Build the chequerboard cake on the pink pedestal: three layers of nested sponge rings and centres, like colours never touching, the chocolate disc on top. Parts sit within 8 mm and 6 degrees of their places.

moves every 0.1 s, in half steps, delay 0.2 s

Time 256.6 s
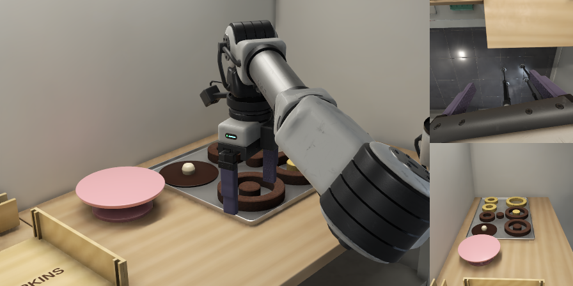C522 R511611463501600500554499584110e536569378

hold
B501498499
B505493495
B510486490
B515479485
B519473481
B523467477
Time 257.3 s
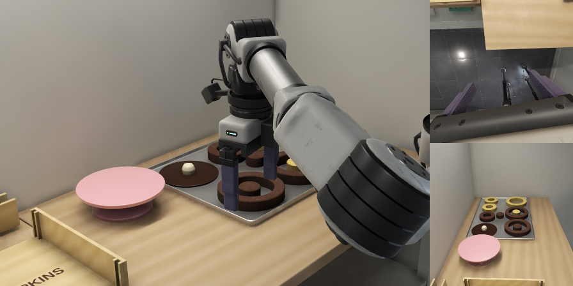C522 R512611472501600500556499583110e535569386

B526463473
B529459470
B530457469
B530456469
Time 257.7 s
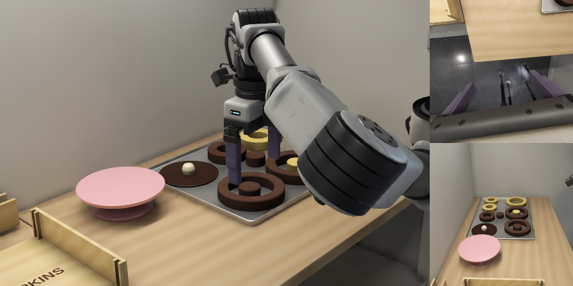C522 R515611495501600500561499579110e532569412

B530456469
B529457469
B528460471
B525464474
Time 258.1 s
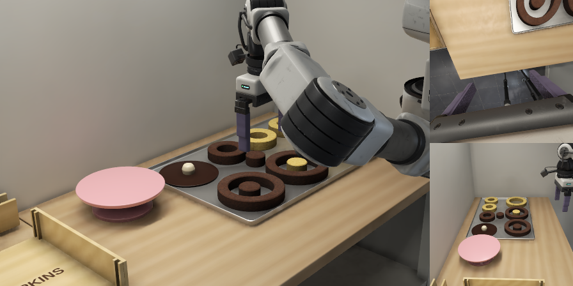C522 R523611527501600500568499573110e532569442

B522469478
B518475482
B514481486
B509488491
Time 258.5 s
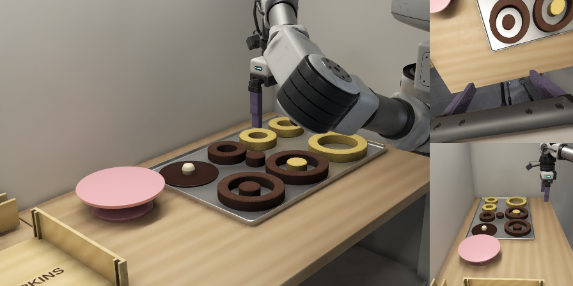C522 R531611553501600500573500568110e534569465

hold
hold
hold
R505514520500486500467 B500499500
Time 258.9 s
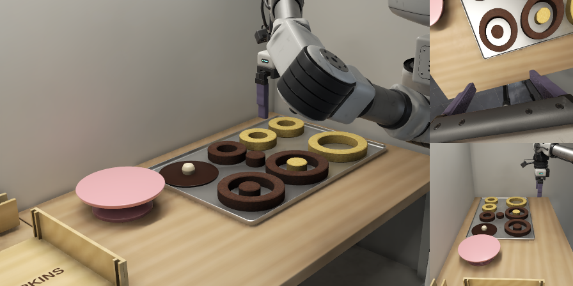C522 R533611560501600500574500567110e535569471

R510532546500470500500e476494537
R517552569500462500500e451510562
R520564581500462500500e434532581
R522572587502462500500e442524591
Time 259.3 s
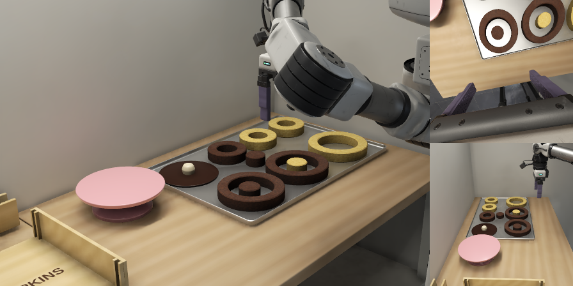C522 R535616568501600500562500578100e530568478

R522574589502462502500e446530595
R522574587502462502500e452534596
R522576585502462500500e460528598
R520580583502462500500e472516597
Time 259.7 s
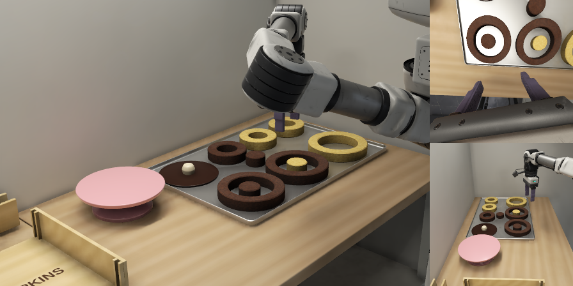C522 R540631585500600500539500592077e518575497

R520580583502462500500e478516595
R520582581502462500500
R518580579502462502500
R515568565500462502500
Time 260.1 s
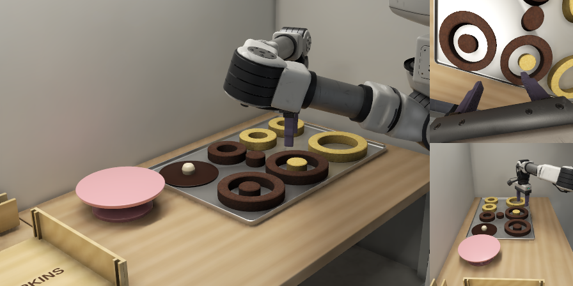C522 R544646600500600500517500599077e513579517

R510550550500464500500
R505528528502476500500
hold
hold
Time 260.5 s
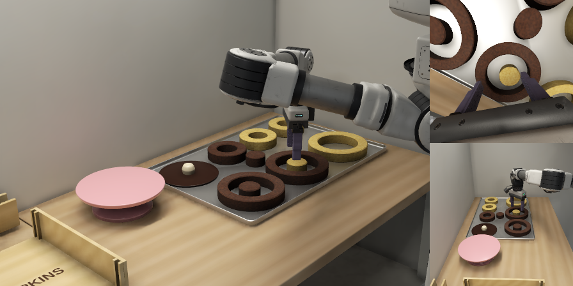C522 R547659612500600499491501600077e512582531

hold
hold
hold
R506512504
R514526509
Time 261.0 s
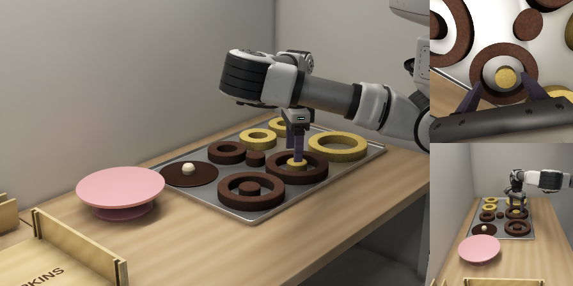C522 R547659613500600500490500599077e512582531

R512540507
R504546504
R500542500
R500532500500500500513
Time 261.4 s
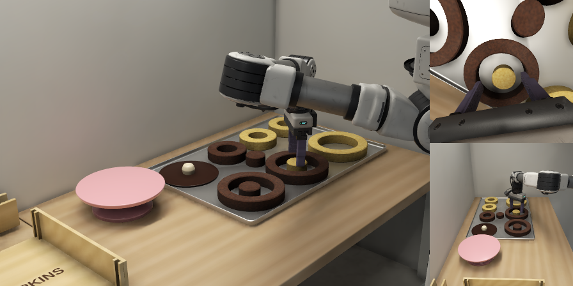C522 R549665614500600500490500599077e512586534

R500518500
hold
hold
hold
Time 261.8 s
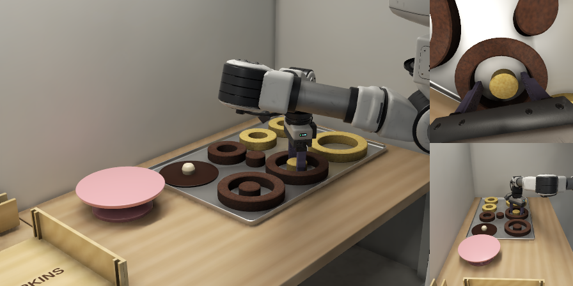C522 R549671614500600500490500599082e511588535

hold
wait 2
R500476498
R498448498
R490418494
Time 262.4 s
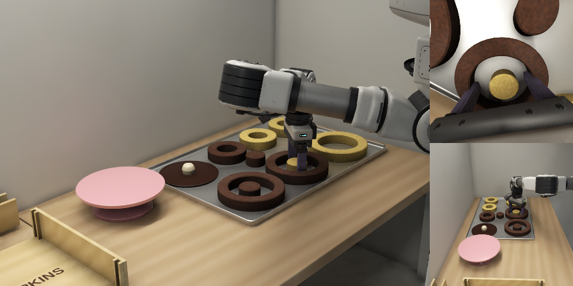C522 R549670614500600500490500599087e512588534

R475404489
R447412478500498498500
R423434470
R402466462
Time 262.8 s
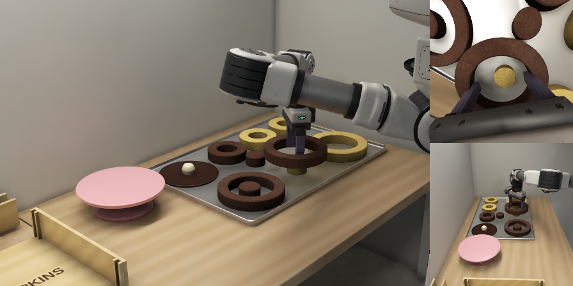C522 R544652612500600500489500599087e513579527

R396488459
R392502457
R390504457
R390504457
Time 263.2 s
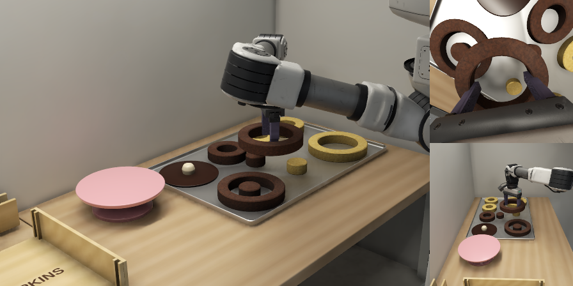C522 R526648605501600500489500599087e513580514

R392502457
R392502457
R392502457
R392504457
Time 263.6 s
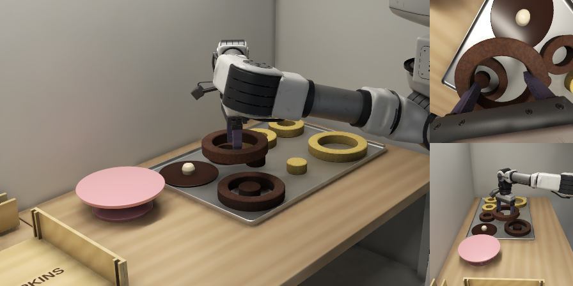C522 R501648595501600501489500599087e514583505

R392504457
R392504457
R392502457
R394502457
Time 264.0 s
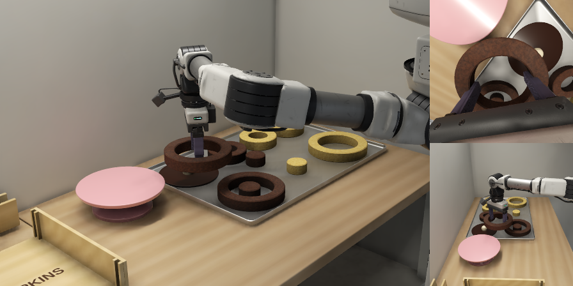C522 R481649588501600501489500599087e513586503

R392502457
R392502459
R396502461
R412502466
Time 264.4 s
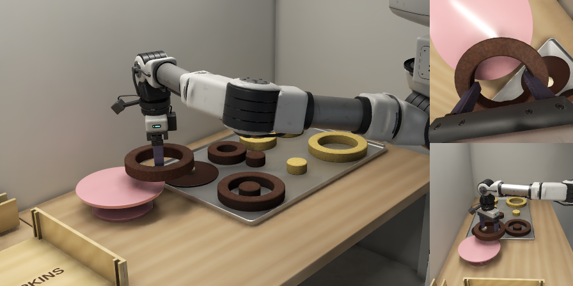C522 R456650578501600501489499599087e512589506

R433502475
R463500488
hold
R500498502
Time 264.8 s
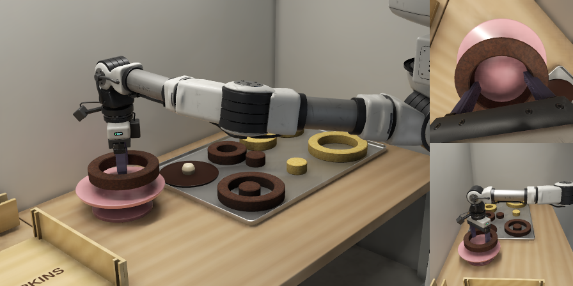C522 R442651572501600501489499599087e511592513

hold
hold
hold
R500498502
hold
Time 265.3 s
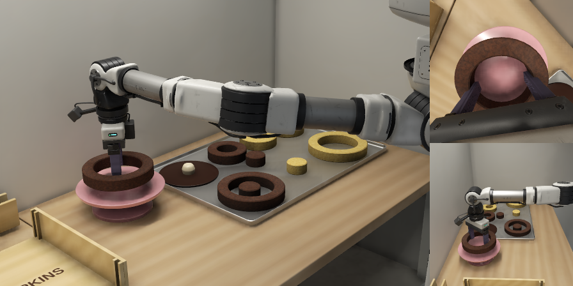C522 R442651572500600501489500599087e511592513

R498498502
hold
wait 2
R502514504498500500500
R504528508
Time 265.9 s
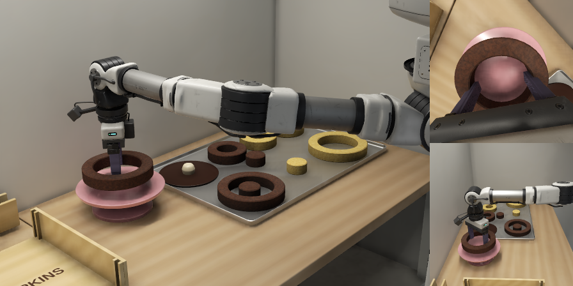C522 R441651573500600500489500599087e511592514

R504534510
R500528504
R500516500
hold
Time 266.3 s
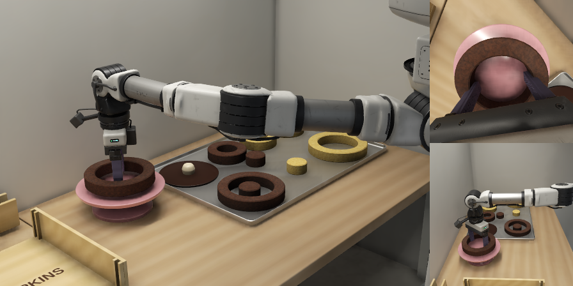C522 R442656574500600500489500599087e510595515

hold
R500500500498502500490
hold
hold
R500500500500500500500
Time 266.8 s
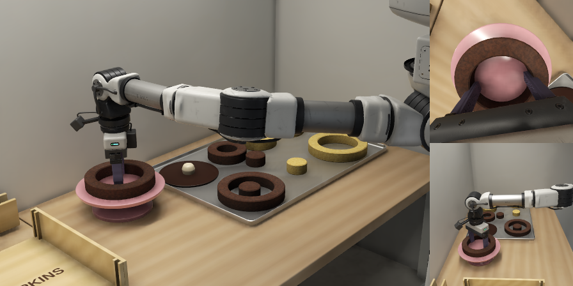C522 R442657574500600500490500599087e510595514

hold
R500500500
hold
hold
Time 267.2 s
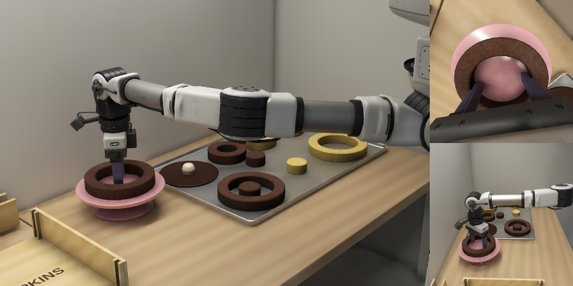C522 R442657574500600500490500599077e510595514

hold
hold
R500500498
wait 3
R500478500
R502452502
R514426509500498502500
R533418523500498500482
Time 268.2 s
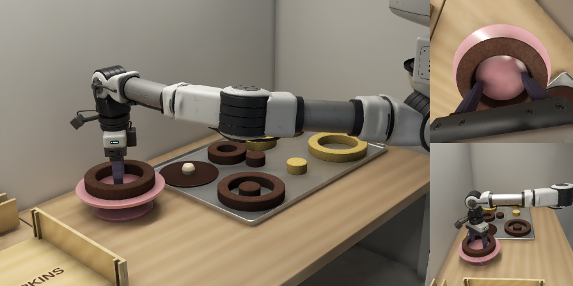C522 R442653574500600500490500599077e510593514

R558438537500500500500
R576470553
R587502560
R587516562
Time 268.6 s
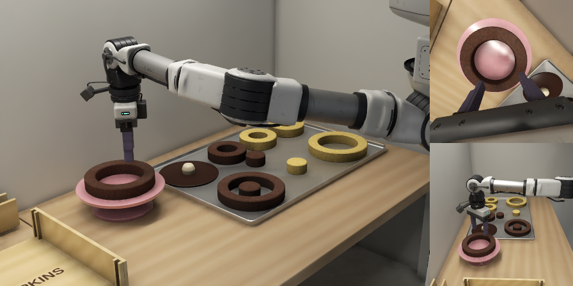C522 R455640582499600500489500599059e512585512

R589524562
R589524560
R589524560
R589524562
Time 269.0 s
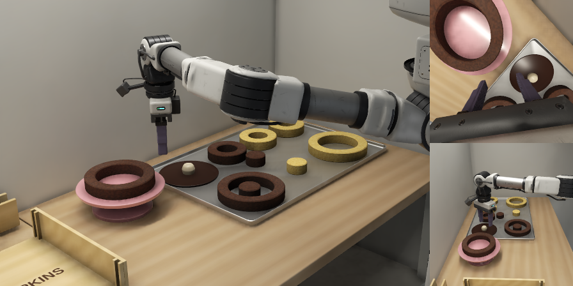C522 R471644593499600499489500599059e512585512

R589526562
R589524560
R589524560
R589524560
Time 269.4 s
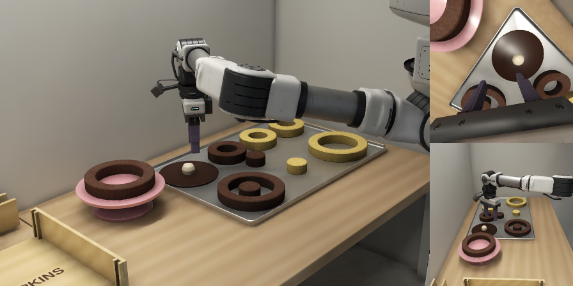C522 R489649605500600499489500599059e511585518

R589524562
R589524562
R587524562
R585522558
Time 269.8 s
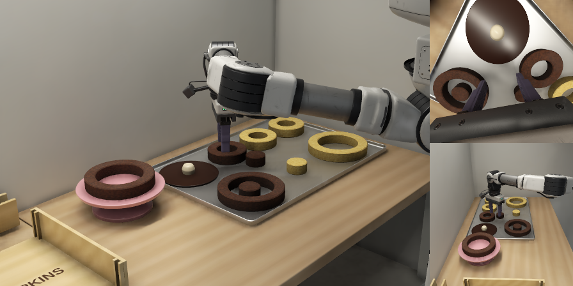C522 R510655619500600499489501599059e511587528

R572518549
R554514536502500500500
R529508521
hold
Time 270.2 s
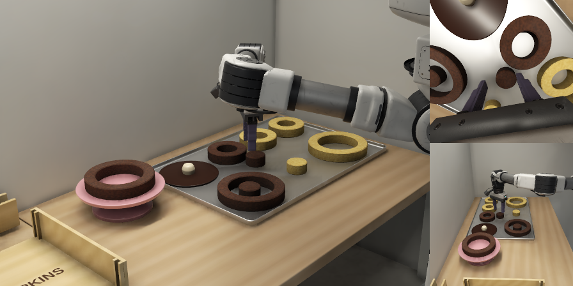C522 R522658628500600500489500599059e512588538

hold
hold
hold
R500514498
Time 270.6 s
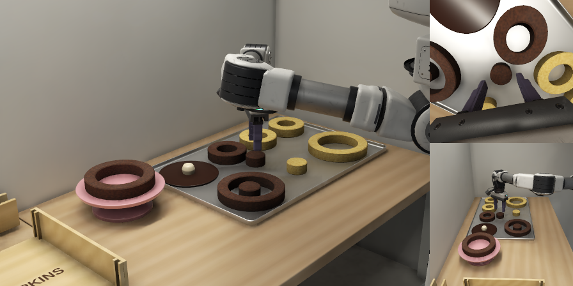C522 R523658629500600500489500599059e512588539

R500530498
R500546500
R500548500
R500544500
R500532500
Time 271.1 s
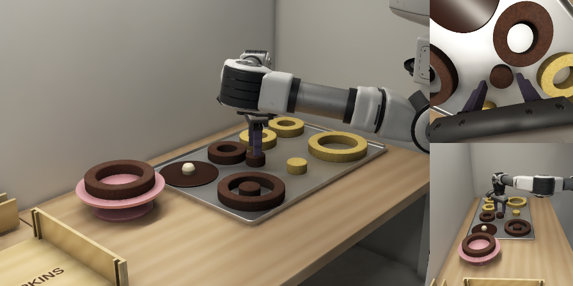C522 R523665628500600500489500599059e512592540

R500518500
hold
hold
R500500500500502498488
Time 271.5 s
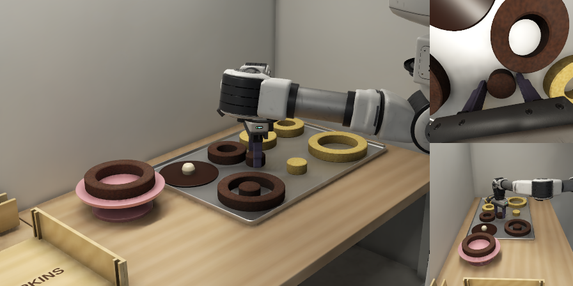C522 R523671628500600500489500599059e511594540

hold
R500500500500500500500
hold
hold
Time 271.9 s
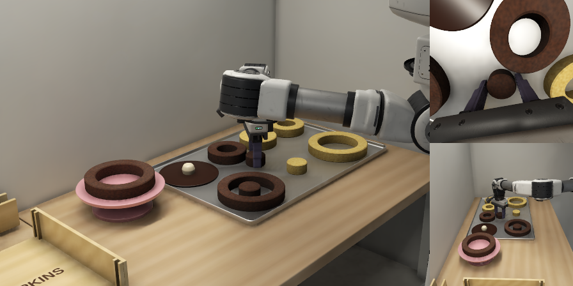C522 R523671628500600500490500599051e511595540

hold
hold
hold
R500478500
R500452500
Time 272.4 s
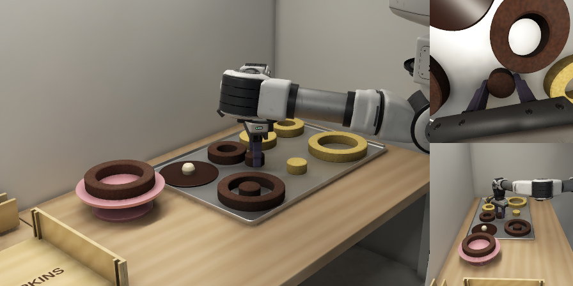C522 R523671628500600500490500599048e511594540

R492420494
R481406487
R459412472
R438430457
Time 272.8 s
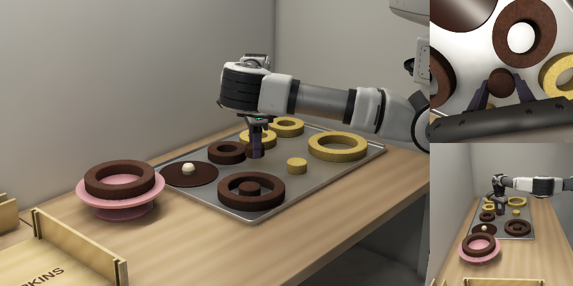C522 R522657627500600500490500599048e512587537

R419458446
R411480440
R407494438
R407498436
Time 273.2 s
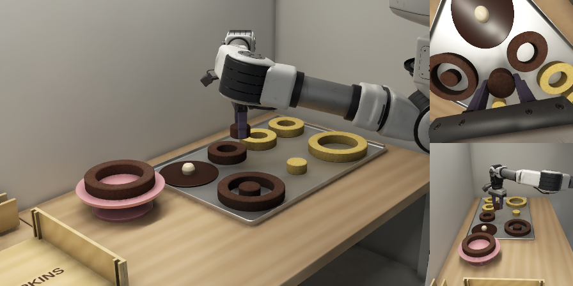C522 R507647617500600500490500599048e512583527

R407500436
R407500436
R407500436
R407500436
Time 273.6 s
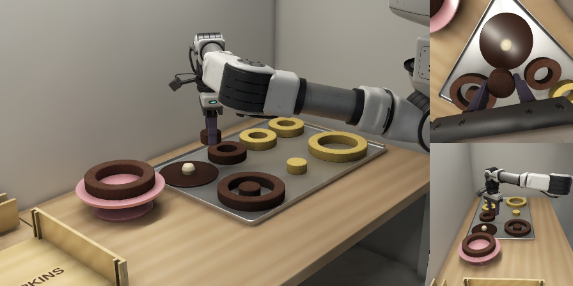C522 R490646606500600500490500599048e512585517

R407498436
R407498436
R407498436
R407498436
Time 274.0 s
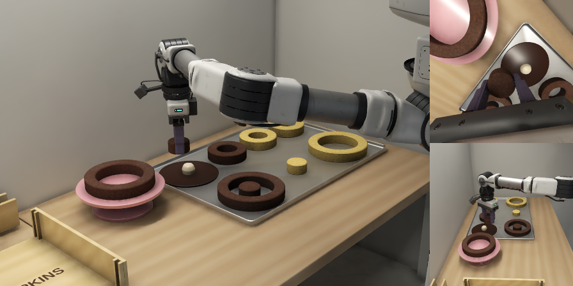C522 R471646593500600500490500599048e512587512

R409498436
R411500440
R426500449
R444500463
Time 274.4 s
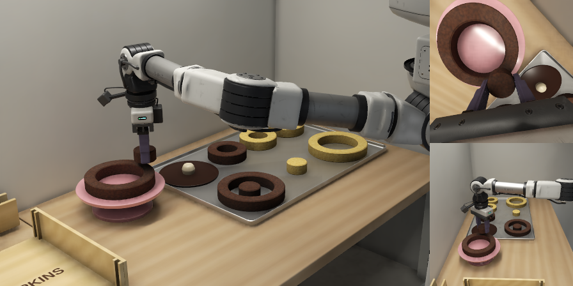C522 R452646580500600501490499599048e511589512

R469498479
hold
hold
R500500500
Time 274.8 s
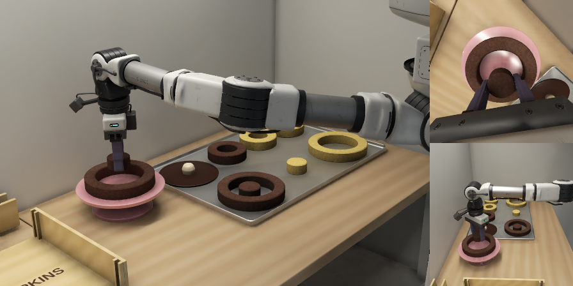C522 R442646574500600501490499599048e511590514

R500502500
R500516502498498500500
R502532502
R502544502
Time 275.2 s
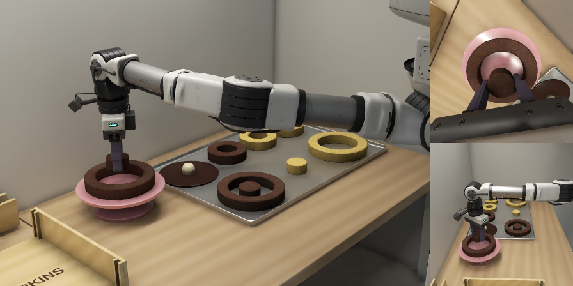C522 R442646574500600500490500599048e511590514

R502544500
R500536500
R500528500500500500512
R500516500
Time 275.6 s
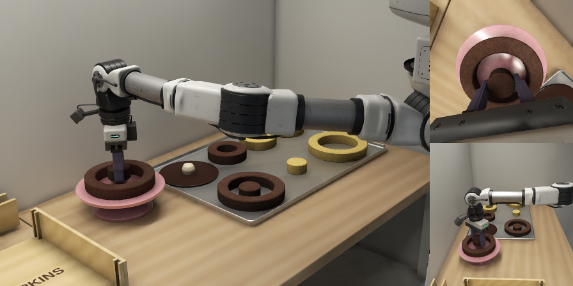C522 R442655574500600499489501599048e510594514

hold
hold
hold
hold
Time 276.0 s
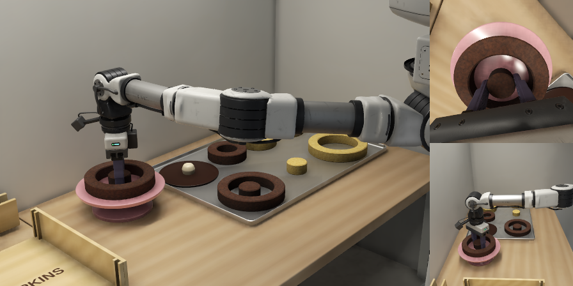C522 R442657574500600500489500599056e510595514

hold
hold
R500476502
R502450504
R513422513502502500500
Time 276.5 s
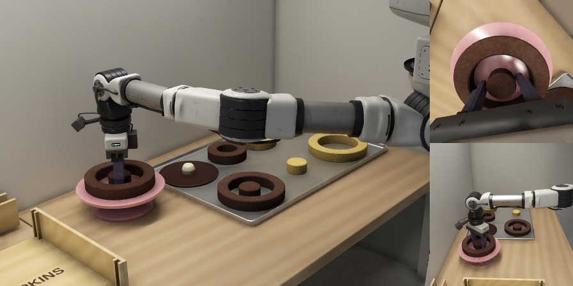C522 R442656574500600499489501599060e510595514

R525414527502502500460
R546432550500500500500
R565466569
R574498579
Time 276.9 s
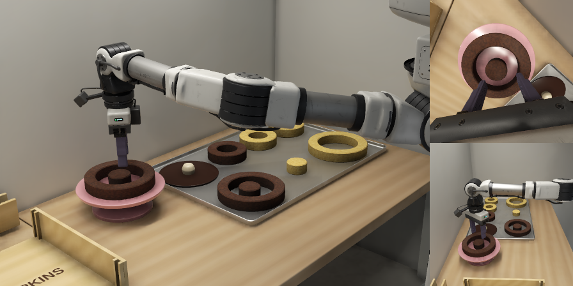C522 R449640581500600500489500599052e511587515

R576512581
R576518581
R576520581
R576520581
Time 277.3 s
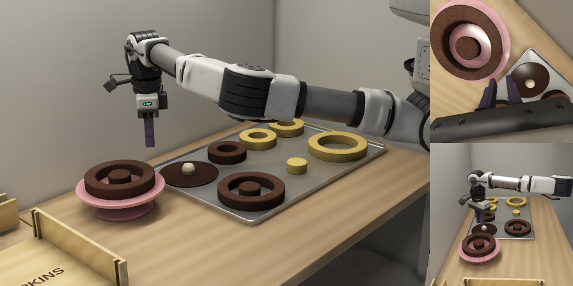C522 R463642595500600500489500599020e511586519

R576520581
R576520581
R578520581
R576520581
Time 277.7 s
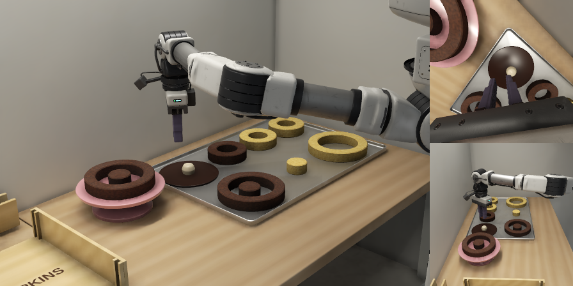C522 R478646612500600500489500599020e511587527

R576520581
R576520581
R576520581
R576520581
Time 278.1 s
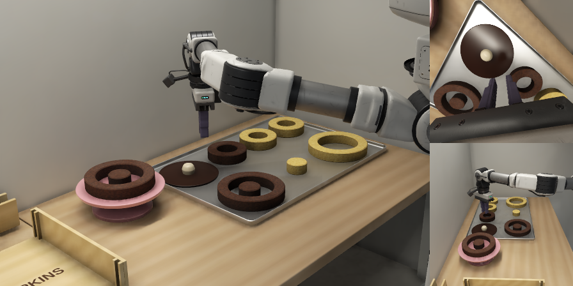C522 R494650628500600499489501599020e512588539

R576518581
R576518581
R576518581
R576520581502500500500
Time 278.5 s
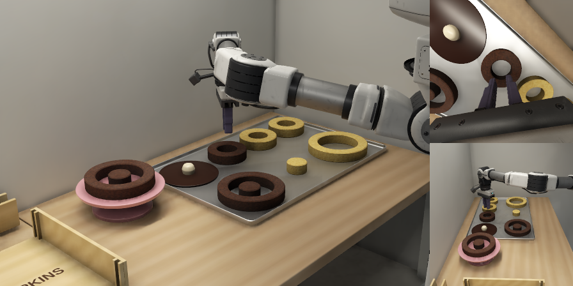C522 R510654644500600499489501599020e516590554

R574520577
R563516563
R546510548
R525506527
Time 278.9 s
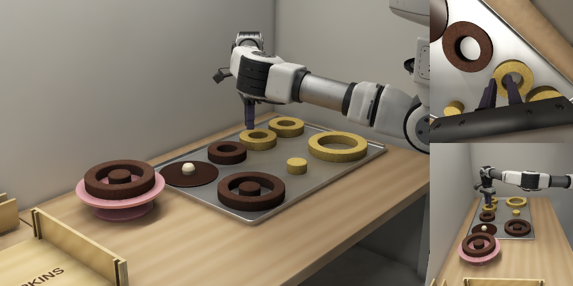C522 R524657660500600500489500599020e523593569

hold
hold
hold
R498516500
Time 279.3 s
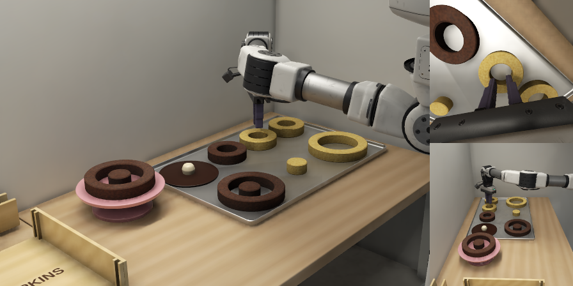C522 R528658663500600500489500599020e525594572

R498534500
R498542500
R500536500500500502514
R500522498
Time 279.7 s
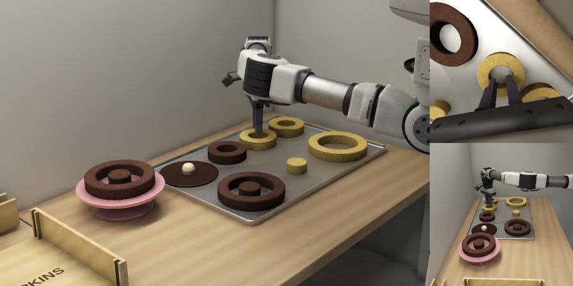C522 R527664663500600500489500599020e524596572

hold
hold
hold
hold
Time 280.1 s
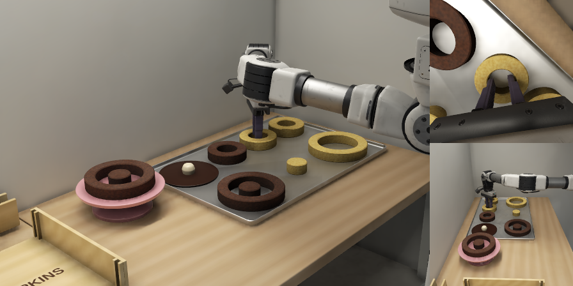C522 R527666663499600500489500599031e524598572

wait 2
R500474502500500498500
R498446498
R483422483
R462420458
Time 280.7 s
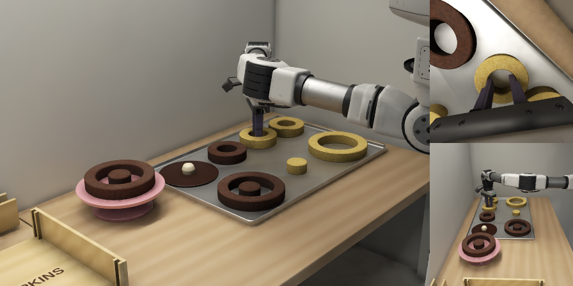C522 R527662663500600500489500599031e524595572

R439436437
R426458423
R420476416
R418482414
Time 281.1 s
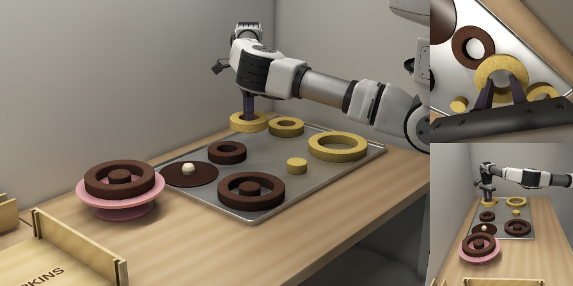C522 R516649652500600500489500599031e519588561

R418484412
R418484414
R418482414
R418482414
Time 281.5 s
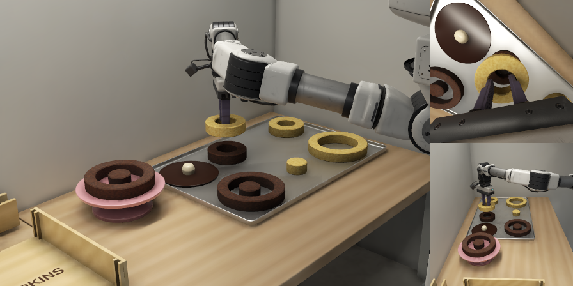C522 R500645634500600500489500599031e514586544

R418484414
R418488414
R418490414
R418492414
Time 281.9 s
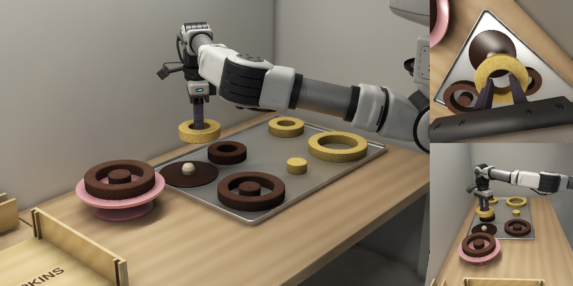C522 R481642614500600500489500599031e512585530

R418494414
R418496414
R418500412
R418502412
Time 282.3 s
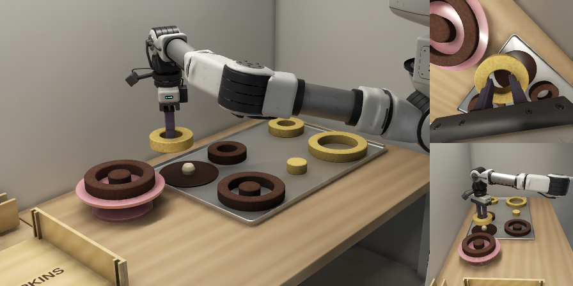C522 R464641597500600501489499599031e511586520

R418502414
R420502416
R433502429
R447502444498500500500
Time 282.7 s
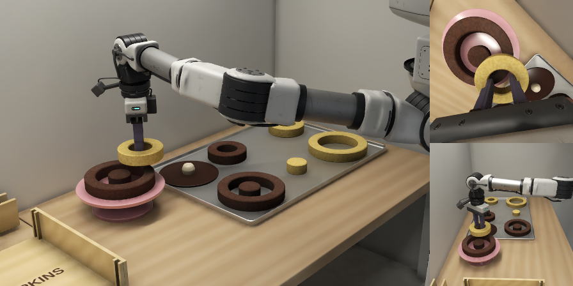C522 R449641581500600501489499599031e511588515

R471500471
hold
R500498500
hold
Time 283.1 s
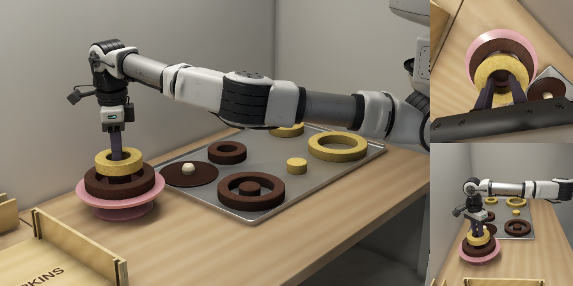C522 R442641574501600500489500599031e511589516

hold
hold
R500512502
R498526502
R498534502
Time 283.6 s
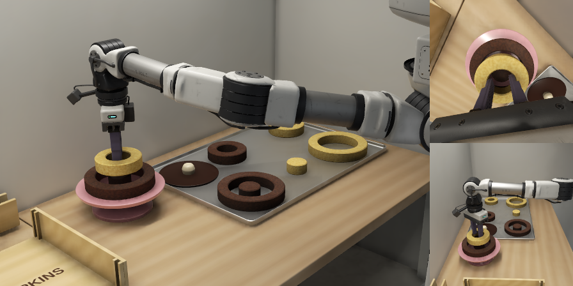C522 R442641574500600500489500599031e511589515

R498532500
R500530500
R500526498
R500516500
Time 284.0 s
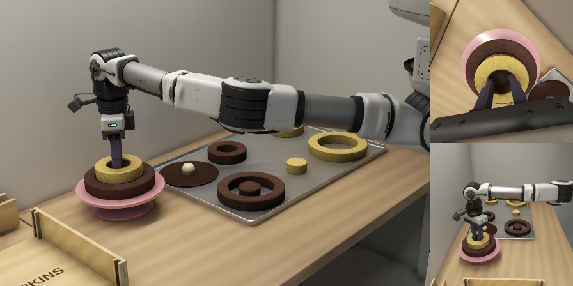C522 R442648574500600500489500599031e510592515

hold
hold
R500500500500500500490
hold
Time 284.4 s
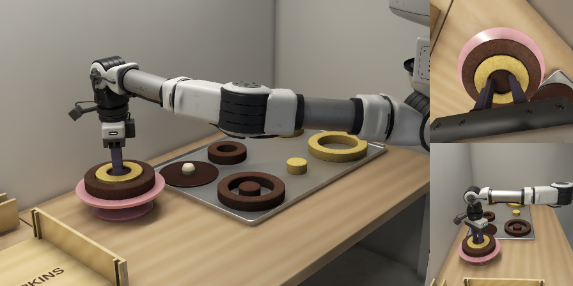C522 R442651574500600500489500599031e510593515

hold
hold
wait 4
R510478506502502502500
R525460513502502502540
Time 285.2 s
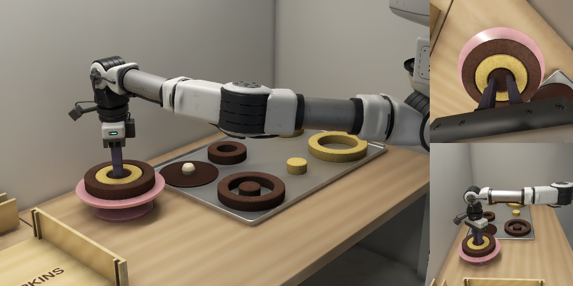C522 R442651574500600500489500599021e510593515

R557466529500500502540
R586490546500500500540
R603506555500500498540e507482476
R607510555500500498540
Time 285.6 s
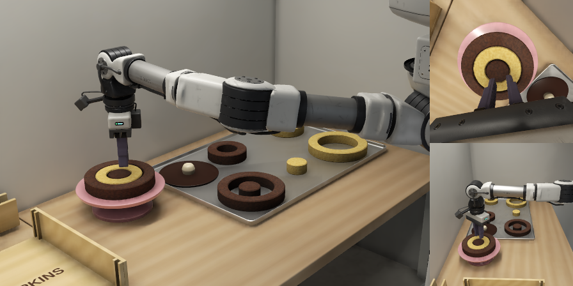C522 R452646580499600500490500600029e512589510

R609512555500500500534
R607512557
R607510557
R607510557
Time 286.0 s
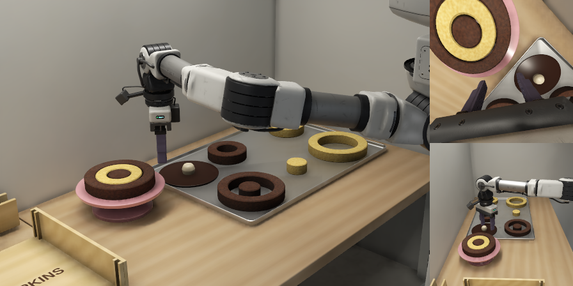C522 R474648591499600500490500599061e512586508

R607512557
R607512555
R607512557
R605510557
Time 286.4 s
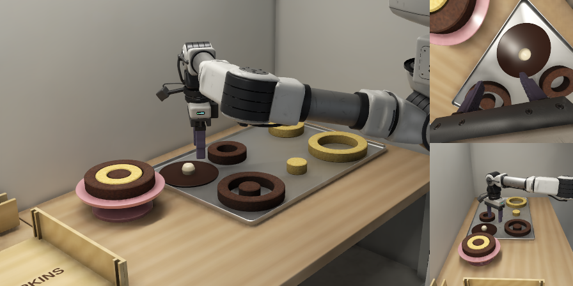C522 R493650601499600500490500599077e512585513

R607510557
R607510555
R607512555
R605512557
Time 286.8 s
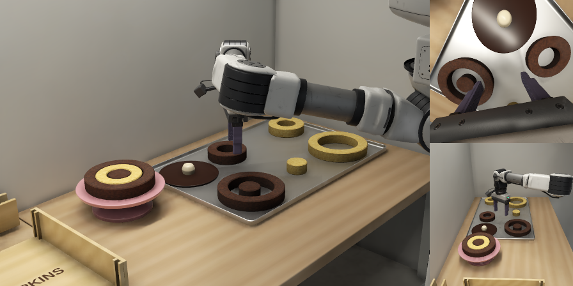C522 R515652612499600500490500599077e512584523

R607510557
R607510555
R607510555
R605512555
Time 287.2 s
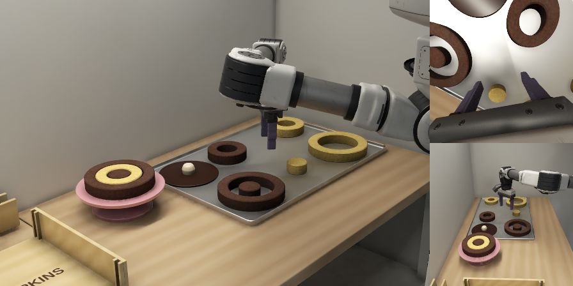C522 R540654625499600500490500599077e513584539

R607512557502500498500
R607510557
R607510557
R605510553
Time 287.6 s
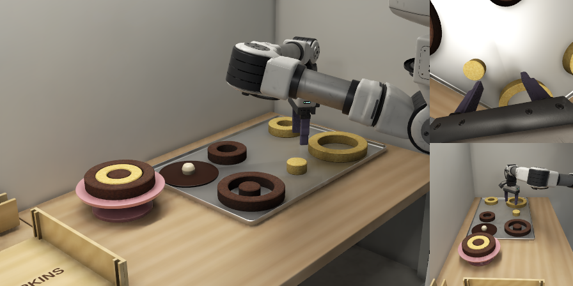C522 R558656635500600500490500599077e518585557

R588510546
R568506535
R537504518
hold
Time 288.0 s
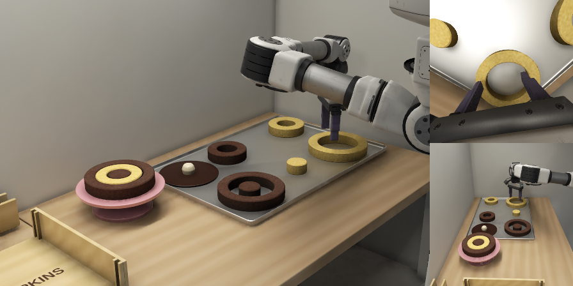C522 R578658645500600500490500599077e526586573

hold
R498498500
hold
hold
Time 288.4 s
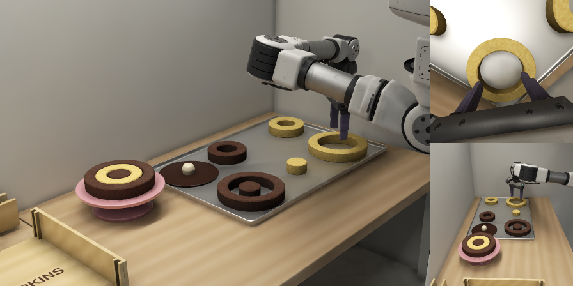C522 R581658646500600500490500599077e527586574

R500514500
R498530500
R498544500
R500548500
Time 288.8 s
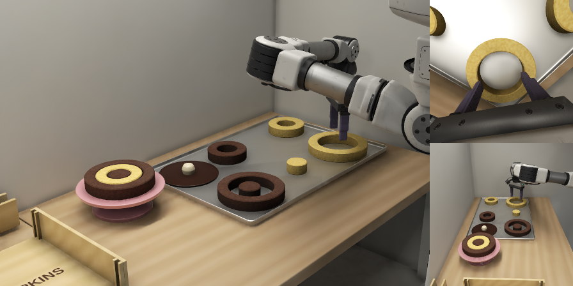C522 R581662646500600500490500599077e527588574

R502544500
R500534500500498500512
R500518500
hold
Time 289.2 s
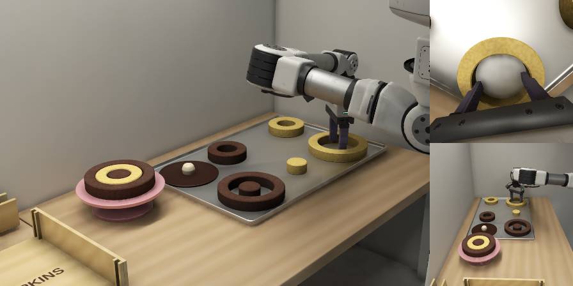C522 R581670646500600500489500599077e527592575

hold
hold
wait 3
R498476500
R492452496498502500500
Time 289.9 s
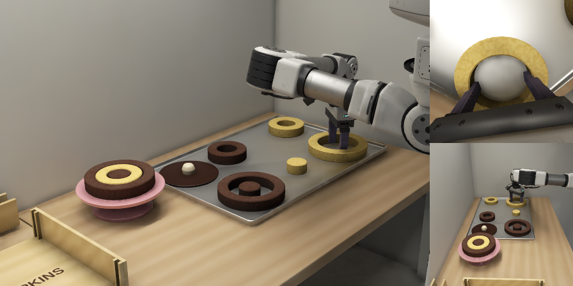C522 R581671646500600500489500599087e527592575

R469432483
R444434469
R418448458
R404468450
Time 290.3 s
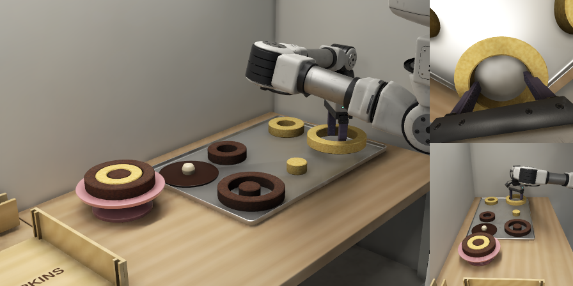C522 R577661644500600500490500599087e524586569

R399482447
R399484447
R397482447
R397482445
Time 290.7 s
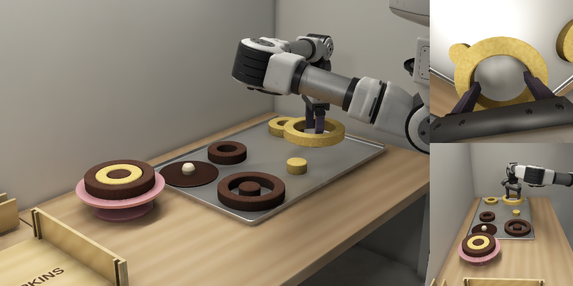C522 R555654633500600500490500599087e516584552

R397484445
R397484447
R397482447
R399482447
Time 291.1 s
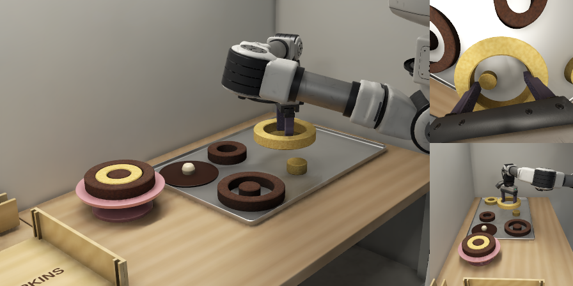C522 R537651623500600500490500600087e513583534

R399484447
R397486447
R397486447
R397486447
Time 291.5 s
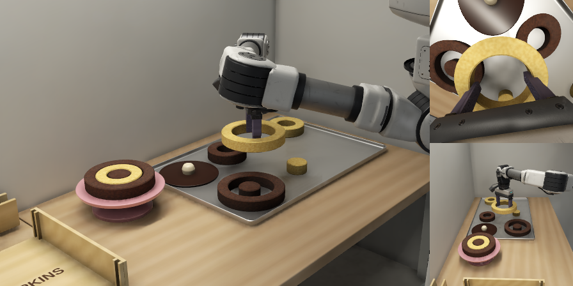C522 R513648611500600500490500599087e512583520

R397490447
R397492445
R397496445
R397496445
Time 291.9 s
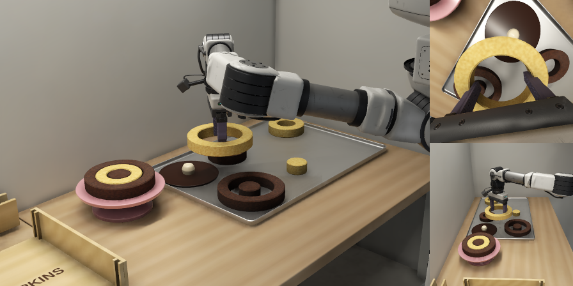C522 R495646601500600500490500599087e512584512

R399500447
R397500447
R397502447
R397500447
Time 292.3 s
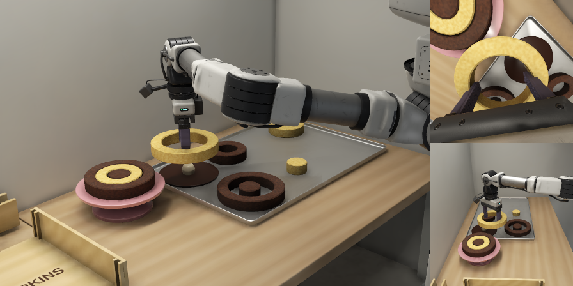C522 R474645590500600500490500600087e512586508

R399500447
R402500448
R416502456
R436500467498500502500
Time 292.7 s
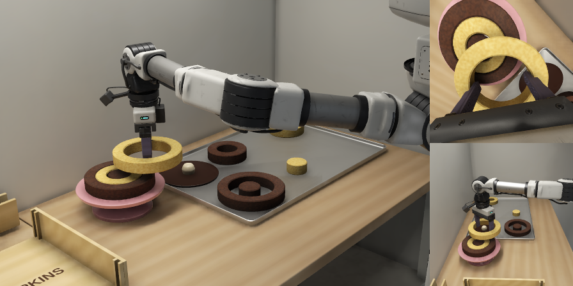C522 R453646579501600500490500599087e511589511

R465500482
hold
hold
R500498502
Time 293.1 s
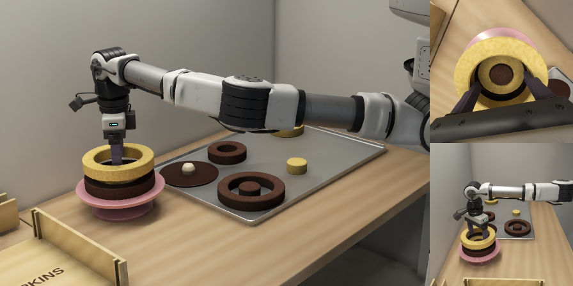C522 R442646574500600500490500600087e511590515

hold
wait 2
R502506502502498500500
R504514502
R504520500
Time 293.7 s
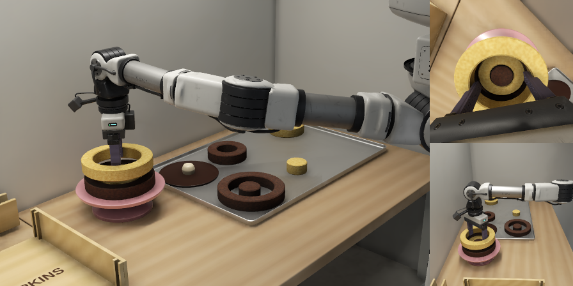C522 R442646574500600499490500599087e511590515

R502518500
R500512500
hold
hold
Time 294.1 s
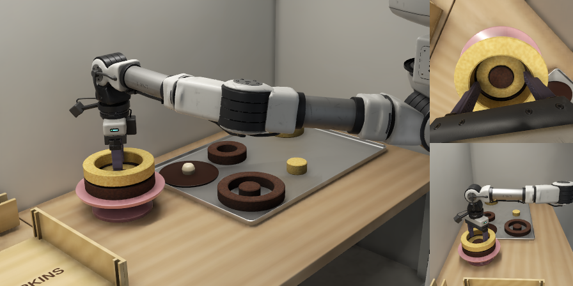C522 R442650574500600500489500599087e511592514

R500500500500500500490
hold
hold
hold
hold
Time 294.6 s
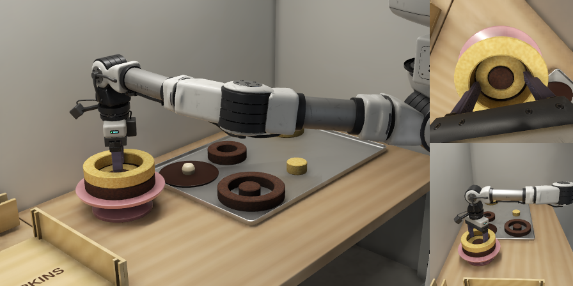C522 R442650574500600501489499599077e511592514

hold
R500474500498500500500
R504448502
R520422509
R543420516500500498482
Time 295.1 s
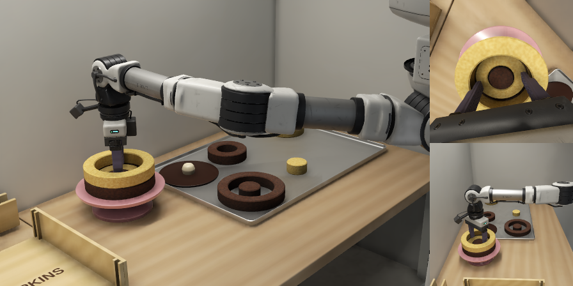C522 R442645574500600500489500599077e511590514

R569444527
R592480536
R604510541
R604522541
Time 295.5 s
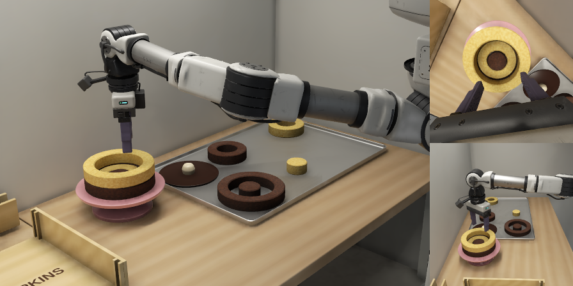C522 R453634578500600500489500599061e513583510

R604530541
R604530541
R606530541
R604530541
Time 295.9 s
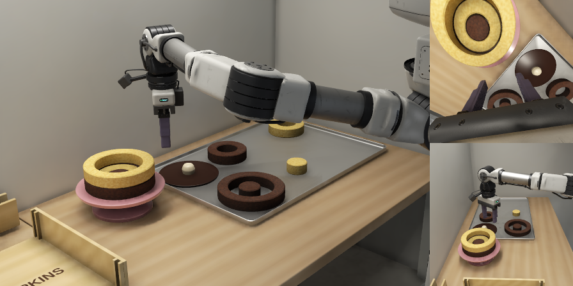C522 R474638586500600499489501599059e514582505

R604530541500500500500
R604528543
R604528541
R602528541
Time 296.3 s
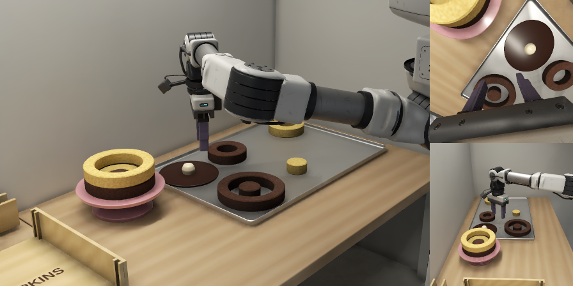C522 R495644594500600499489501599059e514582506

R602530541
R604528541
R604528541
R604528541
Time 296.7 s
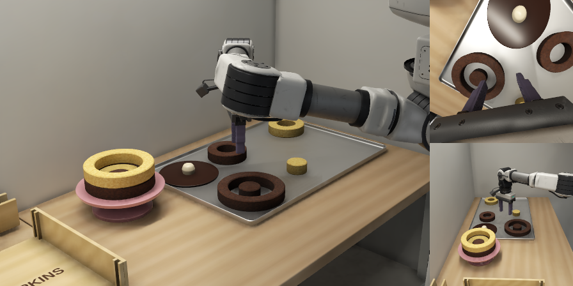C522 R519650604500600499489501599059e512583514

R604528541
R600526539
R584522534
R563518525
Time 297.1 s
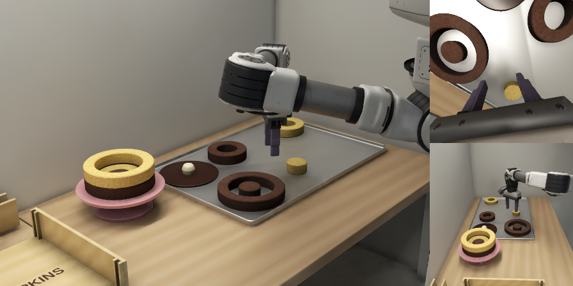C522 R538655611500600499489501599059e512584527

R535510514
R514502505
hold
hold
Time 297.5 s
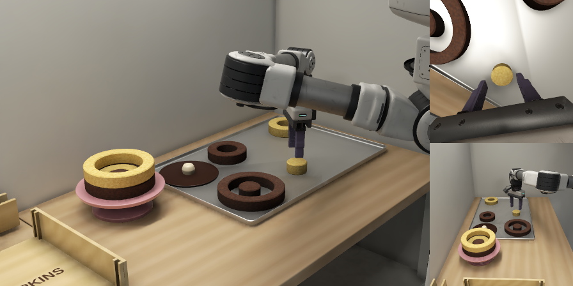C522 R549658615500600499489501599059e512584534

R498514498502500500500
R500530498504502500500
R500544498
R500548500
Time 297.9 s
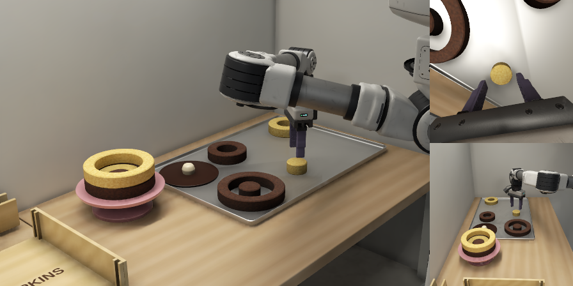C522 R549660615500600500489500599059e512586534

R500544502
R500534500
R500518500
hold
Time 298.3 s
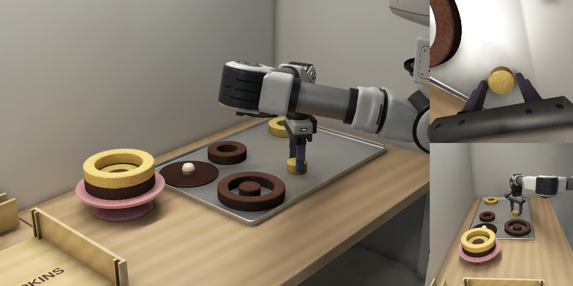C522 R549670615500600501490499599059e511590535

hold
R500500500500500500488
hold
hold
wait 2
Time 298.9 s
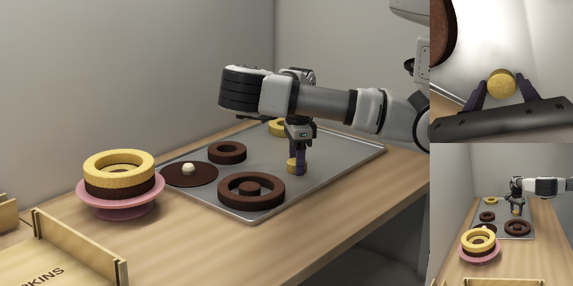C522 R549670615500600501490499599059e511591535

hold
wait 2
R500500500500500500490
hold
hold
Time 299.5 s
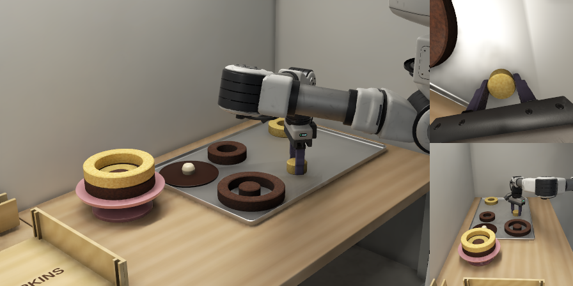C522 R549670615500600501490499599048e511591535

hold
hold
R500500500500500500503
hold
hold
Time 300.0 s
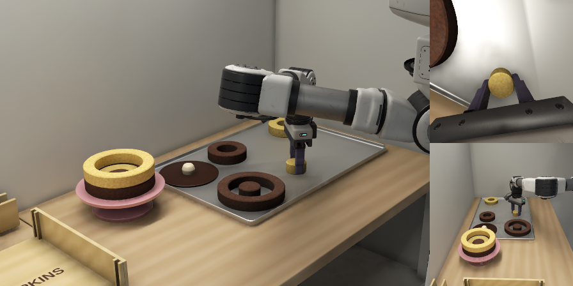C522 R549670615500600501490499599043e511590535

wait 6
R500498500498498500506
hold
hold
hold
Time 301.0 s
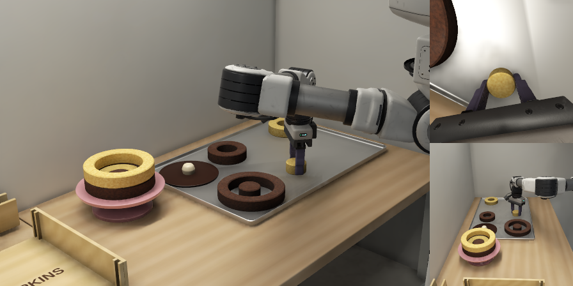C522 R549670615500600500489500599054e511590535

R500500500500500500492
hold
hold
hold
hold
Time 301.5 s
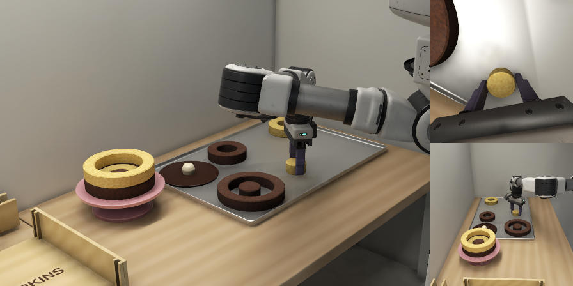C522 R549670615500600500489500599049e511590535

hold
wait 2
R500478502
R498454500
R476432491
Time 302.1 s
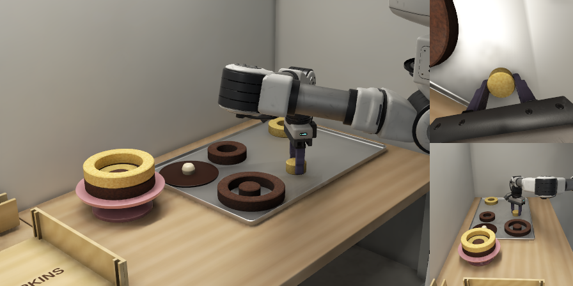C522 R549669615500600500489500599048e511590535

R451428478
R423438470500500500500
R408454462
R400466461
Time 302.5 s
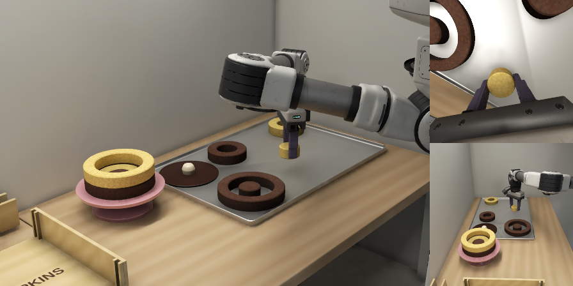C522 R538654611500600500489500599048e512583527

R398468461
R398470461
R398468461
R398468461
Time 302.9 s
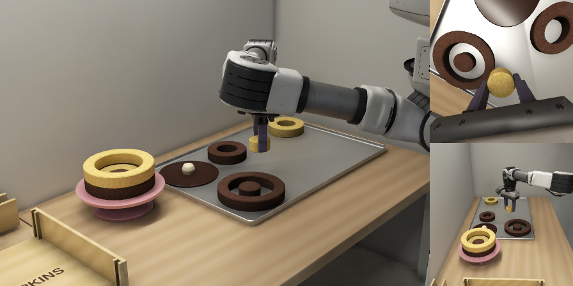C522 R520649604500600500489500599048e513582514

R400470459
R400472461
R398474461
R396478461
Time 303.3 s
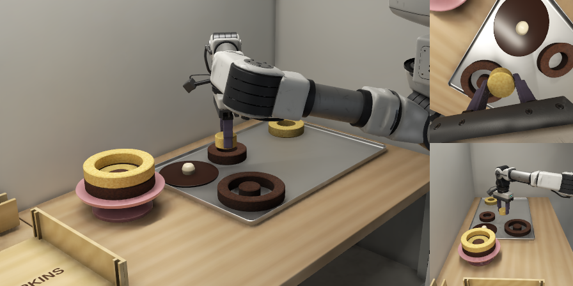C522 R496642595500600500489500599048e514581506

R396484459
R396490459
R396492459
R396496459
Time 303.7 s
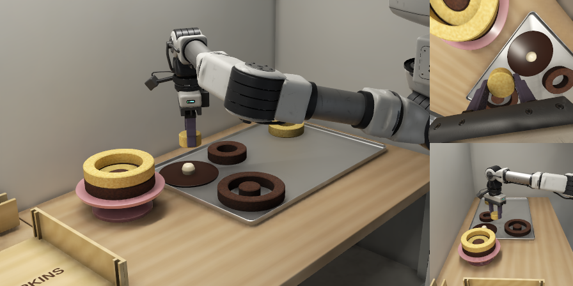C522 R478639588500600500489500599048e514582504

R396498461
R396502459
R398502461
R414504468
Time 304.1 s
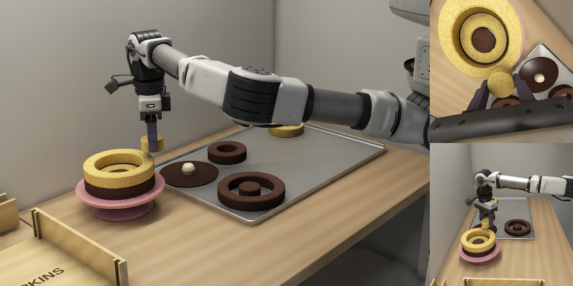C522 R456638579500600500489500599048e513585508

R435502477
R463500488
hold
R500500500
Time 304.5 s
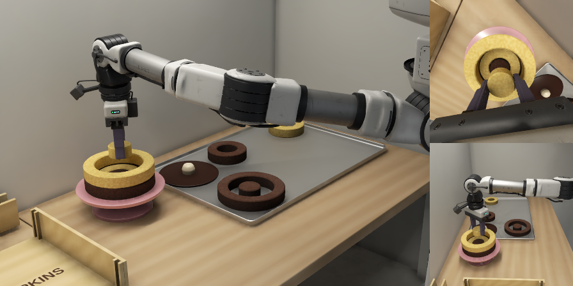C522 R442639574500600501489500599048e511587515

hold
R500500500
R500502500
R500516502498500500500
R502530502
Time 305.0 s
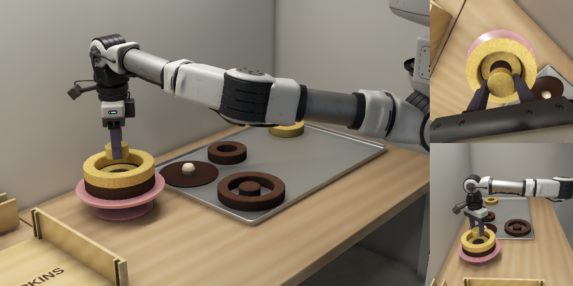C522 R442639574500600500489500599048e511587515

R502542502
R502544500
R500536498
R500528498500500500512
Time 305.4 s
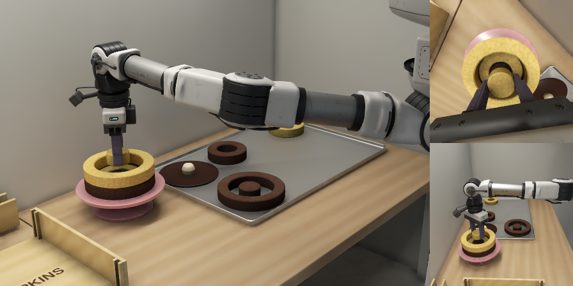C522 R443646574500600500489500599048e511591515

hold
hold
hold
hold
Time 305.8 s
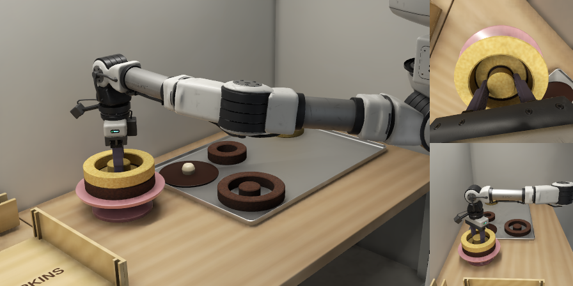C522 R443650574500600500489500599049e511592514

R500500500
hold
hold
R500476502
R502448504502500498500
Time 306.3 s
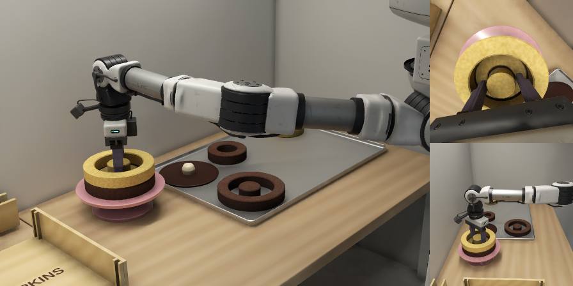C522 R443650574500600500489500599060e511592514

R515422517
R534422534500500500460
R555448558
R569488573
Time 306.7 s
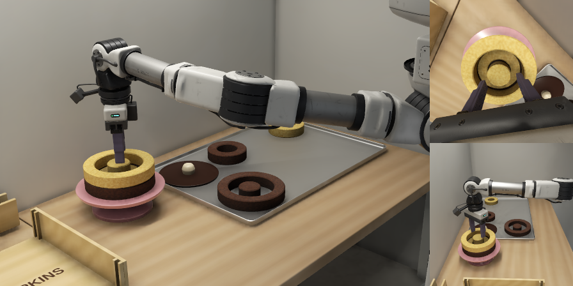C522 R445637577500600500489500599060e511586516

R574518583
R574530583
R576536581
R576536581
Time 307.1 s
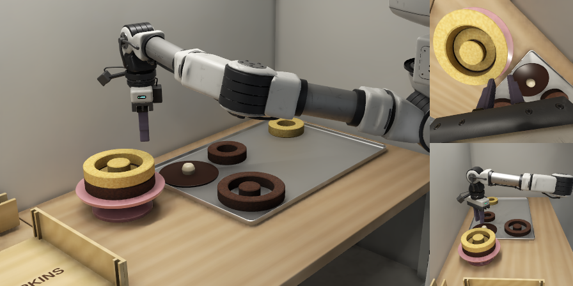C522 R460638593500600500489500599020e511585519

R576536583
R574534581
R574534581
R574534581
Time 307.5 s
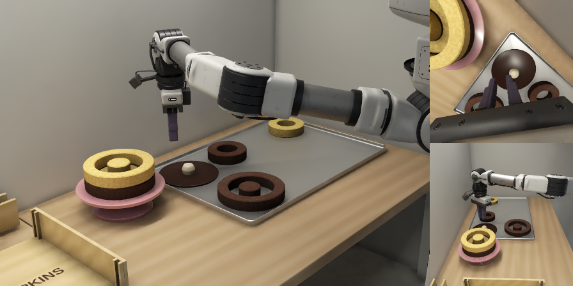C522 R476645609500600500489500599020e511587526

R576536581
R576534581
R576534581
R572534577
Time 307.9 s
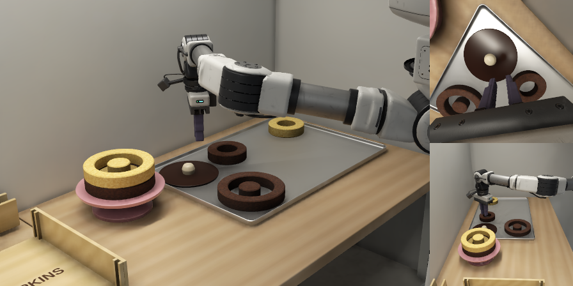C522 R491652626500600500489500599020e512590538

R561528565
R544520550
R525510527
hold
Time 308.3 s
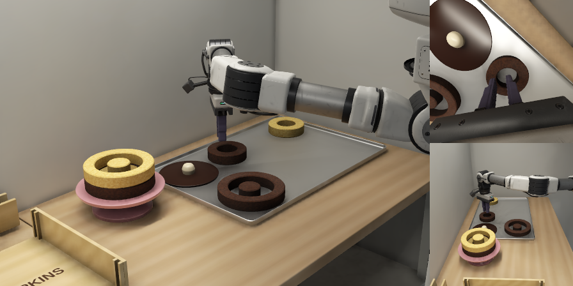C522 R504658639500600499489501599020e514593549

R500500500
hold
R500504500
R500518500502500500500
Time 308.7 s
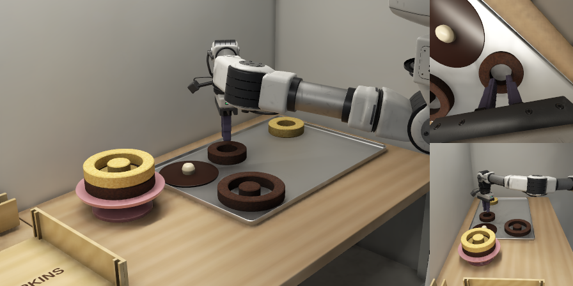C522 R505658640500600500489500599020e514593551

R500534498
R500540498
R500536500500500500514
R500522500
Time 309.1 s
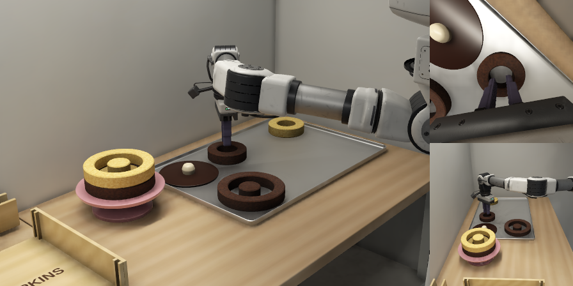C522 R505664640500600500489500599020e514596550

R500508500
hold
hold
hold
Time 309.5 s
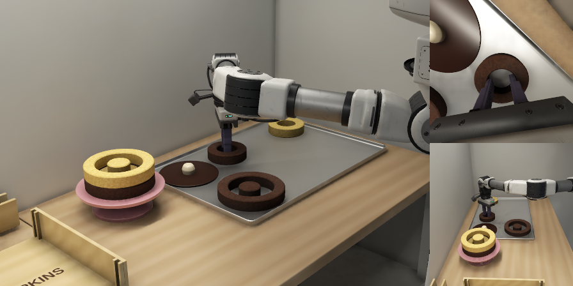C522 R505667640500600500489500599031e514597550

R500474500
R498448498
R483422483
R468414465
R452418448
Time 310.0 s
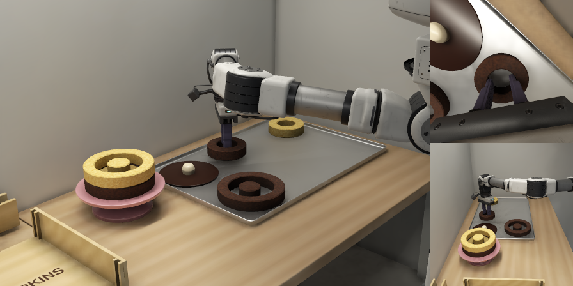C522 R504658639500600500489500599031e514593549

R441428437
R433438427
R428444425
R426456421
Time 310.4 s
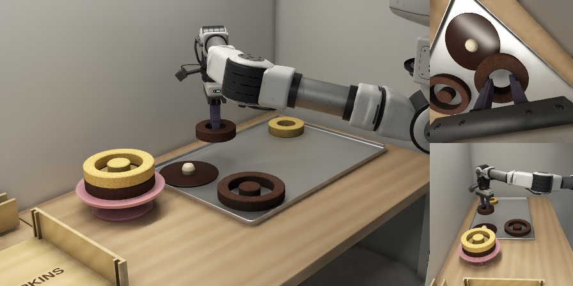C522 R494644629500600501489499599031e513586538

R426466421
R422476417
R422482417
R420492416498500502500
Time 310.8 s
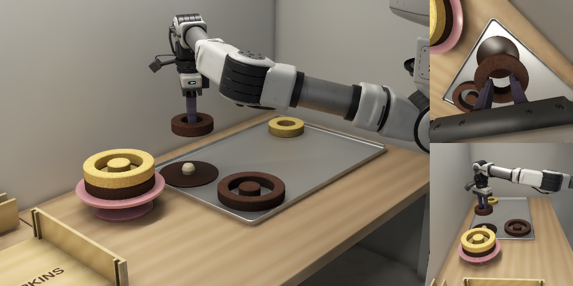C522 R479635613500600501489499599031e512583527

R422498415
R420502416
R420502416500500500500
R420502416
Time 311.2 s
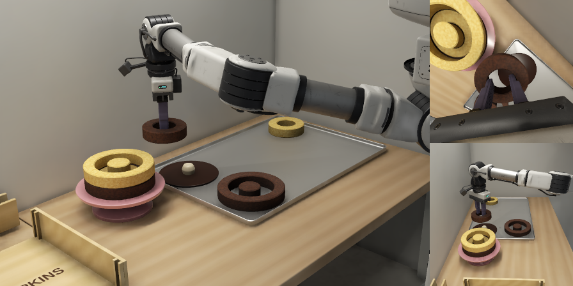C522 R463634596500600500489500599031e512583519

R424502417
R437502431
R452500448
R473500473
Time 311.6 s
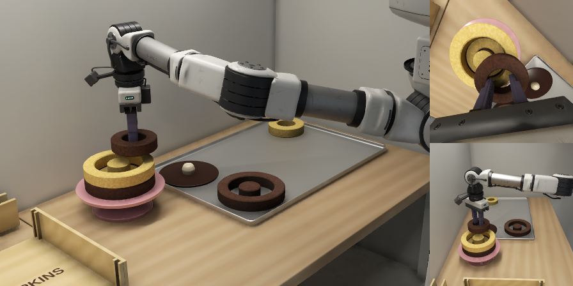C522 R447634579500600501489499599031e512585516

hold
R500500500
R502498500
hold
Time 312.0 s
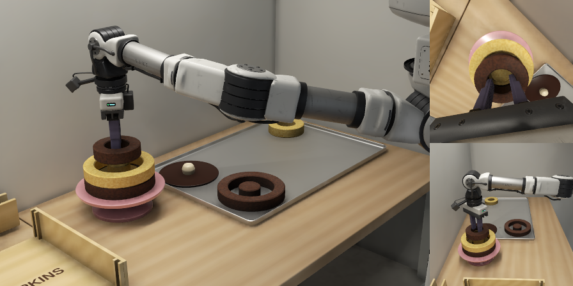C522 R442635574500600500490500599031e511586516

hold
R500512502
R500526502500500498500
R500534500
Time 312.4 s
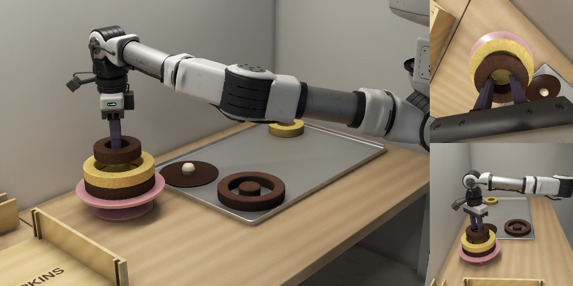C522 R442634574499600500489500599031e511586516

R500532500
R500530500
R500526500
R500516500
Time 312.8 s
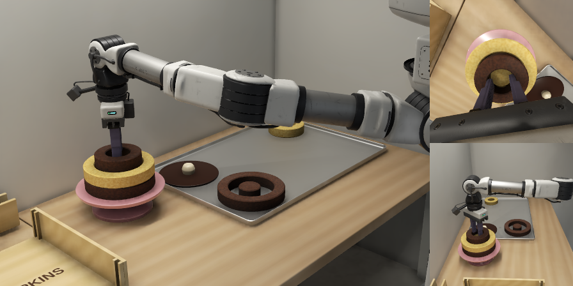C522 R442641574501600500490500599031e511589516

hold
hold
R500498500500500500490
hold
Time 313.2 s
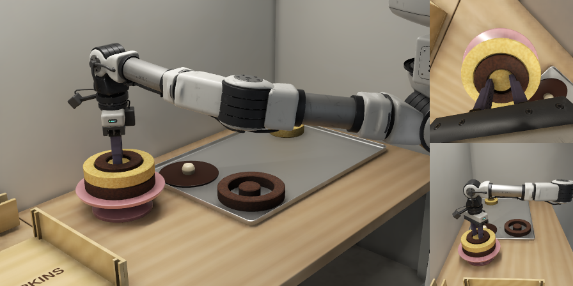C522 R442644574500600500489500599031e511590515

hold
hold
hold
hold
hold
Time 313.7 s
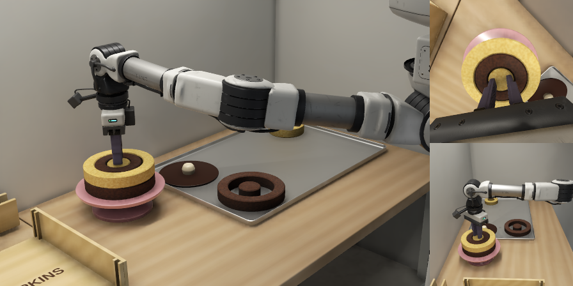C522 R442644574500600500489500599021e511590515

hold
R510478500498500502500
R524460503498500502540
R560462505500500502540
R595482510500500500540
R615494511500500498540
R619498513500500498540e519476441
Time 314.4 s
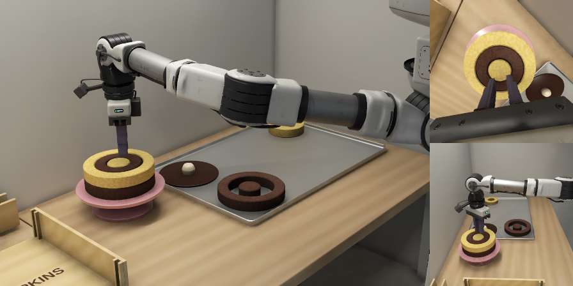C522 R450638575499600500489500599029e513585507

R619506513
R619514515
R615524515
R613534513
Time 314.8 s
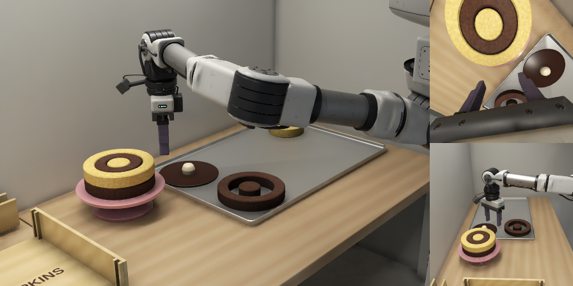C522 R477638578499600499489500599076e517581496

R611544513
R607552513
R603560511
R597562510
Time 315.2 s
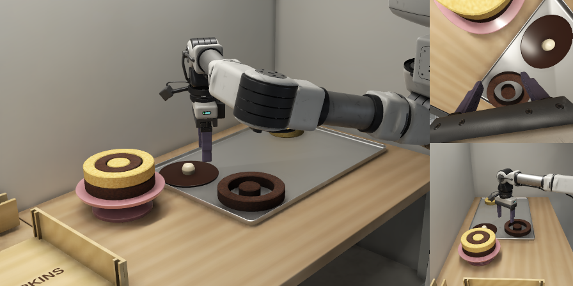C522 R497645580499600499489500599076e518582492

R580554508
R560542509
R532524505
R512510501
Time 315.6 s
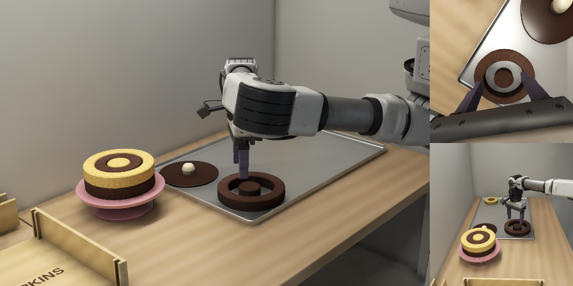C522 R515656582500600499489501599076e517586492

hold
hold
R500512502
R500528504502500500500
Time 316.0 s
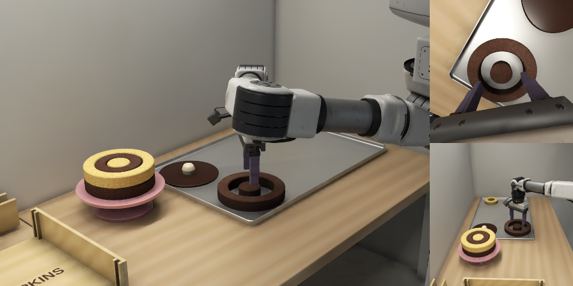C522 R518659582500600500489500599076e517586492

R500544502
R500548500
R500542500
R498532500500500500513
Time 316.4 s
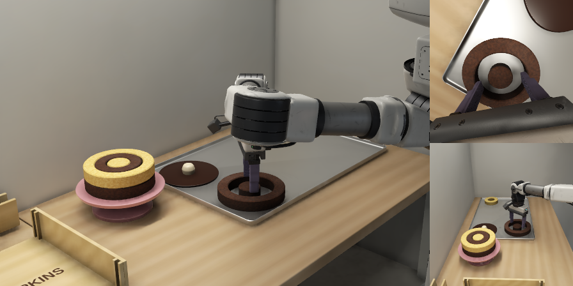C522 R518666582500600500489500599076e516590493

R500518500
hold
hold
hold
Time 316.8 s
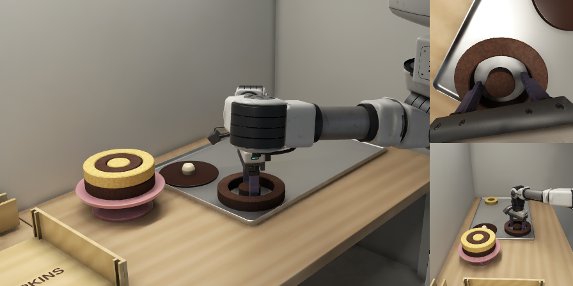C522 R518671582500600500489500599083e515592493

hold
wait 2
R500476500
R496450500498500502500
R486420499
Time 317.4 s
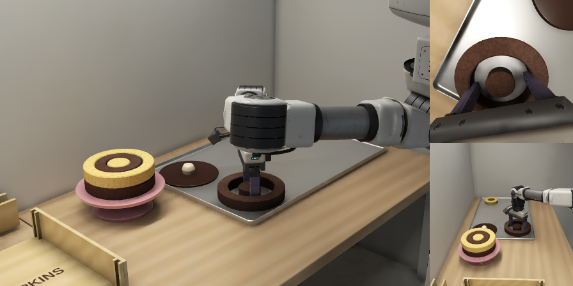C522 R518669582500600500489500599087e515592493

R472404497
R450404494
R428416491
R409436488
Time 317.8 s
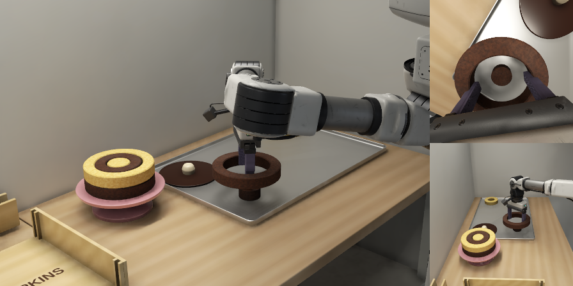C522 R510650581499600500489500599087e518583492

R397450489
R391464487
R389474487
R387484487
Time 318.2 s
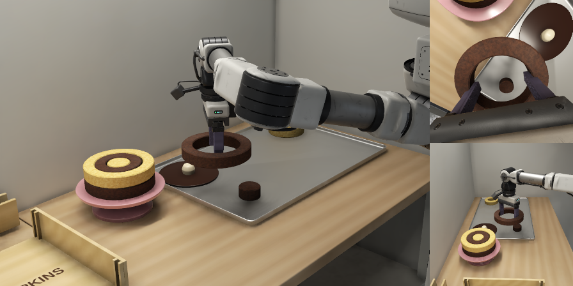C522 R492641580500600500489500599087e518580493

R385492487
R385498487
R385502485
R385502487
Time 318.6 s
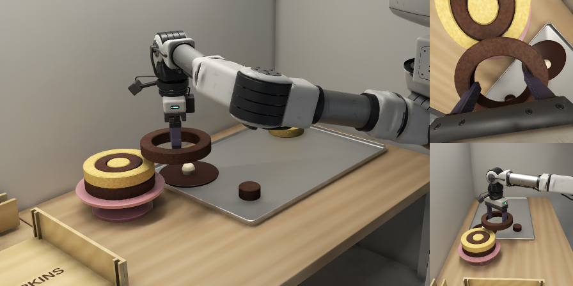C522 R466638577500600500489500599087e515583499

R389502487
R405502490
R428502491
R460502496
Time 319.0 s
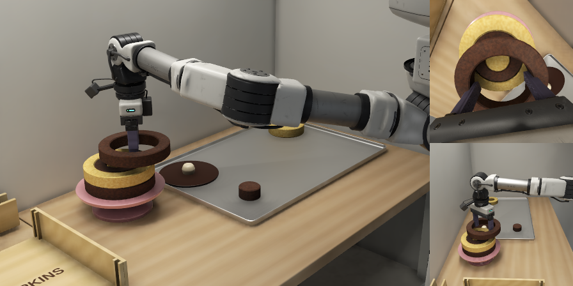C522 R447639574500600500489500599087e512586511

hold
R498500500500500500500
hold
hold
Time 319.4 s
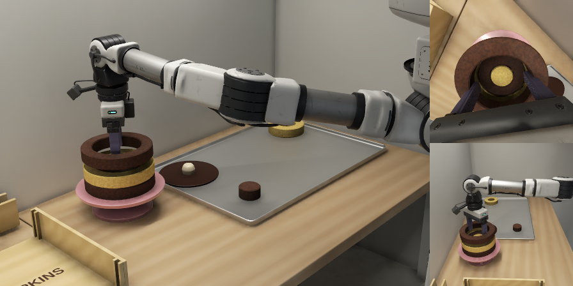C522 R442639574500600500489500599087e511587516

R502508502
R502516502
R502522502
R500518500
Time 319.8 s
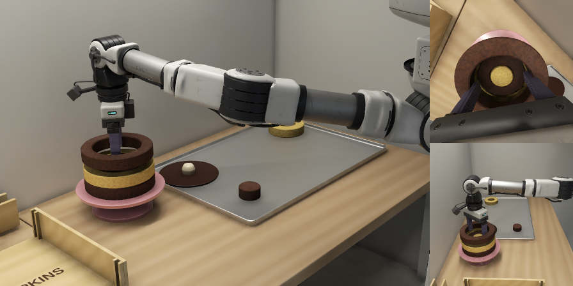C522 R442640574500600500489500599087e511588515

R500510500
hold
R500502500
R500502500500500500490
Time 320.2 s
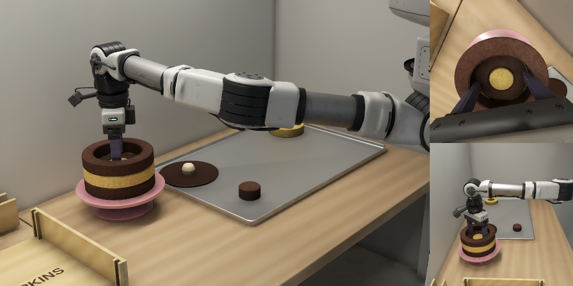C522 R442643574500600500489500599087e511589515

hold
hold
R500500500
hold
hold
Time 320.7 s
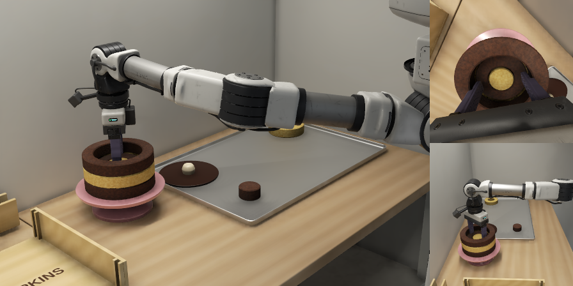C522 R442643574500600500489500599077e511589515

R500474500
R504448500
R526424503
R552422506500500500482
R580442508
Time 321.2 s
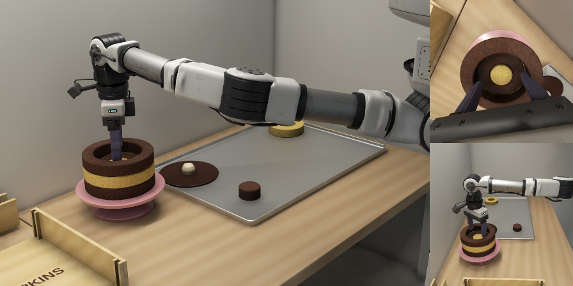C522 R444634574500600500489500599077e512585514

R601476511
R611508513
R611526513
R609542511
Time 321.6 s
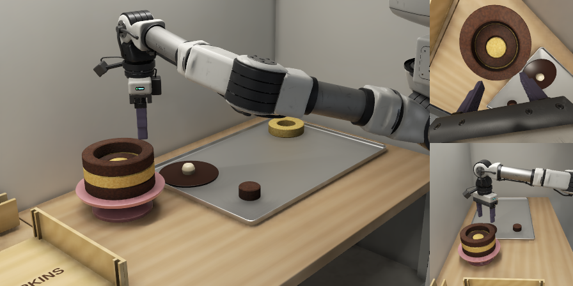C522 R465628577499600500489500599059e515579503

R605552511
R601558511
R599562511
R599564511
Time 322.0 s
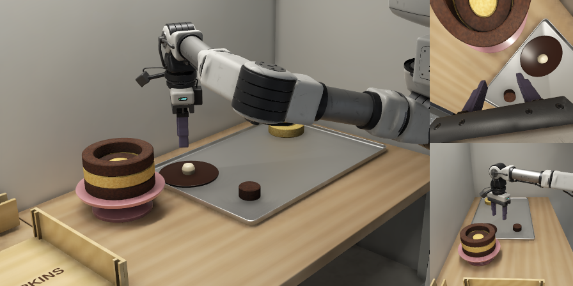C522 R484637578499600500489500599059e518580494

R597566512
R597566512
R593562512
R578552508
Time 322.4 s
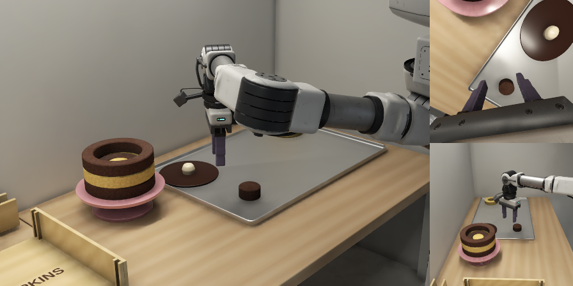C522 R504650581500600500489500599059e518584491

R560538507
R534522502
hold
R500500500
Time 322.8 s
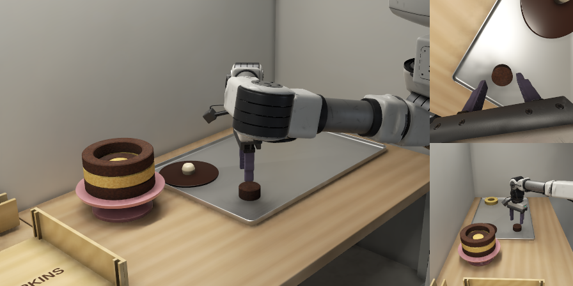C522 R517658582500600500489500599059e517586492

hold
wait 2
R500514500
R500530500
R500546502
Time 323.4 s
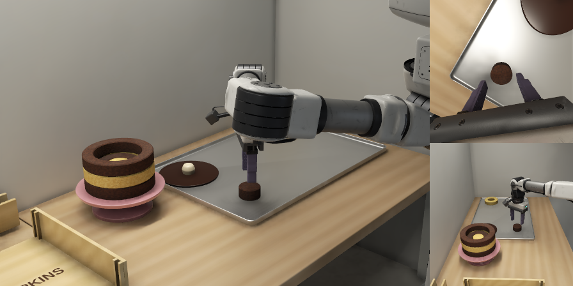C522 R517659582500600500489500599059e517587492

R500550500
R500544500
R500532500
R500518500
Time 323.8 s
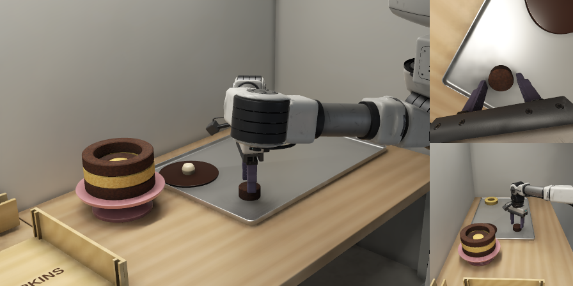C522 R517667582500600500489500599059e515591493

hold
hold
R500500500500502500488
hold
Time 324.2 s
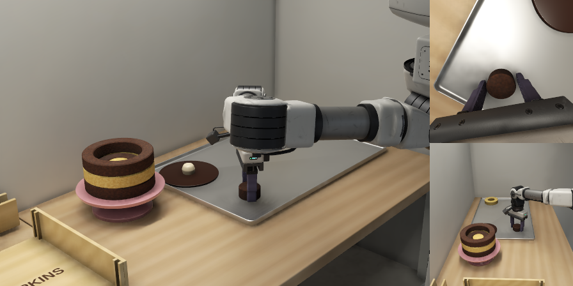C522 R517671582500600500489500599059e515592493

hold
hold
hold
hold
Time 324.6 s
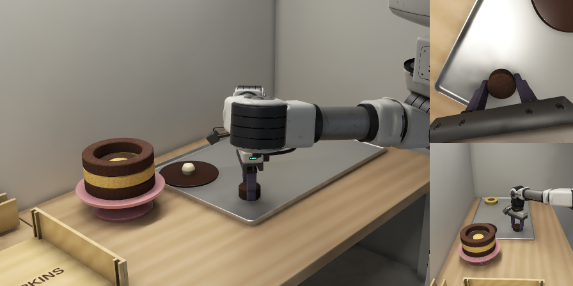C522 R517671582500600500490500600049e515592493

R500500500500500500490
hold
hold
R500500500500500500504
hold
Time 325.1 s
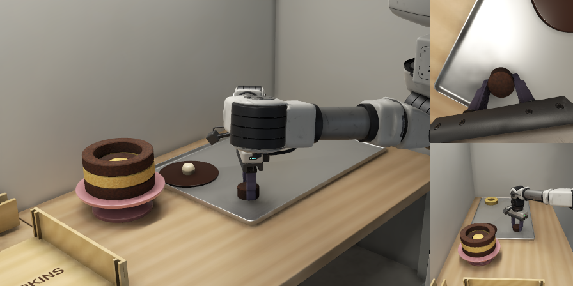C522 R517671582500600500490500600043e515592493

hold
hold
hold
hold
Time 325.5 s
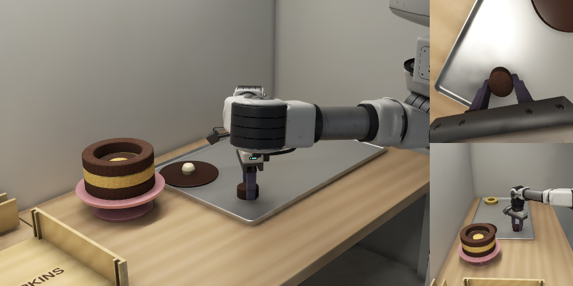C522 R517671582500600500490500600049e515592493

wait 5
R500500500500500500497
R500500500500498502510
R500498500500498502506
hold
hold
R500500500500500500497
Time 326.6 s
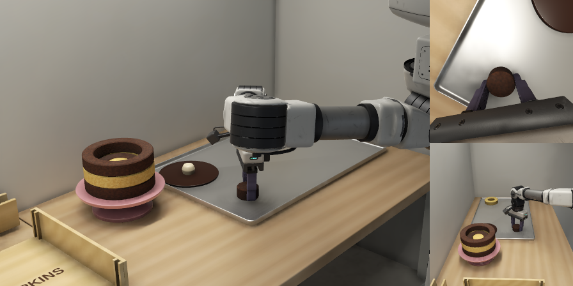C522 R517670582499600500489500599048e515592493

R500500500500500500488
hold
hold
hold
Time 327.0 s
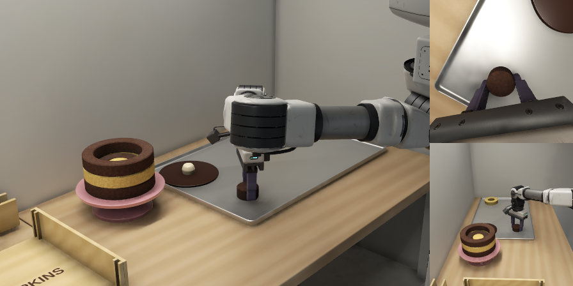C522 R517670582499600500489500599048e515592493

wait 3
R500476500500500498500
R498450498
R482422497
R464408496
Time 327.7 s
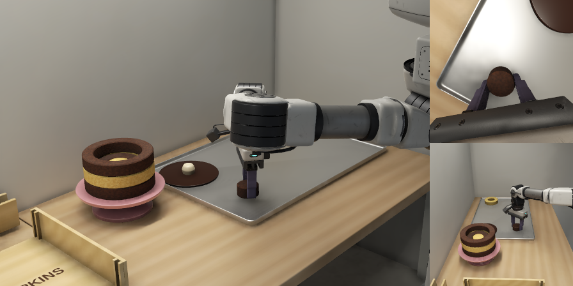C522 R516664582500600500489500599048e516590493

R442404495
R430410493
R417418490
R411426490
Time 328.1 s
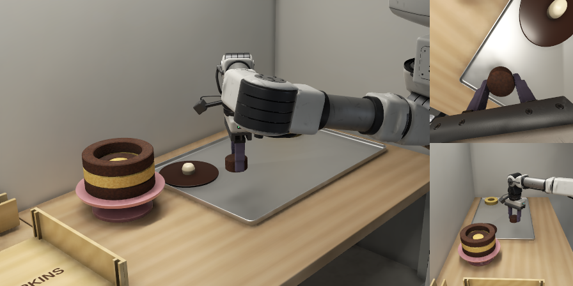C522 R506647581500600500489500599048e518582491

R403440488
R397452489
R389468489
R387480487
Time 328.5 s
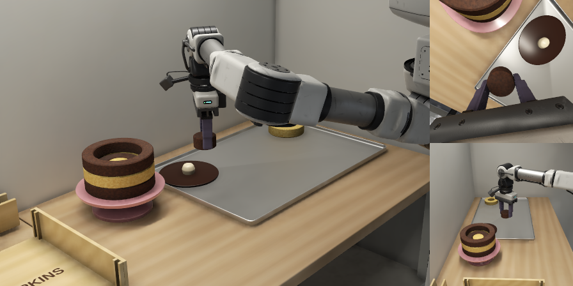C522 R487634579500600500489500599048e518579494

R385492487
R383498487
R383502487
R387504487
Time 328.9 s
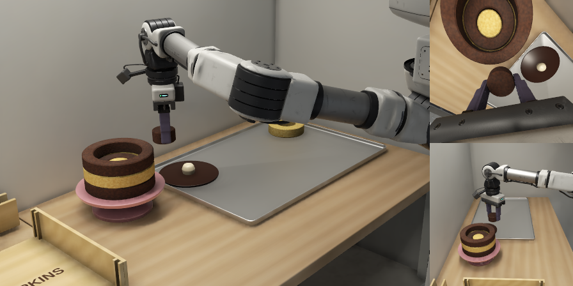C522 R464631576501600500489500599048e515581502

R405504490
R428504493
R458504496
hold
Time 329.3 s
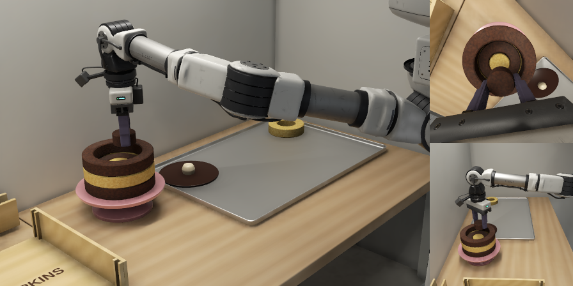C522 R444632574501600500489500599048e512584515

hold
hold
hold
R504514502
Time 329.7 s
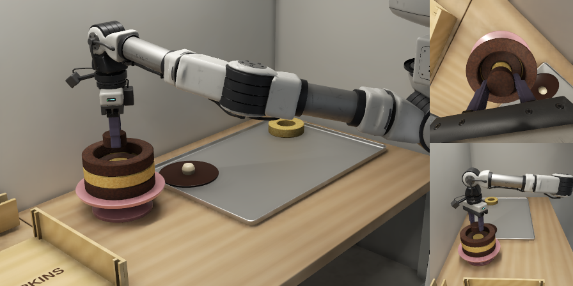C522 R442632574500600500489500599048e512584517

R506528502
R506542502
R502544500
R500538500
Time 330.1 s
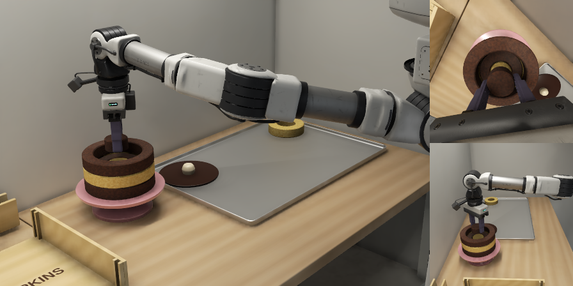C522 R443638574500600500489500599048e511586515

R500528498500500500512
R500514500
R500504500
hold
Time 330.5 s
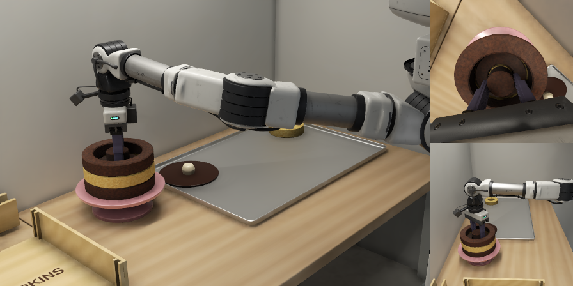C522 R443643574500600500489500599056e511589514

hold
R500500500
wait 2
R500474500
R504446504498498498500
R517420519
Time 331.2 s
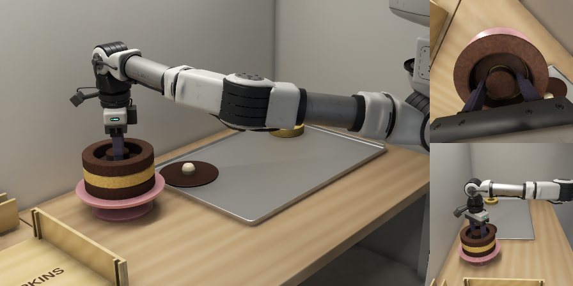C522 R443643574500600500489500599060e511588514

R534418536500500500460
R555444558
R571480573
R580512582
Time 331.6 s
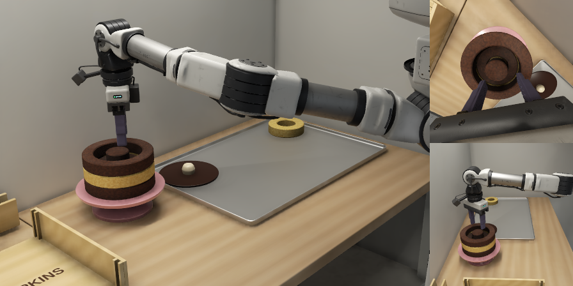C522 R448627579500600500489500599060e513581517

R580522586
R580526584
R580526584
R580528582
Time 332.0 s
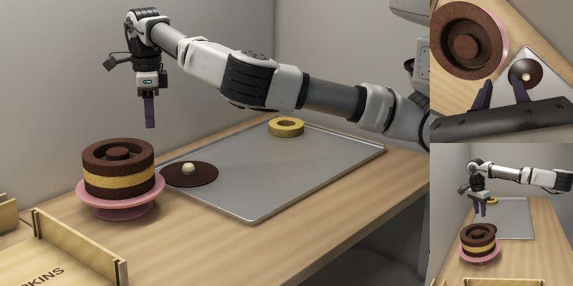C522 R466630598500600499489501599020e512581521

R580528584
R580528584
R578526585
R578526583
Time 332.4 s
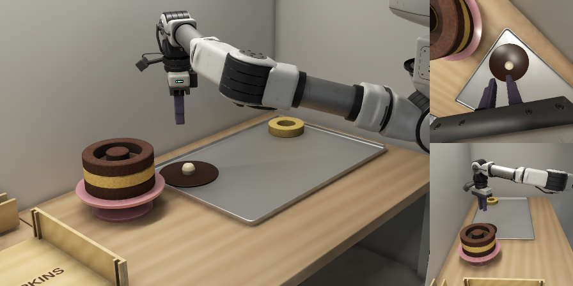C522 R480635613500600499489501599020e512582530

R580526582
R580528584
R580526584
R578526585
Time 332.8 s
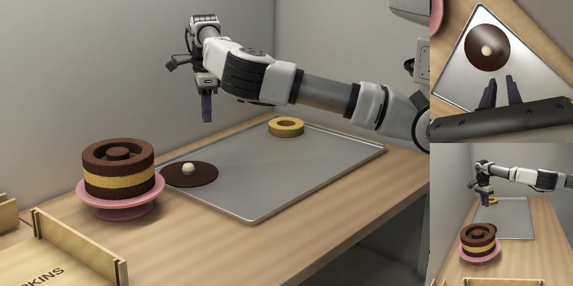C522 R498641632500600499489501599020e514584543

R578526583
R580528582
R580526582
R580526584
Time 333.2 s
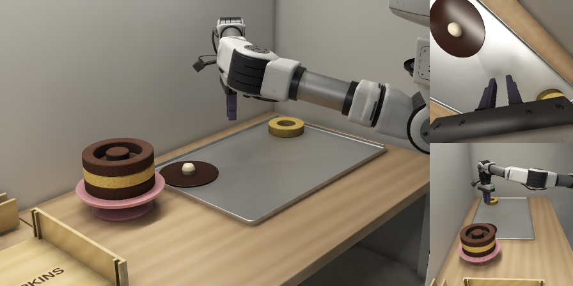C522 R515646649500600499489501599020e518587558

R580526584
R580528584
R580526582
R580526582
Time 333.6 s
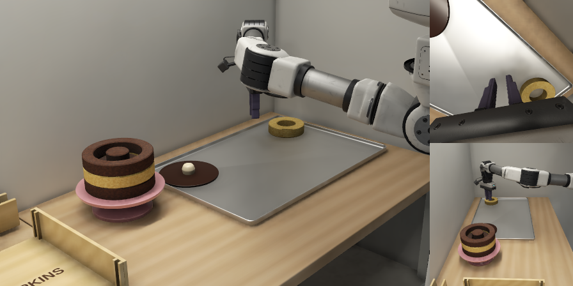C522 R529651664500600499489501599020e527591576

R578526581
R565522569
R550516552
R525508529
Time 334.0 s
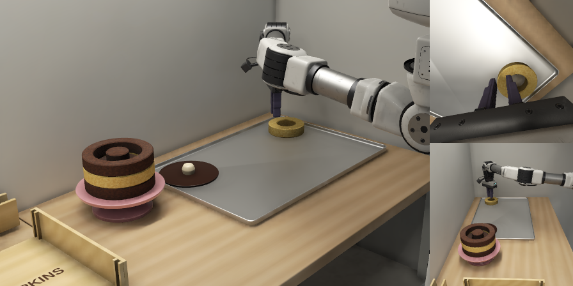C522 R545657680500600499489501599020e542595592

hold
hold
R500500500
R500502500
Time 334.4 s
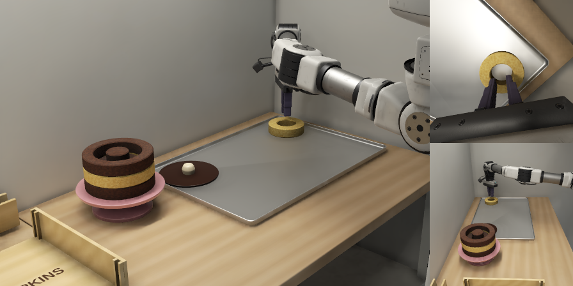C522 R550658685500600499489501599020e546597595

R500516502502500500500
R500534500
R500542500
R500536502500502500514
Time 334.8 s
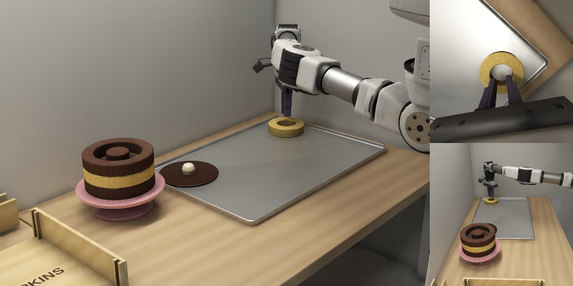C522 R550660685500600500489500599020e545598595

R500520502
hold
R500500500
hold
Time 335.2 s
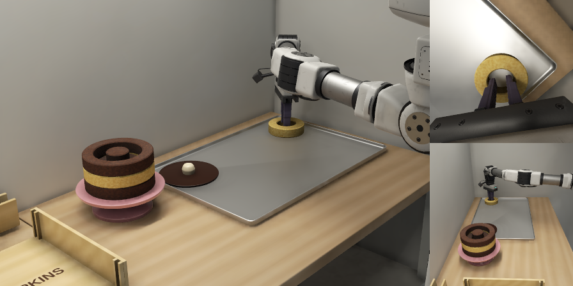C522 R550666686500600500490500599030e545601595

hold
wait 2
R500476498
R498450494
R479426477502498500500
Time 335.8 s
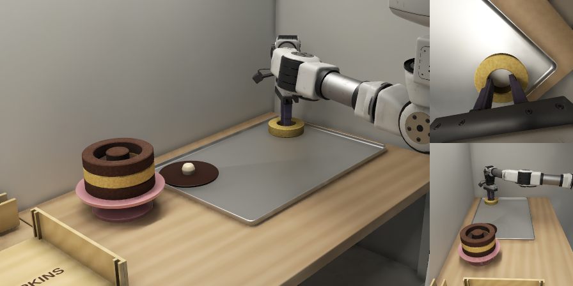C522 R550665685500600500490500599031e545600595

R458424456
R435436437
R428454425
R422464419
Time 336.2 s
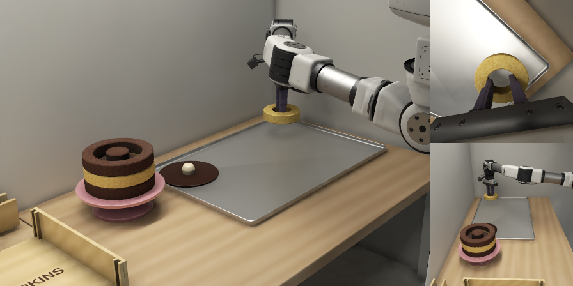C522 R543651678500600501489499599031e537592587

R422466417
R420466418
R422468417498500500500
R422468419
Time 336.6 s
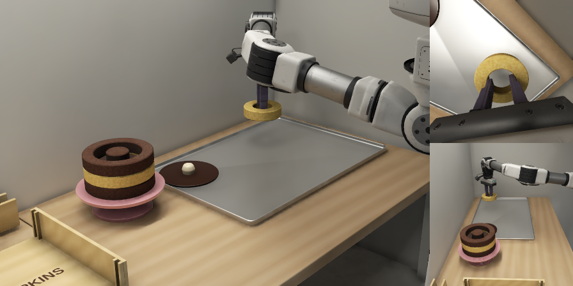C522 R527644661500600501489499599031e524587570

R422466419
R420466420
R422466417
R422466417e483476429
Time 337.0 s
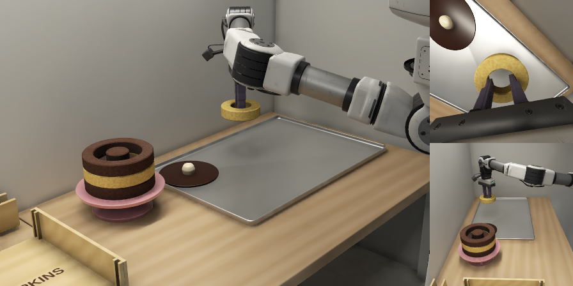C522 R510637645500600501489499599031e517583554

R422468417
R420470418
R420474418
R420478418
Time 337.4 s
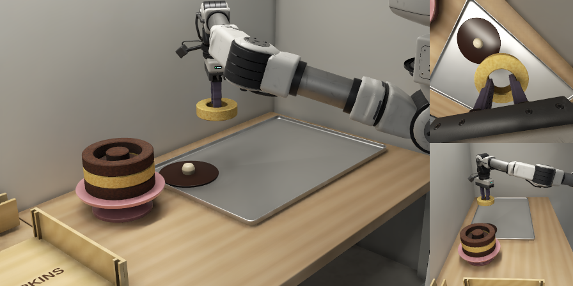C522 R494631628500600501489499599031e514579539

R420484418
R420490416
R418494416
R418496416
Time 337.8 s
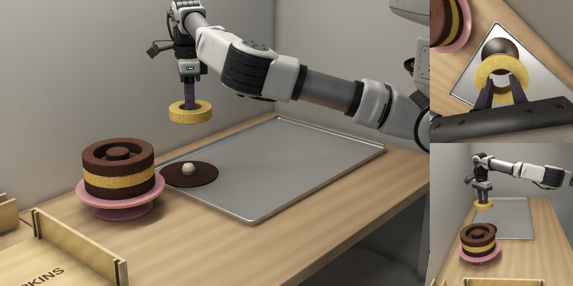C522 R478627611500600501489499599031e513579528

R418500416
R420502414
R420502414
R418500416
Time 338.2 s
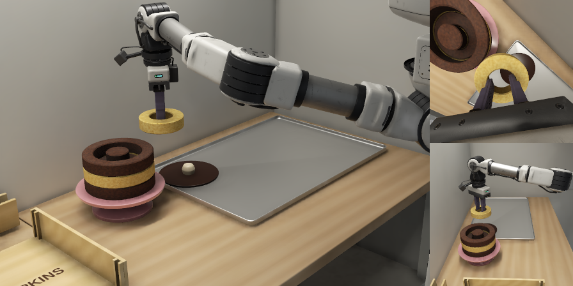C522 R461627594500600501489499599031e513580520

R422502419
R433502431
R449500446
R473500471
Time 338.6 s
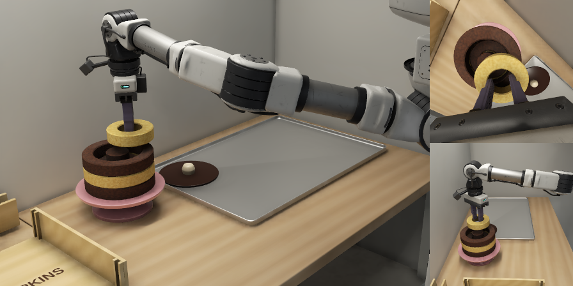C522 R446627578500600501489499599031e512582517

hold
hold
R500498500
hold
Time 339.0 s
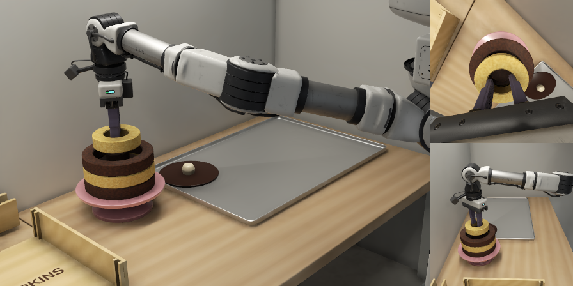C522 R442628574500600501489499599031e512582518

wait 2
R500512502498500500500
R500526502
R500534502
R498532500
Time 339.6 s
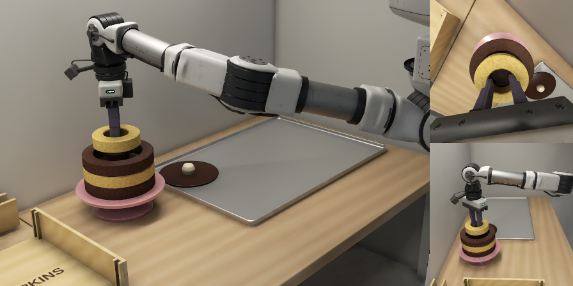C522 R442629574500600500489500599031e512583518

R500530500
R500526500
R500516500
hold
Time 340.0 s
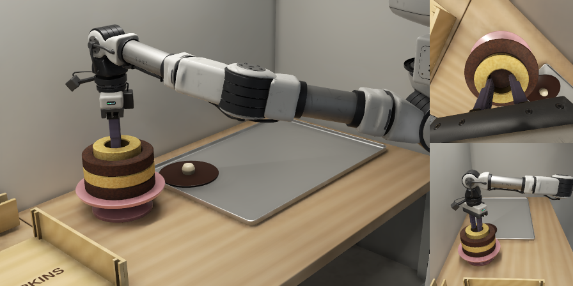C522 R442636574500600500489500599031e511586516

hold
R500498500500502500490
hold
R500500500500500500500
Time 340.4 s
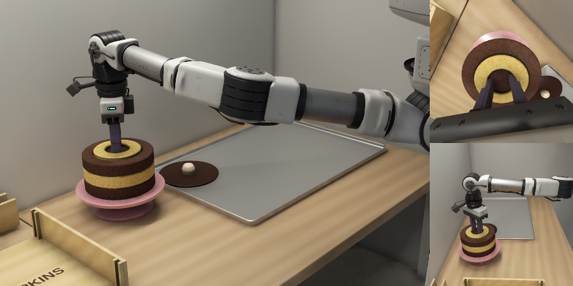C522 R442637574500600500490500599031e511587516

hold
hold
hold
R506478508
R517458517500500500524
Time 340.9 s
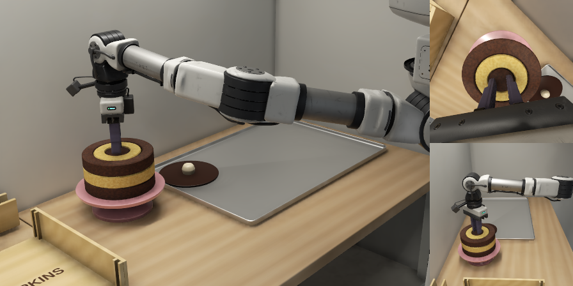C522 R442637574500600500489500599021e511587516

R540460544
R561482567
R574500581
R574510583
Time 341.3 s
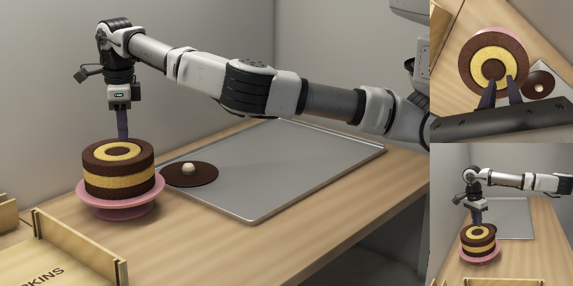C522 R449631582500600500489500599021e512583518

R574526581
R570544579
R563560571
R559572565
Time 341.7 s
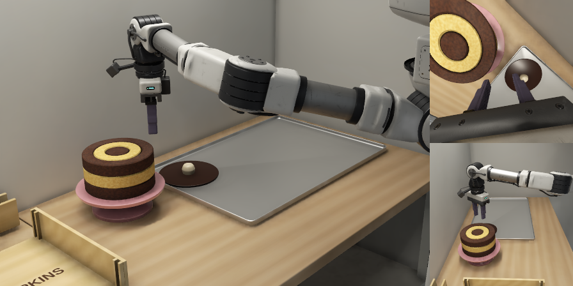C522 R464635598500600499489500599045e512584521

R553582558
R549584554
R540572542
R530554533
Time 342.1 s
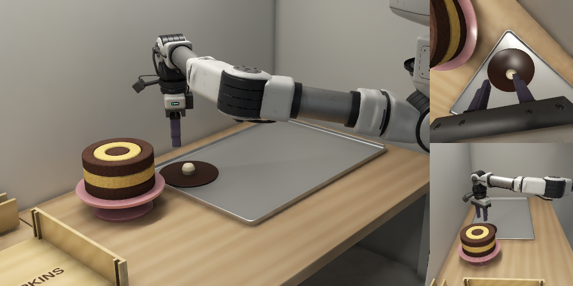C522 R477653612500600499489501599045e510591527

R515530517
hold
R500500500
hold
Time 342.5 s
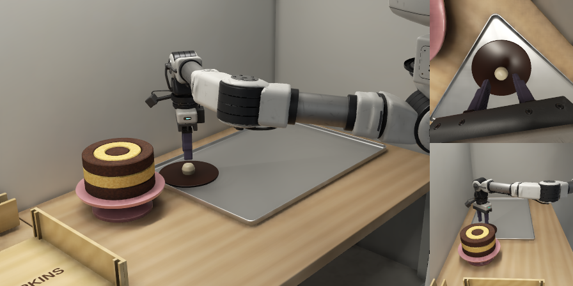C522 R479659615500600500489500599045e510595530

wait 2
R500514500
R500528500502500500500
R500544500
R500548498
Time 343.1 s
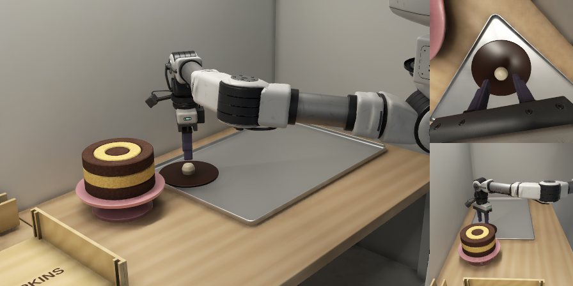C522 R480661615500600500489500599045e510596530

R500544500
R500532500
R500518500
hold
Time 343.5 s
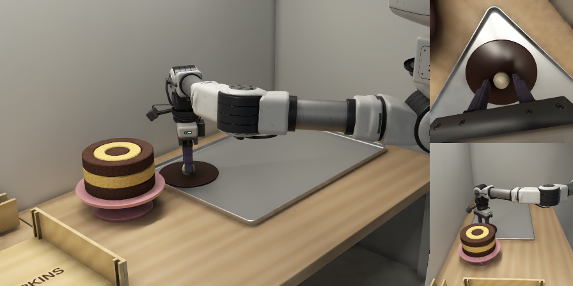C522 R479669615500600501489499599045e510600530

hold
R500498500500500500496
hold
hold
hold
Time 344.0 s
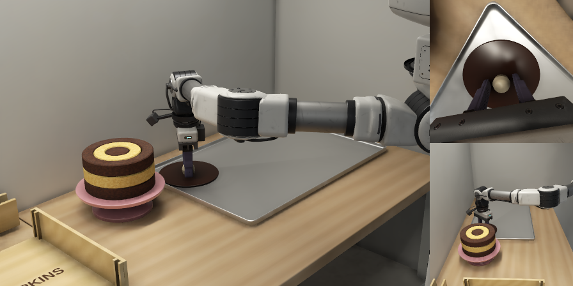C522 R479670615500600501489499599044e510601530

R500500500500500500496
hold
R500500500500500500496
hold
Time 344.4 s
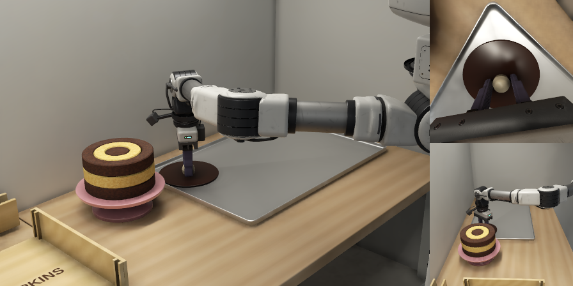C522 R479670615500600501489499599037e510600530

R500500500500500500496
hold
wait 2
R500476500
R500448500498500500500
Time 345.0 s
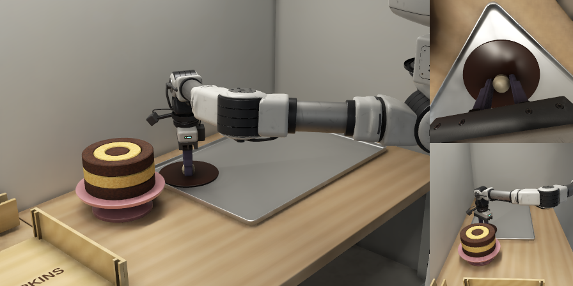C522 R479670615500600501489499599033e510600530

R498414498
R496394496
R489382488
R481384479
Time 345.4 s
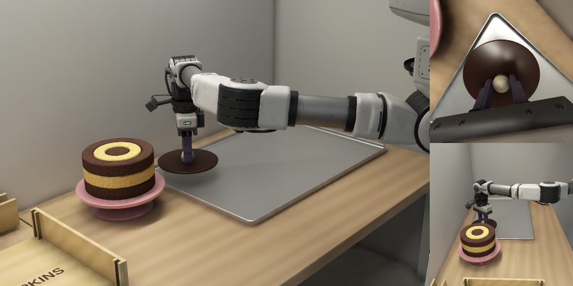C522 R479655614500600500489500599033e510593529

R466396462
R451414446
R435444429
R426474417
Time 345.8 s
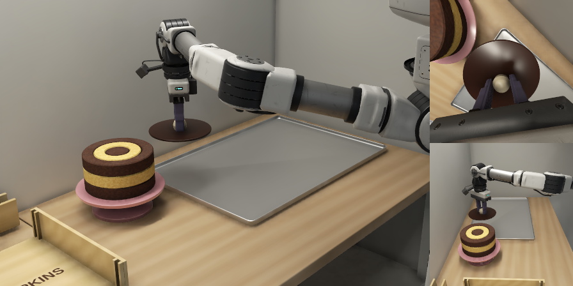C522 R473634607500600500489500599033e512583526

R420492412
R420498412
R420500412
R422502413
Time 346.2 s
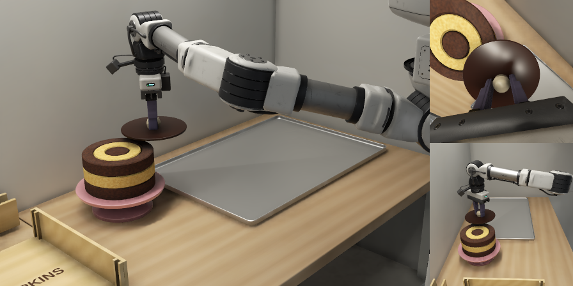C522 R457631590500600500489500599033e512583519

R435502427
R451502444
R473500469
R489500488
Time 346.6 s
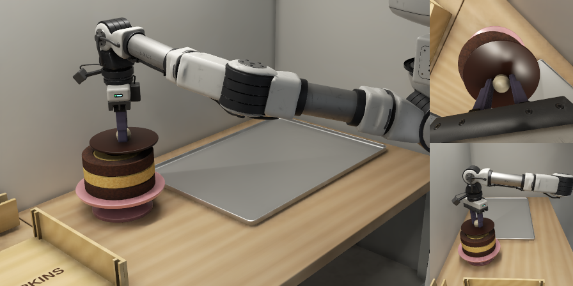C522 R443631575500600500489500599033e512584517

hold
hold
R502508500
R502516500
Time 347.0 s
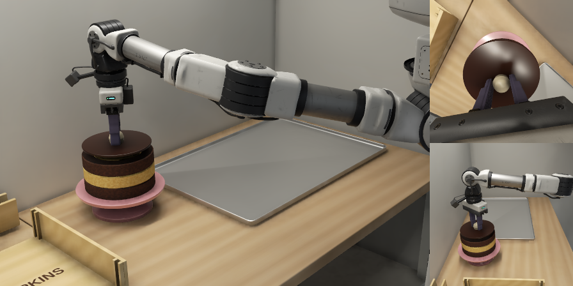C522 R442631574500600500489500599033e512584517

R500520500
R500518502500500500513
R500510502
hold
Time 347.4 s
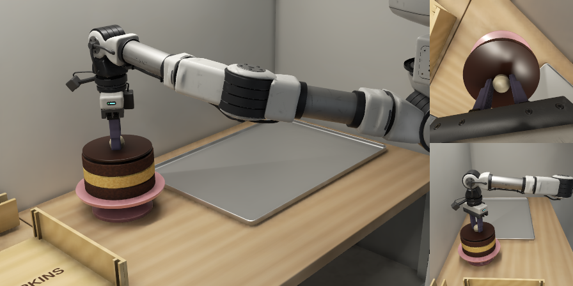C522 R442635574500600500489500599033e511586516

hold
hold
hold
hold
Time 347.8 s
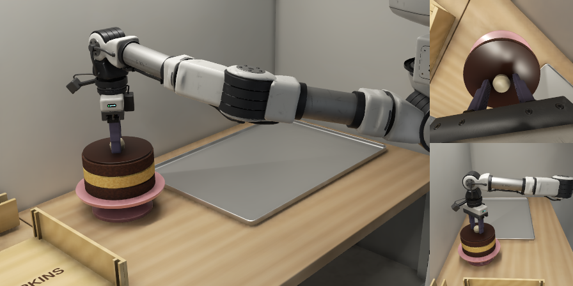C522 R442635574500600500489500599046e511586516

hold
R500478500
R504454500502500500540
R518430495502500500540
R537424486500500500540
R565440479500500500540
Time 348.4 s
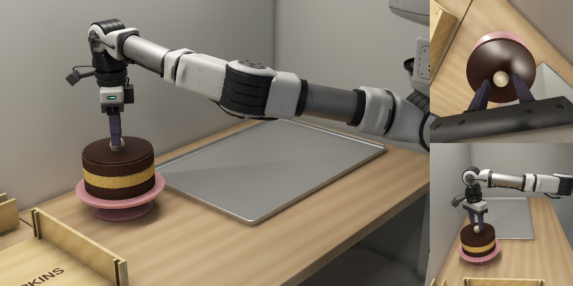C522 R443627574500600501489499599046e512582516

R589466470500500500540
R601486465500500500540
R601492467500500498536
R585496474
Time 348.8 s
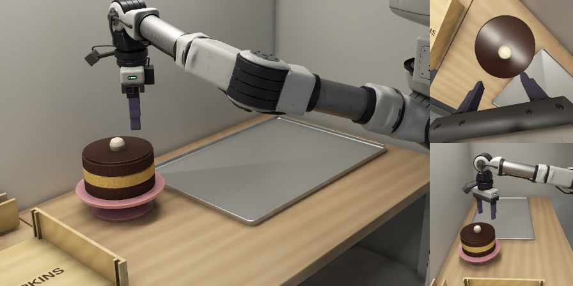C522 R459618568499600501489499599086e517576499

R563498481
R536500490
hold
hold
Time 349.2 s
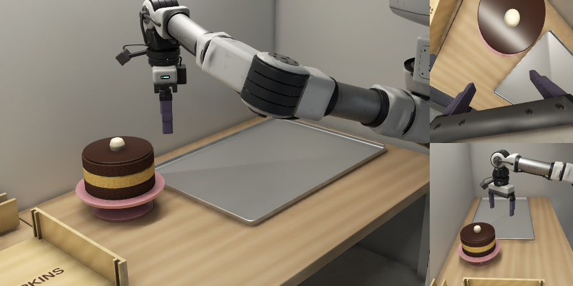C522 R473618564500600500489499599110e522574489

hold
hold
hold
hold
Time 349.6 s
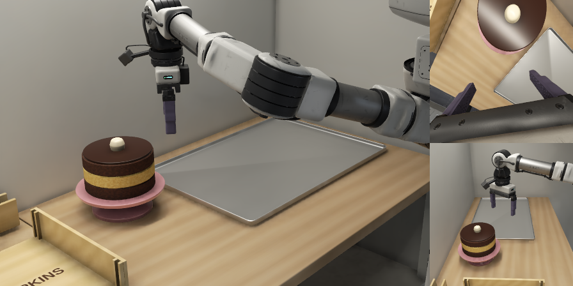C522 R473618564500600501489500599110e521574489

hold
hold
hold
hold
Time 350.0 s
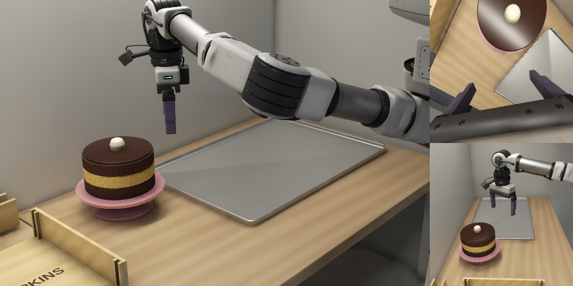C522 R473618564500600500489500599110e521574489

hold
hold
hold
hold
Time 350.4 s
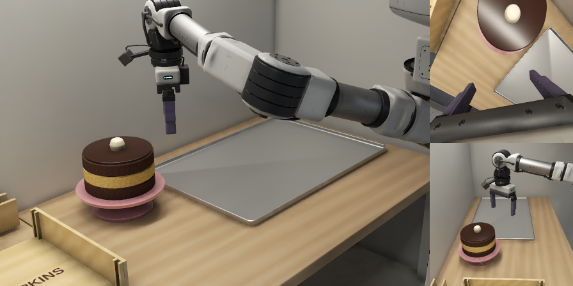C522 R473618564500600500489500599110e521574489

done
